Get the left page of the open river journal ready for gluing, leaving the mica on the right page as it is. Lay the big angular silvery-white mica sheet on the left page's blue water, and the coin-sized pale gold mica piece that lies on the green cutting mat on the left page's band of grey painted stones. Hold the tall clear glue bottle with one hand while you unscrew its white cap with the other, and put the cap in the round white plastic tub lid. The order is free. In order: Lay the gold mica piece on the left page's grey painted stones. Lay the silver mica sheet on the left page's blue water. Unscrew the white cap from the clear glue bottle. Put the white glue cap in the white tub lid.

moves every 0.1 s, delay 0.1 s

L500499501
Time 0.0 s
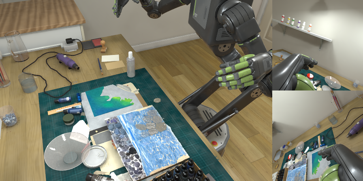C540 R487596529532529410409535479096t515488623i521606624m504606625r487607622l472604602e529631615 L564598390414543527542531585096t515512623i521394624m504394625r487393622l472396602e643648434

Lm500502500
Li498500500m500519499r500511501l500502501
R500499501 Li496500500m500544485r500542494l502524507
Li495500500m502555462r502563467l506554496
Lm502541456r503551448l507561468
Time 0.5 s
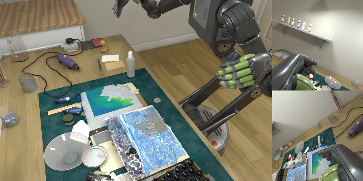C540 R487596529532529410409535479096t515488623i521606624m504606625r487607622l472604602e529631615 L564598390414543527542531585086t515512623i518395624m504428617r487423620l473411608e643648434

Li498500500m502518469l505539455
Ll501511465
Lm500501494l500499484
Lt500499500i500501500m500500495r500499495l500499494
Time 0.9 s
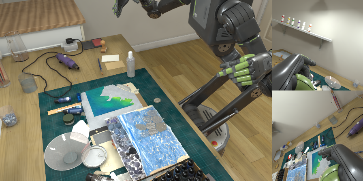C540 R487596529532529410409535479096t515488623i521606624m504606625r487607622l472604602e529631615 L564598390414543527542531586071t515512623i516395624m506457579r490461571l478462564e643648434

L497501501499501499500t500488501i500511501l501500497
L494504503498502498500t500486501i500512501
L488510507496504496500t500487499i499515495r500500499
L481516511493506494500t500489493i500514488
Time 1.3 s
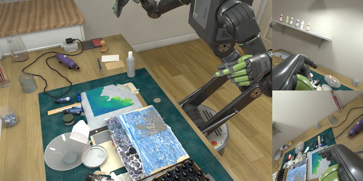C540 R487596529532529410409535479096t515488623i521606624m504606625r487607622l472604602e529631615 L563600391415545528544531584054t515500624i516406625m506456574r490460567l479461560e643647433

L475521514490509492500t501487485i501513483
L472523516489510490500t501489485i501507490
L471524517489510489500t500496491i500503494
L472525518489510489500t500496495i500503498
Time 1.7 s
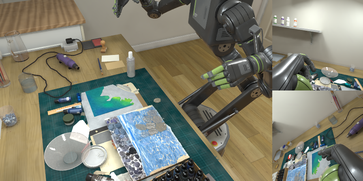C540 R487596529532529410409535479096t515488623i521606624m504606625r487607622l472604602e529631615 L552610397426560531559536572031t516485610i516422609m506456574r490460566l479461560e642648432

L472526519488511490500t499498498i500501499
L474525520488511490500t500498499
L475525521488510489500
L476525522489510489500
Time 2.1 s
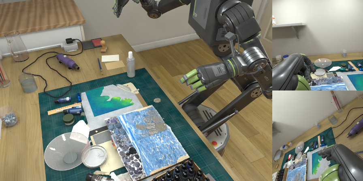C540 R487596529532529410409535479096t515488623i521606624m504606625r487607622l472604602e529631615 L541622405441575530575537555028t516483607i516423608m506456574r490460566l479461560e640645427

L477525523489510490500
L479525524489510490500
L481526526488511490500
L482526528488511490500
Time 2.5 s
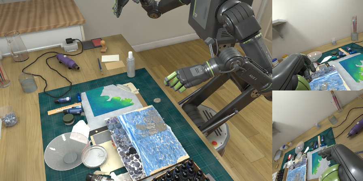C540 R487596529532529410409535479096t515488623i521606624m504606625r487607622l472604602e529631615 L533634415458588524588532537028t516483607i516423608m506456574r490460566l479461560e638641420

L483525529489510490500
L485525530489510490500
L488525532489511490500
L490525533489511490500
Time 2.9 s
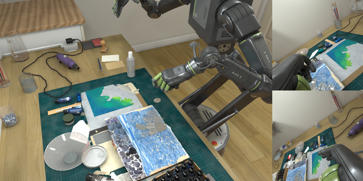C540 R487596529532529410409535479096t515488623i521606624m504606625r487607622l472604602e529631615 L526646427475596513596522517028t516483607i516423608m506456574r490460566l479461560e630637410

L491526534489510490500
L491528534489510490500e460503491
L493529532492510490500e464512501
L496529528495508492500e474516508
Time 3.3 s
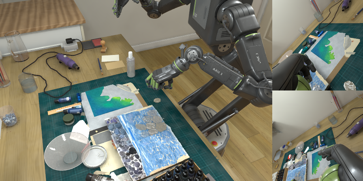C540 R487596529532529410409535479096t515488623i521606624m504606625r487607622l472604602e529631615 L523658441491600500600509499028t516483607i516423608m506456574r490460566l479461560e616634403

L499528521499506494500e487514509
L501526515502504496500e498511509
R501499500 L503524509505503497500e507507507
L505524506507502498500e513504505
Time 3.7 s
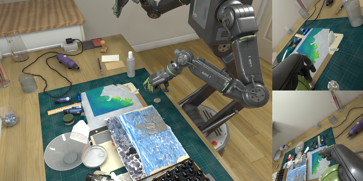C540 R486596529532529410409535479096t515488623i521606624m504606625r487607622l472604602e529631615 L522669449500600500600500491028t516483607i516423608m506456574r490460566l479461560e609640407

L504521504508500499500e513502504
L503516502507500499500
L503510501
L502504501501500500500
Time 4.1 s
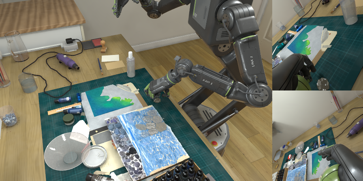C540 R486596529532529410409535479096t515488623i521606624m504606625r487607622l472604602e529631615 L524678450502600510600499490028t516483607i516423608m506456574r490460566l479461560e613641408

hold
R501499501
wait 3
L501498501
hold
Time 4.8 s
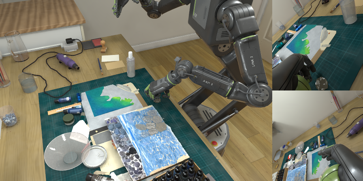C540 R486596529532529410409535479096t515488623i521606624m504606625r487607622l472604602e529631615 L524679451502599510600499490028t516483607i516423608m506456574r490460566l479461560e614641409

hold
hold
L500502500
L500507500500502500500
L500510500
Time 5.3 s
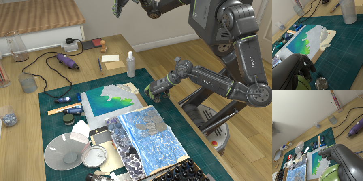C540 R486596529532529410409535479096t515488623i521606624m504606625r487607622l472604602e529631615 L524679451502599510599499490028t516483607i516423608m506456574r490460566l479461560e614641409

L500511500500502500500
L501509500500502500500
L501505500
L501503500
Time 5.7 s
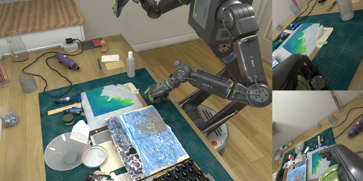C540 R486596529532529410409535479096t515488623i521606624m504606625r487607622l472604602e529631615 L524684451502599510599499487028t516483607i516423608m506456574r490460566l479461560e615642409

L501502500
L501503500
Lt500500499
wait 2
Lt501494500i501507500
Lt501488500i501512500
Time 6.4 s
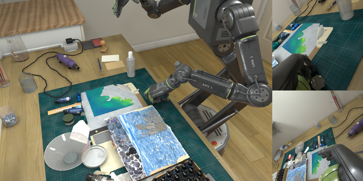C540 R487596529532529410409535479096t515488623i521606624m504606625r487607622l472604602e529631615 L524684451502599510599499487027t516482606i516423607m506456574r490460566l479461560e615642409

hold
Li501505500
Lt500500501i500501500
Lt499504499i500502499m500500498r500500498l500499498
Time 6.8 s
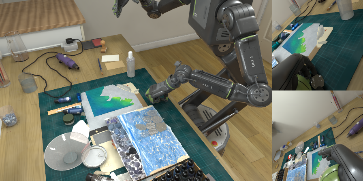C540 R487596529532529410409535479096t515488623i521606624m504606625r487607622l472604602e529631615 L524684451502599510599499487016t517475607i517432608m506457574r490460566l479461560e615642409

Lm500500497r500500497l500500497
Lt500501499i501505499m500500497
Lm500500497r500500497l500500497
L502501500
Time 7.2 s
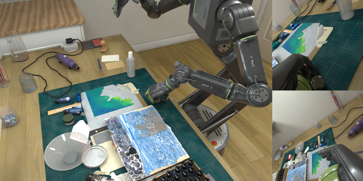C540 R486596529532529410409535479096t515488623i521606624m504606625r487607622l472604602e529631615 L523684451502599510599499487018t516478605i517433607m506456571r490460564l479461557e615642409

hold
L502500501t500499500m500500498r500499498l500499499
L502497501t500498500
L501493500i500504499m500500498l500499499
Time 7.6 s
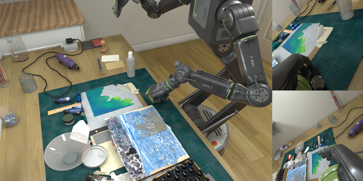C540 R486596529532529410409535479096t515488623i521606624m504606625r487607622l472604602e529631615 L524684451502599510599499487017t517478606i518434607m506456569r490459561l478460555e615642409

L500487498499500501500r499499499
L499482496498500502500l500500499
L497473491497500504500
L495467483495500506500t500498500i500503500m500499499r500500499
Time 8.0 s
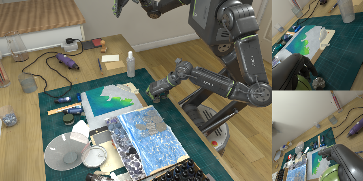C540 R486596529532529410409535479096t515488623i521606624m504606625r487607622l472604602e529631615 L523678449500600508599501487014t517476606i518437607m506456567r490458560l478459554e614640408

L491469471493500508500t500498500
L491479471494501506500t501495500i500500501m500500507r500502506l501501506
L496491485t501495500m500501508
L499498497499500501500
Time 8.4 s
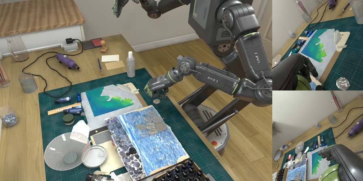C540 R486596529532529410409535479096t515488623i521606624m504606625r487607622l472604602e529631615 L519668438492600500599508486010t517472606i518438607m506456570r490460563l479461557e615633402

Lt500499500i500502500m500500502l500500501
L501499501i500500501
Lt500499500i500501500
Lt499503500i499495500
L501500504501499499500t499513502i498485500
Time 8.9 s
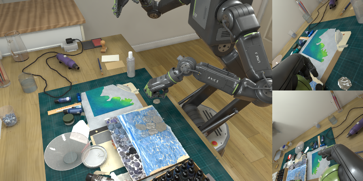C540 R486596529532529410409535479096t515488623i521606624m504606625r487607622l472604602e529631615 L519668438491600500599509486007t518470606i518438608m506457574r490460566l478461559e615632401

L503502509503498498500t498512502i498486500
L506506516505497495500t498509501
L508511522507496493500t499503499
L507516520506496494500
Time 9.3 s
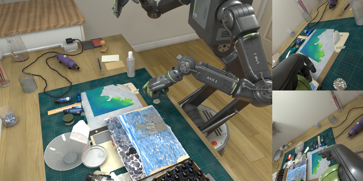C540 R486596529532529410409535479096t515488623i521606624m504606625r487607622l472604602e529631615 L521669442495600504599505489026t516482608i516424608m506457574r490460566l478461559e614635403

L505520514504497496500
L503520507
L502516502501500499500
L501510500
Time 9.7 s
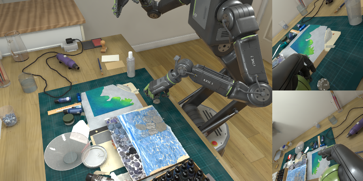C540 R486596529532529410409535479096t515488623i521606624m504606625r487607622l472604602e529631615 L523677449501599510600500493027t516483607i516423608m506457574r490460566l478461559e614640408

hold
hold
hold
L501500500
L500504500
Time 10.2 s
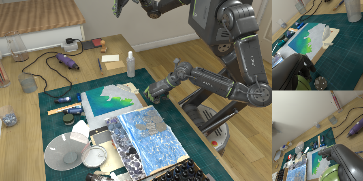C540 R486596529532529410409535479096t515488623i521606624m504606625r487607622l472604602e529631615 L523680449502599511600499493027t516483607i516423608m506457574r490460566l478461559e614641408

L500507500
L500508500
L501508501
L501506501
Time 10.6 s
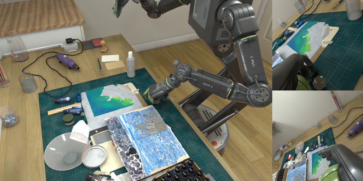C540 R486596529532529410409535479096t515488623i521606624m504606625r487607622l472604602e529631615 L523683449502599511600499493027t516483607i516423608m506457574r490460566l478461559e615642409

L501503500
L501503500
hold
L501502500
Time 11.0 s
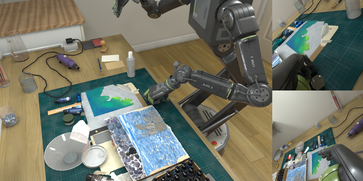C540 R487596529532529410409535479096t515488623i521606624m504606625r487607622l472604602e529631615 L523684449501599511600499493027t516483607i516423607m506457574r490460566l478461559e615642410

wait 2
Lt502490500i501509500
Lt502487500i501512500
Li502512500
Li501505500
Lt499504499i500502499
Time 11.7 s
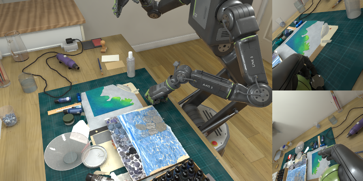C540 R487596529532529410409535479096t515488623i521606624m504606625r487607622l472604602e529631615 L523684449501599511600499493016t517475607i517432608m506457574r490460566l478461559e615642410

Lm500500497r500499498l501500498
Lr500500497
Lt500499500i500504500m500500497l501500497
Lt500499500m500500497r500499497
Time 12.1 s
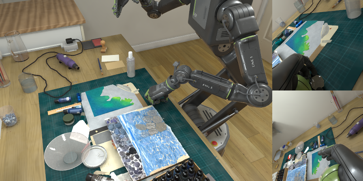C540 R486596529532529410409535479096t515488623i521606624m504606625r487607622l472604602e529631615 L523684449501599511600499493018t516478606i517433607m506457572r490460564l479461558e615642410

hold
L501501499l500499498
L501500499t500498500m500499499r500499499
L501496500i500504499m500499498r500499499
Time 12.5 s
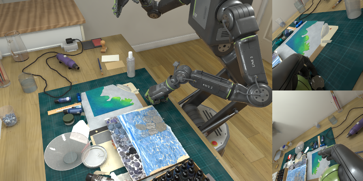C540 R486596529532529410409535479096t515488623i521606624m504606625r487607622l472604602e529631615 L523684449501599511600500493017t516478606i517434608m506457569r490459561l479460555e615642410

L501493500t500498499r500499499l500500499
L501490499i501504498r500500499
L501488499m500500499r500500499
L500485499499500501500
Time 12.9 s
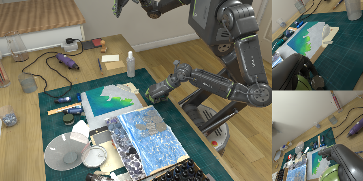C540 R486596529532529410409535479096t515488623i521606624m504606625r487607622l472604602e529631615 L523681448502599510600499493017t517477607i517433608m506456567r490458560l478460554e615641409

L499482498498500502500
L498477495497500503500
L497474489496501504500
L495476481495501505500
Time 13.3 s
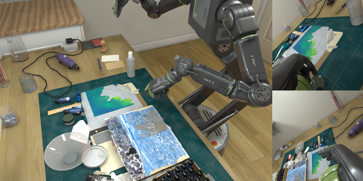C540 R486596529532529410409535479096t515488623i521606624m504606625r487607622l472604602e529631615 L522673446498600507600502493017t517477607i518433608m506456566r490458559l478460554e614639407

L492482473494501505500
L489487465494501506500
L487490459494501506500
L486491457493501506500
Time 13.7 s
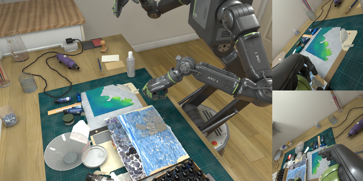C540 R486596529532529410409535479096t515488623i521606624m504606625r487607622l472604602e529631615 L517666433490600499599510491017t517477607i518433608m506456566r490458559l478460554e615632401

L485492456494501506500
L486494456495502505500
L486495456496502503500
L485496456
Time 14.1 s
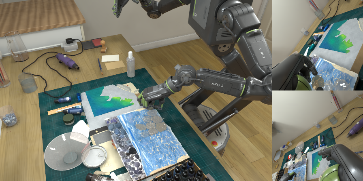C540 R486596529532529410409535479096t515488623i521606624m504606625r487607622l472604602e529631615 L511664414483598491598516487017t517477607i518433608m506456566r490458559l478460554e616623396

L484497455500501500500e488487492
L485499455502501498500e484492494
L485501455503501496500e479499497
L485503454504501495500e471507501
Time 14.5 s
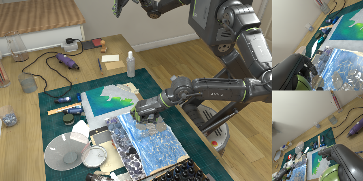C540 R486596529532529410409535479096t515488623i521606624m504606625r487607622l472604602e529631615 L504664394485599493598514486017t517477607i518433608m506456566r490458559l478460554e611617393

L485505455506502494500
L485506456506502493500
L487507461505501494500
L490509470504501495500
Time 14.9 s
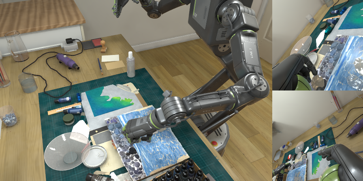C540 R486596529532529410409535479096t515488623i521606624m504606625r487607622l472604602e529631615 L498666378493600501598507484017t517477607i518433608m506456566r490458559l478460554e596621394

L494513478504501495500
L496516484503501496500
L497516489502500497500
L498515493502500497500
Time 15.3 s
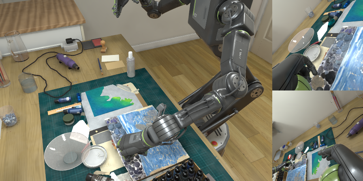C540 R486596529532529410409535479096t515488623i521606624m504606625r487607622l472604602e530631615 L494673367500600508598501482017t517477607i518433608m506456566r490458559l478460554e579622398

L499511496
L500505499500500499500
hold
hold
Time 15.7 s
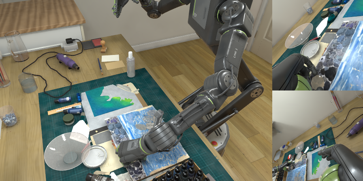C540 R486596529532529410409535479096t515488623i521606624m504606625r487607622l472604602e530631615 L493677365503599510598499482017t517477607i518433608m506456566r490458559l478460554e572621400

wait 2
L501499501
L500501501
L500503501
L500504501
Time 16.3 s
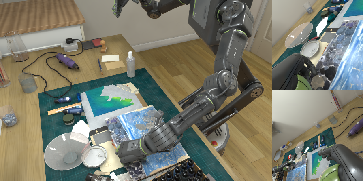C540 R486596529532529410409535479096t515488623i521606624m504606625r487607622l472604602e530631615 L493678365503599510598499482017t517477607i518433608m506456566r490458559l478460554e572621400

L501504500
L501498501
hold
hold
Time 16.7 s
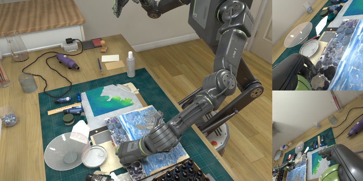C540 R486596529532529410409535479096t515488623i521606624m504606625r487607622l472604602e530631615 L493678365503599510598499482017t517477606i518433608m506456566r490458559l478460554e571621401

hold
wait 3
Lt499500500i500502500
Lt500501500i500499500
Lt500503500i500497500
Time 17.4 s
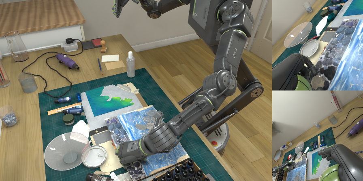C540 R486596529532529410409535479096t515488623i521606624m504606625r487607622l472604602e530631615 L493678365503599510598499482017t517477606i518433608m506456566r490458559l478460554e571621401

Lt499505501i500495500
Lt500502500
hold
hold
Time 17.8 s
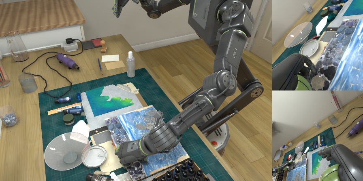C540 R486596529532529410409535479096t515488623i521606624m504606625r487607622l472604602e530631615 L493678365503599510598499482023t516481607i518430608m506456566r490458559l478460554e571621400

hold
Li499499500
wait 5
L501498501
hold
hold
L501493501t499505502i499493502m500500503r500500502l500500502
L500486502500499500500m500501505r500501504
L497476504499495502500i499494501m500500505r500501505l500500503
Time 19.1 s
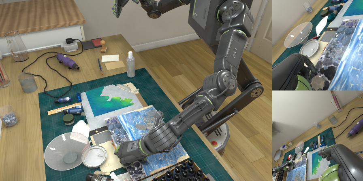C540 R486596529532529410409535479096t515488623i521606624m504606625r487607622l472604602e530631615 L493678365503599510598499482025t517481607i516426608m506456567r490458560l478460554e572621400

L492470508497490504500m500500504r500501503
L485471515496486506500m500500503r500500502
L478476522497485507500r500500502l500500501
L471483528497484508500
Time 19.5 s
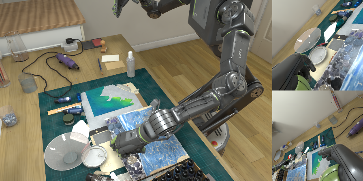C540 R486596529532529410409535479096t515488623i521606624m504606625r487607622l472604602e530631615 L490668367499600507600502492031t516485608i515421609m506456572r490460564l478460557e580622398

L467491530496483507500l501500501
L465497532496483507500
L464497533496483508500
L465498533496483508500l500501501
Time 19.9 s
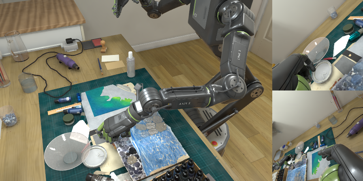C540 R486596529532529410409535479096t515488623i521606624m504606625r487607622l472604602e530631615 L477663378488599500598512516031t516485608i515421609m506456574r490460566l478460558e579626400

L465498533496482507500
L465498531496482507500
L465498531496483507500
L468498529496484506500
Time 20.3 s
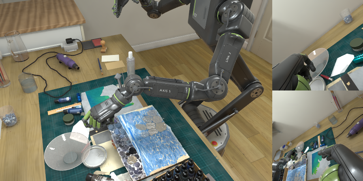C540 R486596529532529410409535479096t515488623i521606624m504606625r487607622l472604602e530631615 L459663393477597489587525542031t516485608i515420609m506456574r490460566l478461559e568633411

L472498526496486506500
L479498519497490505500
L487499512498494503500
L495499505499497501500
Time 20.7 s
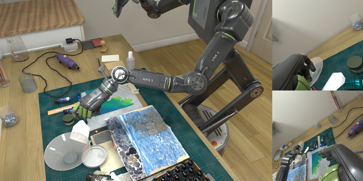C540 R486596530532529410409535479096t515488623i521606624m504606625r487607622l472604602e530631615 L447662404473594479575534557031t516485608i515420609m506456574r490460566l478461559e555637424

hold
hold
hold
hold
hold
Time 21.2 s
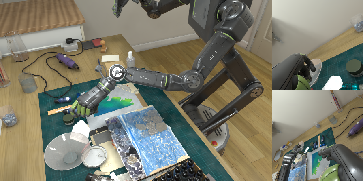C540 R486596529532529410409535479096t515488623i521606624m504606625r487607622l472604602e530631615 L445662405472594478573535559031t516485608i515420609m506456574r490460566l478461559e553636426

L502499499
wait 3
Lt500501501i500499502m500500501
Lt501505507i501493509m499499512
Lt501513514i502484515m499486535
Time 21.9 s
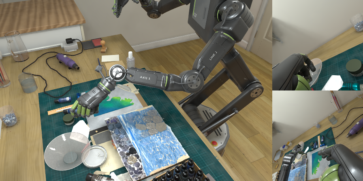C540 R486596529532529410409535479096t515488623i521606624m504606625r487607622l472604602e530631615 L445662405472594478573535559032t516485609i515420610m506456574r490460566l478461559e553637426

Lt500521513i506479512m499463546
Lt498521507i506486506m501443537
Lt501514501i504495501m501452516
Lt499506499i503497499m501472502
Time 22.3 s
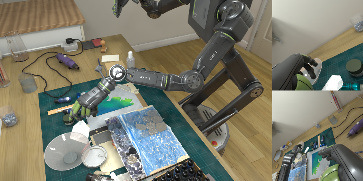C540 R486596529532529410409535479096t515488623i521606624m504606625r487607622l472604602e530631615 L445662404472594478573535559081t516506624i520397625m505423623r490460566l478461559e553637426

Li502497499m501489499
hold
hold
hold
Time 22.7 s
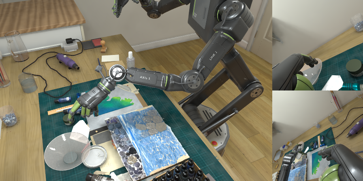C540 R486596529532529410409535479096t515488623i521606624m504606625r487607622l472604602e530631615 L445662405472594478573535559096t515512623i523394624m507394625r490460566l478461559e553637426

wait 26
L501502500t500487501i500510501m500507500
L501506499t500483501i500516501m500512500
L501510499t500484501i500514501m500512500
L501510500t500486500i500512500m500512500
L501509500t500486500i500512500m500512500
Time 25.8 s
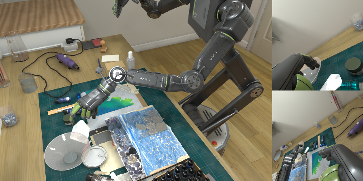C540 R486596529532529410409535479096t515488623i521606624m504606625r487607622l472604602e530631615 L445664404472593478573535559079t515499624i523407625m507403625r490460566l478461559e553637427

L501508500t500487500i500511500m500512500
L502506500t500489500i500512500m500512500
L501504500t500491500i500511500m500512500
L501503500t500499500i500505500m500512500
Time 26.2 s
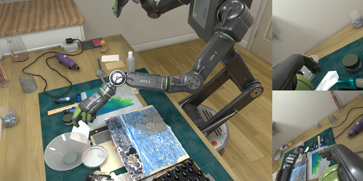C540 R486596529532529410409535479096t515488623i521606624m504606625r487607622l472604602e530631615 L445669404473594478573535559045t515481624i523423626m507419625r490460566l478461559e554638427

L501503500t500499500i500504500m500505500
L501504500t500502500i500501500m499500500
L501503500t500495499i500504499m500500499r500500499
L501503501t500497500i500501500m500502500r500501500
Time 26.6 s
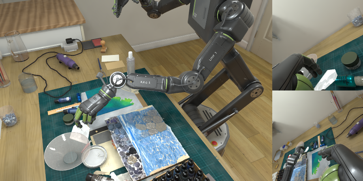C540 R486596529532529410409535479096t515488623i521606624m504606625r487607622l472604602e530631615 L445671404472594478573535559034t515479624i523430626m506428625r490460566l478461559e554639428

L501503500t500496500i500503500m500503500r500500499
L501501500t501491498i500505499m500506499r500500497l501499498
Lt500498500i500501500m500501500r500499500l501500500
Lt500502500i500497500r500500501l500500501
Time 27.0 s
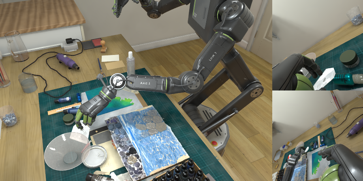C540 R486596529532529410409535479096t515488623i521606624m504606625r487607622l472604602e530631615 L445672404472594478573535559026t515473624i523433625m506431625r490460565l479461559e554639428

hold
L501499500t500503501
L501502500
L500506500499500501500
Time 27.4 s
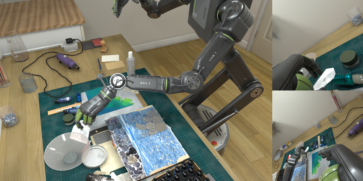C540 R486596529532529410409535479096t515488623i521606624m504606625r487607622l472604602e530631615 L445672404472594478573535559029t515475624i523431625m506431625r490460566l478461560e554639428

L500508499498500502500
L500508499498500503500
L499505498496500505500
L497502497494500507500
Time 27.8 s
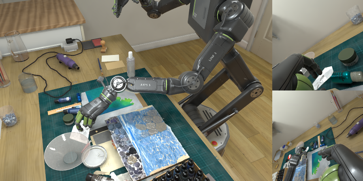C540 R486596529532529410409535479096t515488623i521606624m504606625r487607622l472604602e530631615 L445676404470592476572538558029t515475625i523430625m506431625r490460566l478461560e554640429

L496500497493500509500
L496499497492500510500
L497499498494500508500
L499499498496500505500t500494500i500504500m500504500
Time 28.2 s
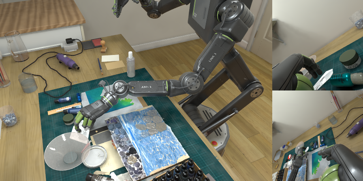C540 R486596529532529410409535479096t515488623i521606624m504606625r487607622l472604602e530631615 L443676402461586468567550554029t515475625i523430625m506431625r490460566l478461560e556642431

L500497499
Lt500494500i500504500m500505500
L501495500t500495500i500504500m500505500
Lt500495500i500504500
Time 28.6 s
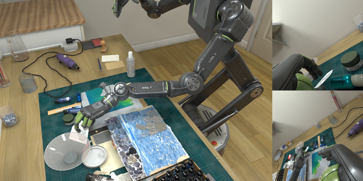C540 R486596529532529410409535479096t515488623i521606624m504606625r487607622l472604602e530631615 L442676401456582464564557552020t515470625i523434625m506435625r490460566l478461560e556643432

L501496499t500495500i500504500m500505500
L501496500t500495500i500504500m500505500
L501495500t500495500i500504500m500505500
L501496500t500495500i500504500m500505500
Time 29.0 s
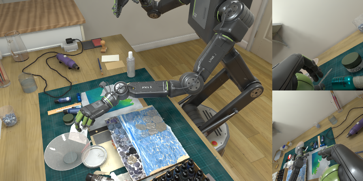C540 R486596529532529410409535479096t515488623i521606624m504606625r487607622l472604602e530631615 L442675401456582464564557552009t515464625i523439625m506441625r490460566l478461560e556643432

L501497500t500495500i500505500m500505500
L501496500t500495500i500505500m500505500
L501493500t500497499i500501500m500501500
L501491500t500492497i499502498m500502498r500500499l501500499e500496495
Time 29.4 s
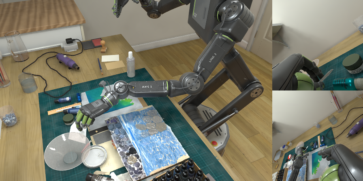C540 R486596529532529410409535479096t515488623i521606624m504606625r487607622l472604602e530631615 L442673401456582464564557552001t515460625i524443626m506446626r490460566l478461560e556643431

L502489501t501488495i499504498m499504497r500500497l501500497
L502489501i499505498m499505497
L502493501i499506498r500500497l501500497
Lm500506497r500500497l501500498
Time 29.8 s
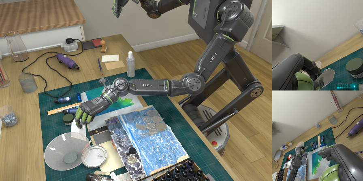C540 R486596529532529410409535479096t515488623i521606624m504606625r487607622l472604602e530631615 L442670402456582464564557552000t515457624i524443625m506446625r490460564l479461557e557642429

Ll500500498
Lr500500497l500500498
L501498501
L501493502t501493498i499504499m500504498r500499497l500499498
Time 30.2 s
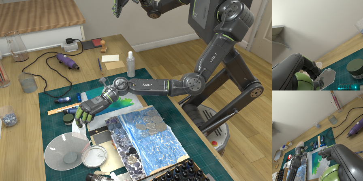C540 R486596529532529410409535479096t515488623i521606624m504606625r487607622l472604602e530631615 L442669402456582464564557552000t515457624i523444625m506446625r490460560l479461555e557642429

L503487505l500499498
L507476508t500494498i499503499l500499498
L512468510r499499498
L523465507i500503499m499503499l500499499
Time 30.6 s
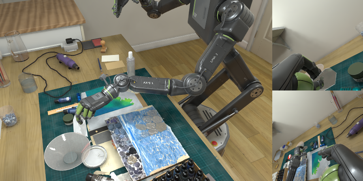C540 R486596529532529410409535479096t515488623i521606624m504606625r487607622l472604602e530631615 L443664404456582464564557552000t515457624i523444625m507446625r491459558l479460552e558642428

L534468502500499501500t500495498r499499499
L543479494500498501500r500499500e532505479
L548491487500497501500e539505477
L550498483500497502500e544503478
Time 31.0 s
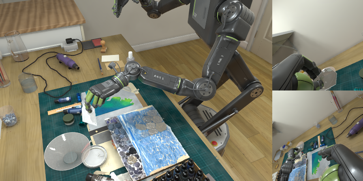C540 R486596530532529410409535479096t515488623i521606624m504606625r487607622l472604602e530631615 L457651405455582463563558552000t515457624i524444625m506446625r490458556l478459551e568644421

L551499481501497502500m500504498
L551499481501497501500t501495499
L550499481500496501500
L551499481500496502500l500500501
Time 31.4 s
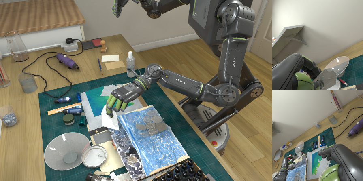C540 R486596529532529410409535479096t515488623i521606624m504606625r487607622l472604602e530631615 L475651398455581462559559555000t515457624i524444625m506446625r490458557l478459551e588644412

L551500482500497502500e551485484
L551500482500497501500e551481485
L549500482500497501500e549480490
L545502482500497501500e546483496
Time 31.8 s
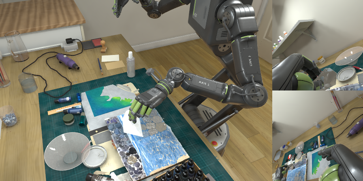C540 R486596529532529410409535479096t515488623i521606624m504606625r487607622l472604602e530631615 L499651389455580460555560558000t515457624i524444625m506446625r490458557l478459552e610639406

L540506483500497502500e541487503
L532513485500497501500e533494508
L524517487500497501500e524500511
L516516490
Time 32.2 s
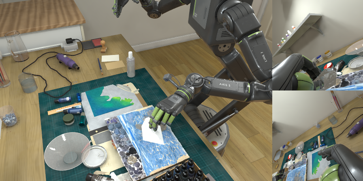C540 R487596529532529410409535479096t515488623i521606624m504606625r487607622l472604602e529631615 L516654382455579458551561560000t515457624i524444625m506446625r490458557l478459552e627633406

L510513494
L504506497500499500500
hold
hold
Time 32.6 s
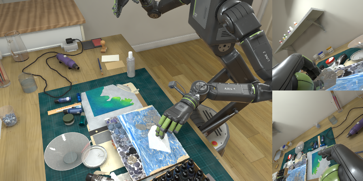C540 R487596529532529410409535479096t515488623i521606624m504606625r487607622l472604602e530631615 L521660379455579458550561561000t515457624i524444625m506446625r490458557l478459552e632634410

hold
hold
hold
L499499501
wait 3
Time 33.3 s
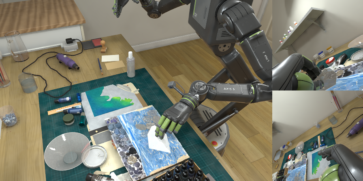C540 R487596529532529410409535479096t515488623i521606624m504606625r487607622l472604602e530631615 L521660378455579458549561562000t515457624i524444625m506446625r490458557l478459552e631635410

L502503501
L503508502t500496498i499502499m500503498
L503511502501500499500t500499500i500501500m500501500
L502511502503500498500t500501500i500499500m500499500
L502510502505500496500t500503500i500497500m500497500
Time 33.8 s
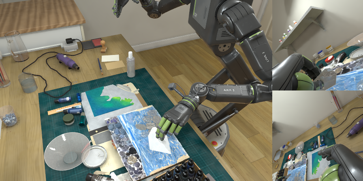C540 R487596529532529410409535479096t515488623i521606624m504606625r487607622l472604602e530631615 L521662379455579458550561562000t515458624i523444625m507446625r490458557l478459552e632636411

L502510501506500495500t500505500i500495500m500495500
L502509501507500495500t500518500i500485500m500485500r500502503l500500502
L502508502507500494500t500515500i500489500m500487500r500502506l501503503e496488488
L502506502509500493500i500494500l500501503
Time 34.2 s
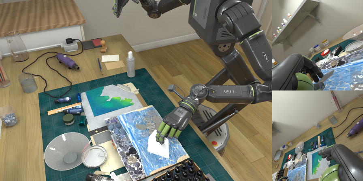C540 R487596529532529410409535479096t515488623i521606624m504606625r487607622l472604602e530631615 L522668380461585465553552567011t515465625i524437625m507439625r490458557l478459553e631634409

L502505502510500492500
L502502503510500492500r500500502l500500502
L503500504508500493500r500500502
L504498505505500496500r500500502
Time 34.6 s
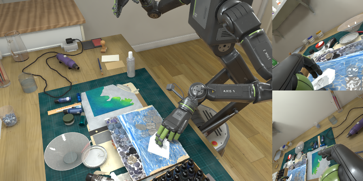C540 R487596529532529410409535479096t515488623i521606624m504606625r487607622l472604602e530631615 L523671381471593477558536573029t515475624i524431625m507430625r490460563l478460556e628628403

L505498507r500500502l501500502
L505498507501500499500r500500502
L505499506
L503498504l500500501
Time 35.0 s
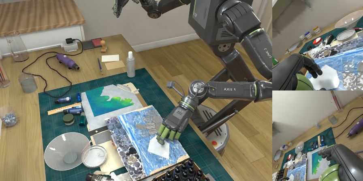C540 R487596529532529410409535479096t515488623i521606624m504606625r487607622l472604602e530631615 L525671383475595482560530574030t515476624i524431625m507430625r490460566l479461558e629625402

hold
hold
hold
hold
L501493501
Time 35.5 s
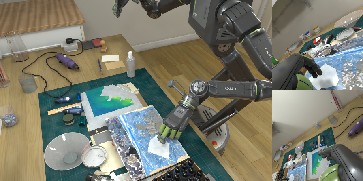C540 R487596529532529410409535479096t515488623i521606624m504606625r487607622l472604602e530631615 L526671384475595482560529574030t515476624i524431625m507430625r490460566l478461559e629625402

L500485502t500503500i500497500m500498500
L498478508500503500500e499486492
L495474517499507499500
L492475528498513498500
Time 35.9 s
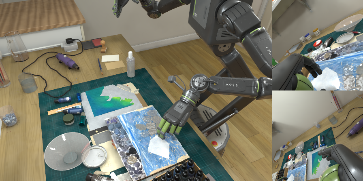C540 R487596529532529410409535479096t515488623i521606624m504606625r487607622l472604602e530631615 L525664386475595483562529573034t515478624i524429625m507429625r490460566l478461559e629622400

L490478537498517498500
L488479542498519498500e489479487
L488479542498519497500
L488480542497519497500
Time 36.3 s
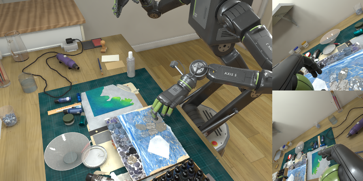C540 R487596529532529410409535479096t515488623i521606624m504606625r487607622l472604602e530631615 L522656400474595486577529557035t515478624i524428625m507428625r490460566l478461559e626615396

L488481540497519498500
L490484533498516498500
L492486528499513498500e480468489
L494488524499511499500e483476493
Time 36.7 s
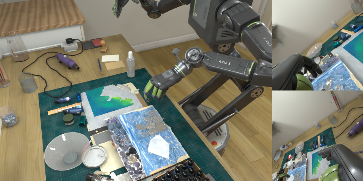C540 R486596529532529410409535479096t515488623i521606624m504606625r487607622l472604602e529631615 L517649416474596488590528533035t515479624i524428625m507428625r490460566l478461559e617604390

L493488525499512499500e488501498
L492487530499515498500e487525503
L490486534498518498500
L490486534498519498500
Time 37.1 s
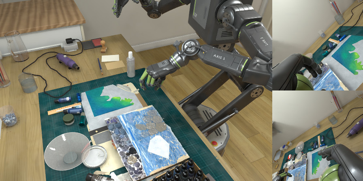C540 R486596529532529410409535479096t515488623i521606624m504606625r487607622l472604602e529631615 L513643429475597492596525511035t515479624i524428625m507428625r490460566l478461559e611603389

L490487533498519498500
L491488532498519498500
L491489531498519498500
L492491529498519498500
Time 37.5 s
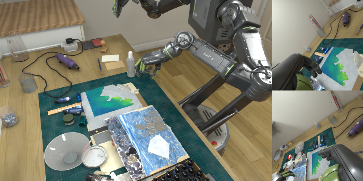C540 R486596529532529410409535479096t515488623i521606624m504606625r487607622l472604602e529631615 L509638444477597496596522482035t515479624i524428625m507428625r490460566l478461559e600614391

L492492528498519498500
L493493526498519498500
L493493526498519498500
L493494525498518498500
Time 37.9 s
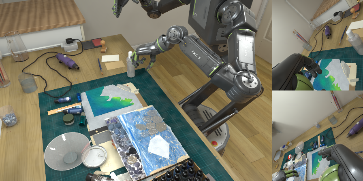C540 R486596529532529410409535479096t515488623i521606624m504606625r487607622l472604602e529631615 L505636455479598499588518455035t515479624i524428625m507428625r490460566l478461559e588619394

L493495524499518498500
L494496523499519498500
R502502501500501501500t500511501i500489501m500488500r500488500l500491504 L495497521498519497500
R503507501499501502500t500507502i500497501m500498500r500494500l500496502 L494497521498519497500
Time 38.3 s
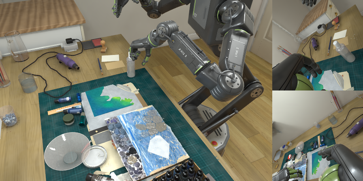C540 R486596529532529410409535479096t515488623i521605624m504606625r487606622l472604602e529631615 L502634466483598501572514432035t515479624i524428625m507428625r490460566l478461559e577621398

R504517502499503504500t500502501i500497501m500497500r500497500l500499501 L494497522498519498500
R506529504498505507500t500504500i500496500m500495500r500496500l500497502 L494497522499519498500
R508540505498507510500t500503500i500495500m500495500r500496500 L495497521499519498500
R510547505497508511500m500495500r500496500l500498501e553534505 L495497521498519498500
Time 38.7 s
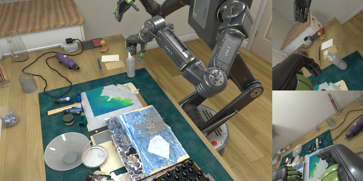C540 R488606530525530408405528484085t515496625i521596626m504598625r488597622l472598606e537636617 L499633475487599503550509414035t515479624i524428625m507428625r490460566l478461559e565622404

R510550505497508512500i500502500m500499500l500499501e559534500 L494497522498519498500
R510550505497509512500t500512501i500495501m500496500r500499500 L494498522498518498500
R510551504497509512500t500502500i500498500m500499500 L494499522498518498500
R510551504497509511500t500507501i500496500m500498500 L494500522498519498500
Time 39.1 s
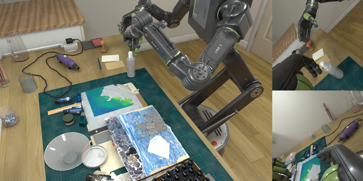C540 R491628532507529405401510495076t515503625i521594626m504594625r488595622l472596607e562650619 L497633484491600503524505403035t515479624i524428625m507428625r490460566l478461559e553621412

R509550501497508510500t500495499i500501499m500501500 L494501522498519497500
R507546497498507509500t500506500i500499500m500498500 L494501522498519497500
R505541491499506508500t500494499i500502500m500501500 L494502522499519498500
R503533487499504506500t500496499i500501500e515507486 L494504522499519498500
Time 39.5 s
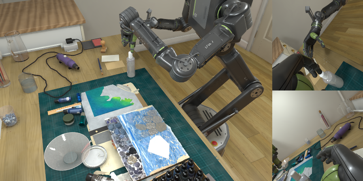C540 R493649532493526404400495506073t515504625i521593626m504593625r488595622l472596607e584656615 L494633494496600502495502400035t515479624i524428625m507428625r490460566l478461559e543619423

R501526483499502503500t500495499 L494505520498517498500
R500522479 L495506518498516498500
R499517479 L497505514499513499500
R500511483 L499503509499509500500
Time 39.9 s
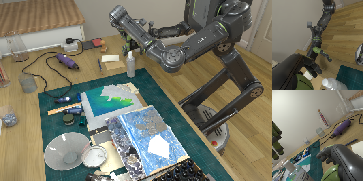C540 R493660524489524404401491509080t515499624i521594626m504594625r488595622l472596607e587659609 L491636502500600500470500405035t515479624i524428625m507428625r490460566l478461559e534616435

R500505490 L500501505499505500500
R501502496
hold
R501499500
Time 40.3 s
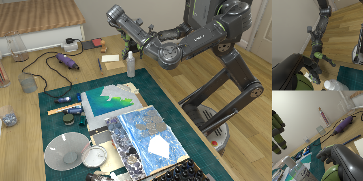C540 R493663521489524404401491509080t515499624i521594626m504594625r488595622l472596607e586661605 L491637504500600499464500407035t515479624i524428625m507428625r490460566l478461559e532615439

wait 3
R501498500 L502500499
hold
L501499499
hold
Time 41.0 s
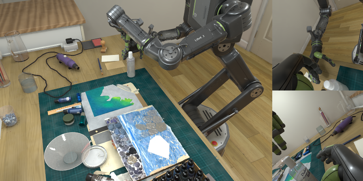C540 R493663521489524404401491509080t515499624i521594626m504594625r488595622l472596607e586661605 L491637504500600500464500407035t515479624i524428625m507428625r490460566l478461559e532615438

hold
R501499495t500505500i500496500m500495500r500496500l501493502 L501501500t500499500
R500500490 L502502500t500494499i500503499m500503499r500500499
R499502484t500505500m500495500r500495500 L502503500t500499500i501500500m499500500r500500499
R498503479t500505500i500491500m500495500r500490500l500494501 L502503499t500493499i500503500m500503500
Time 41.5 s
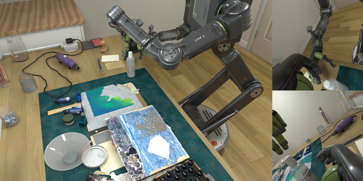C540 R493663519489524404401491509073t515503624i521591626m504591625r488592622l473590608e586662603 L491638504500600500464500407033t515477624i524429625m507429625r490460566l478461559e532615438

R499503477t500505500i500491500m500495500r500495500 L502503500t501489498i499505500m500505499r500500497l501500497
R499502479500500501500t500505500i500497500m500495500r500495500 L502503500t500502500i499500500m500500501r500500501l500500501
R499502483t500505500i500497500m500495500r500497500 L502503500i500498500
R499500486t500502500i500499500m500499500 L502503500m500497501r500500502l500500502
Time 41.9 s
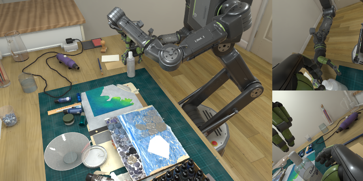C540 R492664510489524404401491509060t515508624i521583626m504585625r488585622l473585609e585665594 L492639504500600500464500407021t516469623i523433625m506433625r490460564l479461558e533616438

R500499488t500511499i500493499m500498499e497502489
R500499490t500505500i500498500m500498500e496501494
Rt501514498i500493499m500494499e497501497
R501499498t500496500i500502500m500499500
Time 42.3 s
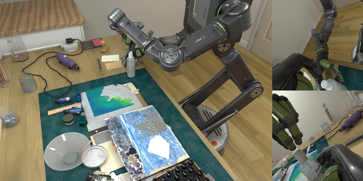C540 R491665505489524404401490509049t515517624i521579625m504582625r488582622l473584609e584666589 L492640504500600500464500407032t515477624i524430625m506430626r490460566l479461560e533617438

Rm500501500
R501499500t500497501i500500501m500496501r500495500l500496500
Rt500499500i500500501m500495500
Ri500499500m500495500r500495500l500496500
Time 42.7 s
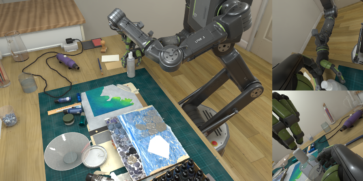C540 R491665504489524404401490509051t515514624i521580625m504580625r488581622l473583609e584666588 L492640504500600500464500407032t515477624i524430625m506430626r490460566l479461560e533617438

Rt500501500i500499499m500499500r500494500l500494500
Rt500511499i500493499m500497499l500494500
Rt501522496i500488498m500495498
Rt502528493i500485497m500492498l500498500
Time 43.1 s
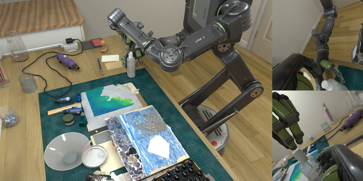C540 R491665504489524404401490509044t515517624i521578625m504576625r488574622l473576609e584666589 L492640504500600500464500407032t515477624i524430625m506430626r490460566l479461560e533617438

Rr500495499
Rt502525493i499484497m500490498l500497500
hold
Rt502525493
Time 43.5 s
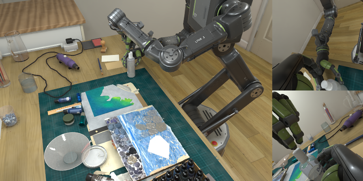C540 R491665504489524404401490509039t515521624i521576625m504574625r488572622l472574609e584666589 L492640504500600500464500407032t515477624i524430625m506430626r490460566l479461560e533617438

Rr500496499
hold
hold
L501503500
L501508499
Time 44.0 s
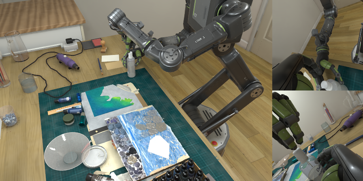C540 R491665504489524404401490509039t516521624i520576625m504574625r487571621l472572609e584666589 L492640504500600500464500407032t515477624i524430625m506430626r490460566l479461560e533617438

L501512499
L501513499
L501512500
L501510500t500496500i500504500m500506499
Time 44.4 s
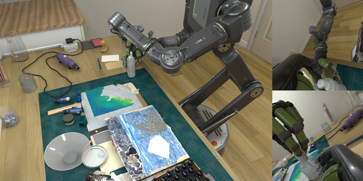C540 R491665504489524404401490509039t516521624i520576625m504574625r487571621l472572609e584666589 L492645504500600500464500407032t515477624i524430625m506430626r490460566l479461560e534619438

Rt500526493 L501506500
L501501500500498500500i500504500m500505500
Lt500497500i500504500m500504500
L501499500500498500500t500497500i500504500m500504500
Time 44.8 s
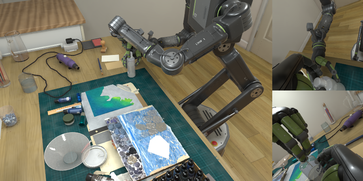C540 R491665504489524404401490509039t516521624i520576625m504574625r487571621l472572609e584666589 L492648504500600500465500406024t515473624i524433625m506435625r490460566l479461560e535621438

L501499500500497500500i500504500m500505500
Lt500502500i500504500m500504500
L501499500500498500500i500504500m500504500
L500499500500494500500i500504500m500505500
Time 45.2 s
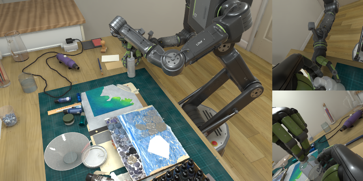C540 R491665504489524404401490509039t515521624i520576625m504574625r487571621l472572609e584666589 L492648504500600500468500405018t515472624i524438625m506440625r490460566l479461560e536621437

L500499500500477500500i500504500m500505500
L500499500500459501500i500505500m500499500
L500499499500450501500i500505500m500499499
L500499499500449500500t501494499i500501499m500505498
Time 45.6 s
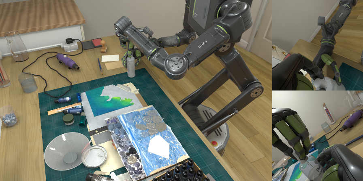C540 R491665504489524404401490509039t515521624i520576625m504574625r487571621l472572609e584666589 L492648504501600499492499400017t515475624i524442625m507443626r490460566l479461560e540624432

L499499500501448500500t502485496i498505497m499510496r500500498l500500498
L499499500501448500500t503476493i497509496m499514494r500500497
L499499500500448500500t504479494i498507497m499513494r500500497l501500497
L500499500499448500500t507480495m499514494r500500497
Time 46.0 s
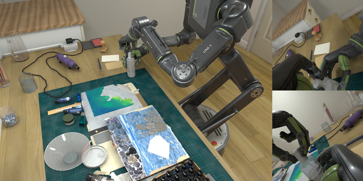C540 R491665504489524404401490509038t516521624i520576625m504574625r487572622l472572609e584666589 L491648504501600500569500428013t511472623i523447624m507442626r490460564l478461558e546629428

L500499499499448500500t511477493m498516492r500500497l501499498
L500499499500450501500t514474492i499505498m497518491r500500497l501500498
L500499499500468501500t518473491m497520490r500500497l500500498
Rt500525493i500484497 Lt520473491l500500498
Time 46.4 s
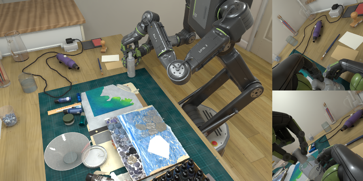C540 R491665504490524403401490508038t515522624i521576625m504574625r487572622l472572609e584666589 L491648504500600501600500494010t504471623i522451622m506441626r490460561l479460555e543634438

Lt521472490i499504499m502522489r500499497l500500498
hold
L500499499500497500500t522470489i499505498m499524487l500499498
L500499499500487500500t522468487i499506497m499525486r499499499e493493505
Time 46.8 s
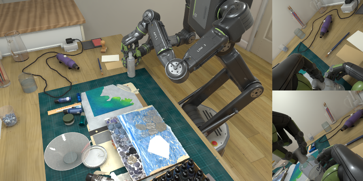C540 R491665504490524403401490508038t515522624i521576626m504574625r487572622l472572609e583666589 L491648504500600500600500504009t504470623i522451623m505441627r490460558l479460553e542634441

L500499499500476499500t523468486e486485509
L500499500500471499500m498526486r500499499l500499499e482479511
L501499500500475500500t525468486i498504498m497527484r500499499e479469505
L501498499500486500500
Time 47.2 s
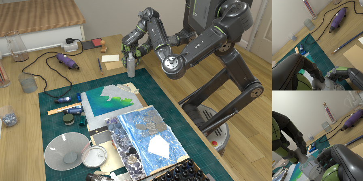C540 R491665504490524403401491508038t514522624i521576626m504575626r487573622l472572609e583666589 L491648503500600501595500532007t504469622i523452622m508440627r490459557l478459552e537629444

L501498498500494500500e495490500
Lt521467486i497510496r500499499
Lt504472489i496517493m499518489
L501499503501495499500t491478493i497514495m500508495e493487501
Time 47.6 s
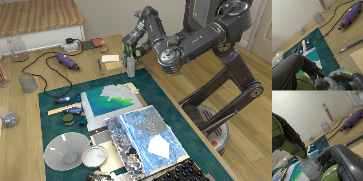C540 R491665505489524404401491509038t515522624i521576626m504574625r487572622l472572609e584665589 L491648503500600500590501544004t532467622i524443626m505452623r490458556l478458551e534622443

L502498503501482499500t487483495i497512496m500501500e480456504
L501498503501470499500t486484495i497510496m500499500e475438511
L501499502501461500500t484485496i498509497m500498501e478436523
L501499501501453500500t483486496i499508497m500498501e484444531
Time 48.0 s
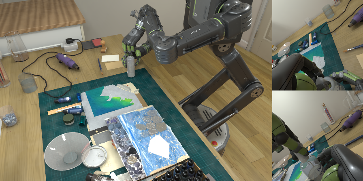C540 R491665505489524404401490509038t515522624i521576626m504574625r487572622l472572609e584666589 L491648503500600499581500559003t532468623i524444626m506455621r490457556l478458551e527607445

L501498501501447500500t483486496m500498502e489455537
L501498501501445500500t483486496m500499501e493468536
Re500498501 L501499501501453500500t494491498i498505498e497481528
L500499501501472501500t505497499i499501500m500506497
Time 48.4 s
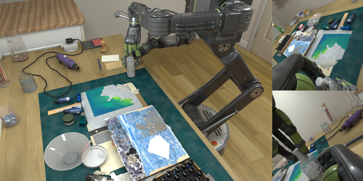C540 R491665504489524404401491509038t515522624i521576626m504574625r487572622l472572609e584666589 L491648502500600499513501599011t522471625i525443626m505447625r490457556l478458551e522588459

L501499501501489500500t509500499i500498500m500506496
L502499501501496500500t508502499i500496500m500502497e500499503
Rt498524493i500483496r501495499 L501499500501506500500t502506500i501490500m500492499r500501501l500501501e500495499
L499498501501528501500t494508500i499487499m501483500r500501502
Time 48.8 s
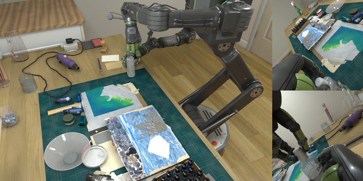C540 R491665505489524404401491509038t516522624i521577626m504574625r487572622l472572609e584666589 L492648502500600499486501599014t527473624i525441626m505447624r490457556l478458551e522586463

L498498501501547501500t490503500i499491499m501481501r500500505l501502505e503474482
L499498501500555500500t491499500i499497500m501484501r500501504l501501504e505469478
L501499501500555500500t494497500m501497501r500501507
L501499501500554500500m500503501l501501503
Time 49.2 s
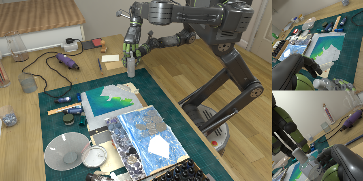C540 R491665504489524404401491509038t514521624i521575625m504574625r488572622l472572609e584666589 L491647503500600500542501591034t519478624i524430625m506428624r490458560l479460555e523577457

L501499500500554500500t498499500r500501504
L501498501500554500500l500501503
L502499501500554500500t499495500i500507499m500505500r500500501l500500502e517495457
L501499501500554500500
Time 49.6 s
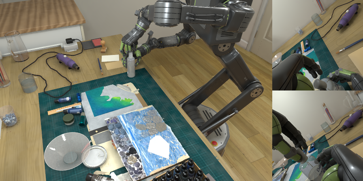C540 R491665504489524404401490509038t514521624i521575625m504574625r488572622l472572609e584666589 L491648503500600500595500532031t516476624i524430626m506430625r490460565l479461558e528573440

L501498500500546501500t499495500i499506500m500505500
L500498499501527501500t499501500i499504500m500505500
L500499499501510500500i500504500m500505500e505497493
L500500500500503500500i500505500m500505500
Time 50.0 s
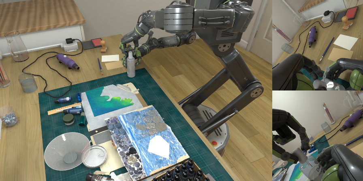C540 R491665504489524404401490509038t515521624i521576625m504574625r488572622l472572609e584666588 L491647504500600500595500470021t516473625i524438625m506436625r490460566l479461559e534572426

L500499501500502500500i500505500m500505500
L500499500500503500500i500505500m500505500
L500499499500494500500i500505500m500505500
L500499499500472499500i500505500m500501500
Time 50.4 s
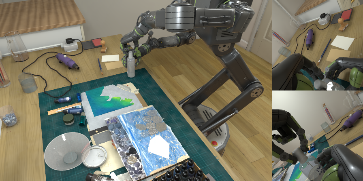C540 R491665504489524404401491509038t515521624i521575625m504574625r488572622l472572609e584666588 L491648504500600500594500465017t516475625i524444625m506442625r490460566l479461559e535571426

L501499500500453499500t499494499i500501499m500501499e482503533
Rt501525493r500496499 L501500500500445500500t501489498i499502499m500503498r500500499l500500499
L501499500500445500500t503484497i499503498m499507497r500500497l500500497e482505545
L501499499500444500500i498505498m499508497l501500497
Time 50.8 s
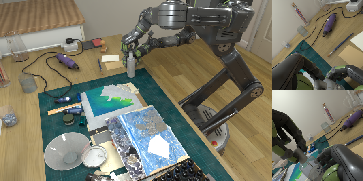C540 R491665504489524404401490509038t514521624i521575625m504574625r488572622l472572609e584666589 L491647503501600500599499511015t514475625i524447625m506442626r490460566l479461559e529573437

L502499499500444500500t503485496i498507497m499510496r500500497e487512543
L502499499500445500500r500500497l501499498
L502499499500445499500l501499498
L503500499500444499500i499506498r500500497l500500498e495526527
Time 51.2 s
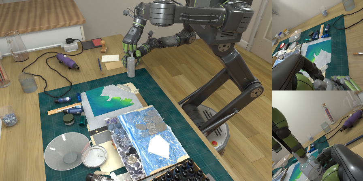C540 R491665504489524404401490509038t515521624i521575625m504574625r487572622l472572609e584666589 L491647503499600500551500586013t515472625i523447625m506443626r490460562l479461556e524578454

L503500500500452499500t501492498i500504499m500506498r500500499l500500499
L503500500500473500500t500499500i500501500m500501500r500500501l500500501
L502500500500489500500t500502500i500498500m500498500e500501505
L502500500501496500500t500504500i499496500m500496500
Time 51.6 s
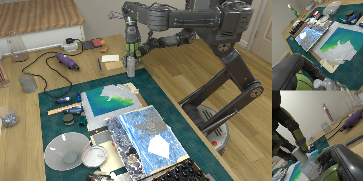C540 R491665505489524404401490509038t515521624i521575625m504574625r487572622l472572609e584666589 L491647502500600500490500599013t515473625i524446625m506442626r491460560l479460554e522586462

L501500500501506500500t500507500i500489500m500489499r500500501l500500501
L500500500500528500500t500505500i501484500m500488499r500500502l500500502
L499499501500547500500t500499500i500485499m500491499l500500503e503473485
L500498501500554500500i500494500m500498500r499500502l500500502e506465477
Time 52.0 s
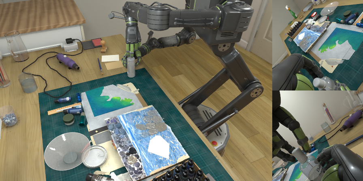C540 R491665504489524404401490509038t515521624i521575625m504574625r487572622l472572609e584665589 L491647503500600500504500600030t515479625i524436625m506432625r491460562l479461556e522584461

L501498500500554501500r499500502l500500502
L500498500500554501500i500502501m500502500r500500502
L500498500500554500500r500500502
L501498500499554500500i500501500l500500501
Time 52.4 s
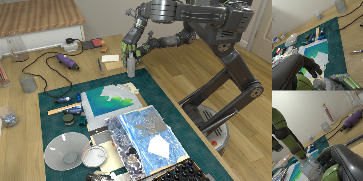C540 R491665504489524404401490509038t515521624i521575625m504574625r487572622l472572609e584666589 L491647503500600500574500567031t516476625i524430625m506430625r490460565l479461559e525573449

L501499500500554501500t499495500i500506500m500505500
L501499501500554501500e519498458
L501499500500547500500t500499500i500506500m500505500
L500498499500527500500i500506500m500505500
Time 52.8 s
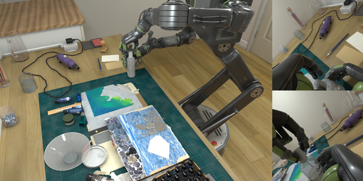C540 R491665504489524404401490509038t515521624i521575625m504574625r487572622l472572609e584666589 L491647504500600500600500493024t516474625i524434626m506434625r490460566l478461560e532572431

L499499499501509500500i500506500m500505500
L499499500500503500500i500506500m500505500
L500499500500502500500i500507500m500505500
L501499500500503500500i500507500m500505500
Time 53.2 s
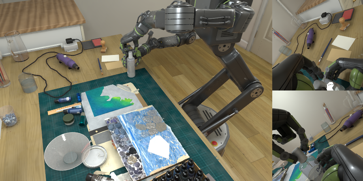C540 R491665504489524404401490509038t515521624i521575625m504574625r487571621l472572609e584666588 L491647504500600500594500467018t517474625i524441626m506440625r490460566l478461560e535572426

L501499499500494500500i500506500m500505500
L500499499500472500500t498496499i500502499m500501499e490500518
L500500500500453500500t499490498i499503498m500502498r500500499l501500499
L501500500500445500500t500485496i498505497m500504497r500500497l501500497e480503542
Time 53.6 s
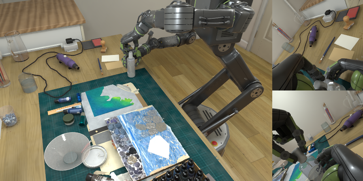C540 R491665504489524404401490509038t515521624i521575625m504574625r487571621l472572609e584666588 L491647503501600500598499482014t516475625i524448626m506443626r490460566l478461560e533572429

L501499500500445500500t502484496i499503498m500507497
L501499499500445500500t502487497i500501498m500506497r500500497e485508542
L502499498500445500500t502489498i500500499m500506498r500500497l501500498
L503499498500445500500t502488497i499502498m499507497l501500498e491513536
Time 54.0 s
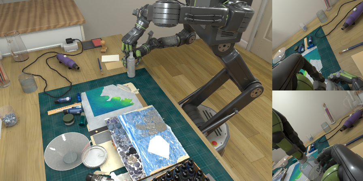C540 R491665504489524404401490509038t515521624i521575625m504574625r487571621l472572609e584666589 L490647503500600500581500559011t515472624i523450626m507442625r490460563l479461557e526575446

L503499499500445500500t502490498m499507497r500500497l500500498
L503499499500445500500i499505498m499508497r500500497l500500498e495528525
L503499499500453499500t501489497l500500498e497521520
L502497499500474499500t500488497r500499497l500499498
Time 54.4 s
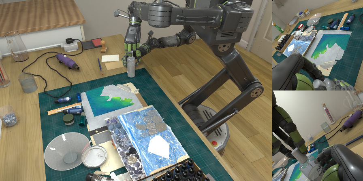C540 R491665505489524404401490509038t515520624i521575625m504573625r487571622l472572609e584666589 L491647503500600500512500599012t517472624i523448625m506442625r490460560l479460554e522583460

L501495500l500499498
Lm500509496
Lt500492498i499504498m500507497r500499499l500499499
Ll500499499
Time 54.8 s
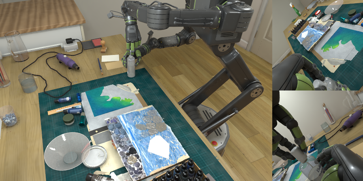C540 R491665505489524404401490509038t515520624i521575625m504573625r487571621l472572609e584666589 L491646503501600500489500599011t517471624i524448625m506442626r490459557l478459552e522584463

Li499503499r499498499
L501497499
L501492499e501493498
L501487499e501489499
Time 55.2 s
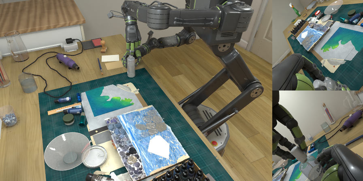C540 R491665504489524404401490509038t515520624i521575625m504573625r487571621l472572609e584666589 L491646503501600500490500599012t517472624i524448625m506442626r490458556l478458551e522584463

L501484499e501485501
L501482499500500501500e502483499
L500480497500501501500e503481497
L499480489499503502500e504482489
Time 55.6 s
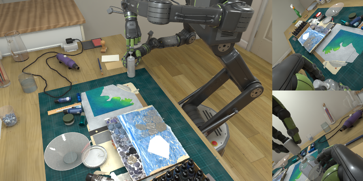C540 R491665504489524404401490509038t515520624i521575625m504573625r487571621l472572609e584666589 L491640503500600500490500599011t517472624i524448625m506442625r490457556l478458551e523578463

L496485474498506504500e507474479
Rt501516497i499491499m500495499r500498500 L493493460498508506500e510468473
Rt500503500i500498500m500499500r500499500 L491500451498508506500e513470468
Rt500498500i500502500m500502500r500502500l500502500 L491505448497508506500e513482465
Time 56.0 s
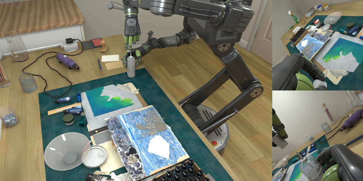C540 R491665504489524404401490509039t515520624i521575625m504574625r487571622l472572609e584666589 L489634493494600498497502600011t517472624i524448625m506442625r490457556l478458551e526567455

R501499500t500497500i500503500m500504500r500504500l500504500 L491507448497508506500e513492462
Rt500492500i500508500m500508500r500511500l500512500 L491507448497509506500
R501499500t500485500i500515500m500514500r500515500l500517499 L491507448497508506500
Rt500488500i500510500m500510500 L491507447497508505500
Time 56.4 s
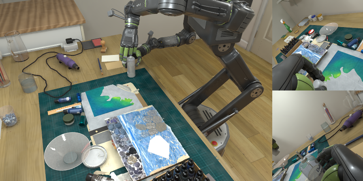C540 R491665504489524404401490509048t515516624i521580625m504578625r487577622l472577610e584666589 L484637470485599496510506599011t517472624i524448625m506442625r490457556l478458551e531562439

R501499501t500494500i500504500 L491507447497507504500
Rl500502500 L491507448497506504500e519511463
Rr500501500 L491508449498506503500e521518462
R501499502i500499500 L491509448499505501500e522521464
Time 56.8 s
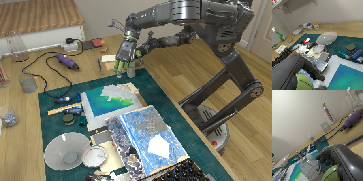C540 R491665505489524404401490509069t515505624i521589625m504588625r487588622l472591608e584666589 L480641447479597494520511597011t517472624i524448625m506442625r490457556l478458551e539565422

R502498507 L491509448499504500500t499490498m499508496
R503497515 L491508448499504500500t499491498i499502499
R503496524 L491508449499503499500t499489497i499503499
R504494530 L490508449499502498500t500488497
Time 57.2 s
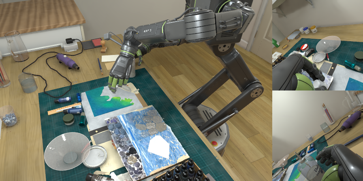C540 R492665507489524404401490509068t515505624i521588625m504588625r487589622l472591609e585665592 L475645425478597495527511596011t517472625i524448625m506442625r490457556l478458551e549572409

R504489533 L490509449499502497500t500487496m500508496e512515487
R504483532 L490508449500502496500i499504498
R504477530 L491509449500501495500
R504476526 L491509449500501495500t499488497
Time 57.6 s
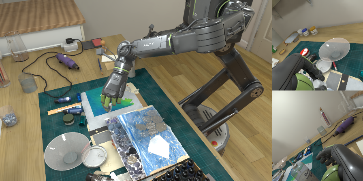C540 R493660521489524404401490509068t515505624i521588625m504588625r487589622l472591609e586660606 L470649403483598495530510595011t518471624i524448625m506442625r490457556l478458551e554577403

R503482518 L490509449500501495500
R502489510 L490509453500501495500e489512507
L492513460500500496500e485514510
L493517470500500498500e486515511
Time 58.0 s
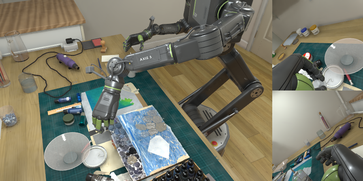C540 R494653528489524404401490509068t515505624i521588625m504588625r487589622l472591609e587657613 L467653383490599496532507594011t518472624i523448625m506442625r490457556l478458551e552583404

R501499501 L495520481500500499500e487519511
L496521490
L497523496499500500500t498489497i500502499
L497522498t498492498i500501500m500507497
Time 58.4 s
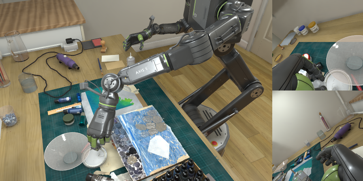C540 R494652529489524404401490509068t515505624i521588625m504588625r487589622l472591609e587657613 L464663371494600497533505594011t518472624i523448625m506442625r490457556l478458551e547590408

L498518500500500500500
L499512501
hold
L501500501
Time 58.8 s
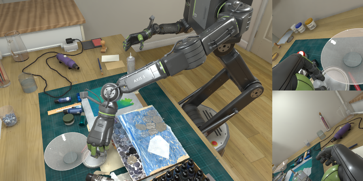C540 R494652529489524404401490509068t515505624i521588625m504588625r487589622l472591609e587657613 L463671370494600497533505594012t517472624i524448625m506442625r490457556l478458551e544597412

hold
Lt499490497
hold
Li499502499
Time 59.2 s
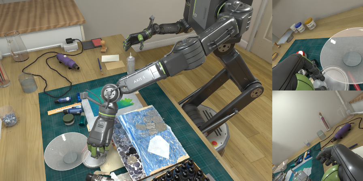C540 R494652529489524404401490509068t515505624i521588625m504588625r487589622l472591609e587657613 L463672370494600496533505594012t517472624i524448625m506442625r490457556l478458551e544597412

R500499502
L500498502
hold
R501500501
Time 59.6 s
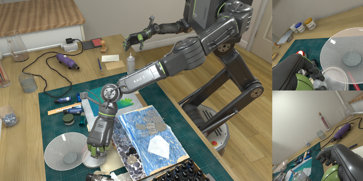C540 R494652529489524404401490509068t515505624i521588625m504588625r487589622l472591609e587657614 L462672370494600496533505594011t517472624i523448625m506442625r490457556l478458551e544597412

hold
hold
L502500501
L503502502
L503503503
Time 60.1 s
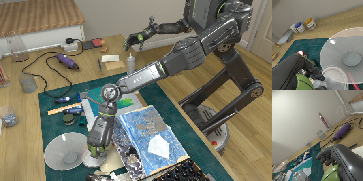C540 R494653529489524404401490509068t515505624i521588625m504588625r487589622l472591609e587657614 L463672370494600496533505594011t517472624i523448625m506442625r490457556l478458551e544597412

L502504503
L501504502
L501504501
L501504500
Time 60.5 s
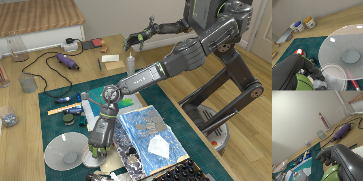C540 R494653529489524404401490509068t515505624i521588625m504588625r487589622l472591609e587657614 L463674371494600496533505594011t517472624i523448625m506442625r490457556l478458551e544598412

L501505500
L501505501t499489497m499508496
L501498501t499488497i499503499m499509496
hold
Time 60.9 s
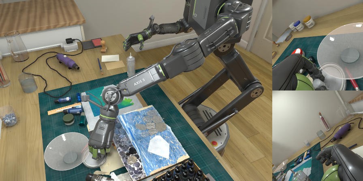C540 R494653529489524404401490509068t515505624i521588625m504588625r487589622l472591609e587657614 L463676371494600496533505594011t517471624i524448625m506442625r490457556l478458551e544599413

L501498500
hold
hold
hold
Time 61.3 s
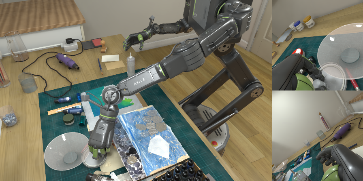C540 R494653529489524404401490509068t515505624i521588625m504588625r487589622l472591609e587657614 L463675371494600496533505594011t517471624i523448625m506442625r490457556l478458551e544599413

Lt499491498i500502499m500506497
Lt500498500i500501500m500502500
Lt500501500i500499500m500499500
Lt500503500i500496500m500497500
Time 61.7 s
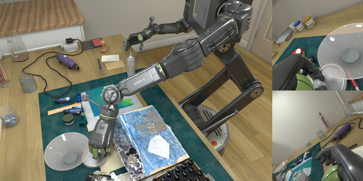C540 R494653529489524404401490509068t515505624i521588625m504588625r487589622l472591609e587657614 L463675371494600496533505594012t517472624i524448625m506442625r490457556l478458551e544599413

Lt500505500i500493500m500493500
Lt499510500i500483500m500487500r500502503l500501501
Lt498506500i500485500m500490500r500502506l501502505
Lt498500500r500501505l500501504
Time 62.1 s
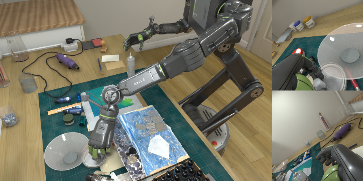C540 R494653529489524404401490509068t515505624i521588625m504588625r487589622l472591609e587657614 L463675371494600496533505594025t517478624i524440625m506435625r490458557l478459551e544599413

Lm501499500r500500503l500501503
Lr500500502l501502503
Lr500500502l501501503
Lr500500502
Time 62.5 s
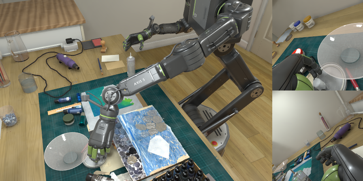C540 R494653529489524404401490509068t515505624i521588625m504588625r487589622l472591609e587657614 L463675371494600496533505594033t515478624i524429625m507429625r490459562l478461557e544599413

Lr500500502l500500502
Lr500500502
Lr500500502l500500501
L501497501
L501493501
L501487501
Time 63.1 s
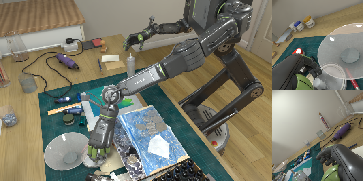C540 R494653529489524404401490509068t515505624i521588625m504588625r487589622l472591609e587657614 L463675371494600496533505594033t515478624i524429625m507429625r490459566l478461559e544599412

L501477501
L502470502t500507500i500492500m500492500
L506466504499501502500t500511500i500489500m500488500
L511466508497503504500i500490500m500490500
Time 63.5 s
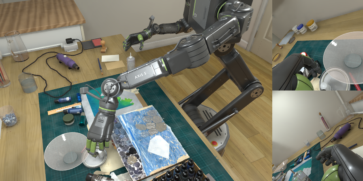C540 R494653529489524404401490509068t515505624i521588625m504588625r487589622l472591609e587657614 L463665371494600496533506594041t515481624i524425625m507425625r490459566l478461559e546593409

L519469512494505506500e530472476
L525474517493506507500e535477476
L526480520493507508500e537491477
L524482519493506508500e536502480
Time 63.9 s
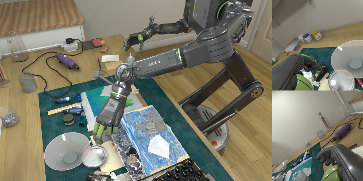C540 R494653529489524404401490509068t515505624i521588625m504588625r487589622l472591609e587657614 L472653376484598488539518590055t515488624i524418625m507418625r490459566l478461559e559582399

L517486513495504506500e526503487
L511492509497503504500e516499493
L505495505e507499497
Le502500499
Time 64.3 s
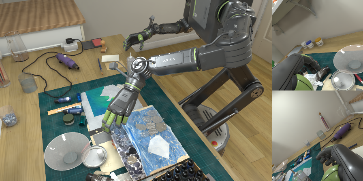C540 R494653529489524404401490509068t515505624i521588625m504588625r487589622l472591609e587657614 L478648381474595482542527587056t515489624i524418625m507418625r490459566l478461559e570583393

hold
hold
hold
hold
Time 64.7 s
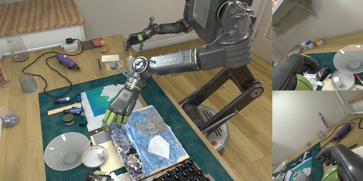C540 R494653529489524404401490509068t515505624i521588625m504588625r487589622l472591609e587656614 L478648381475595482542527587056t515489624i524418625m507418625r490459566l478461559e571582393

hold
hold
hold
hold
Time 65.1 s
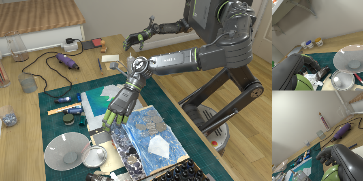C540 R494653529489524404401490509068t515505624i521588625m504588625r487589622l472591609e587656614 L478648381475595483542527587056t515489624i524418625m507418625r490459566l478461559e571583393

hold
hold
hold
hold
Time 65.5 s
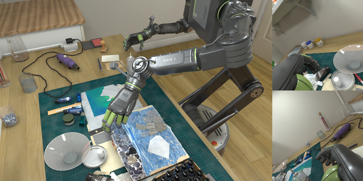C540 R494653529489524404401490509068t515505624i521588625m504588625r487589622l472591609e587656614 L478648381475595483542527587056t515489624i524418625m507418625r490459566l478461559e571583393

done
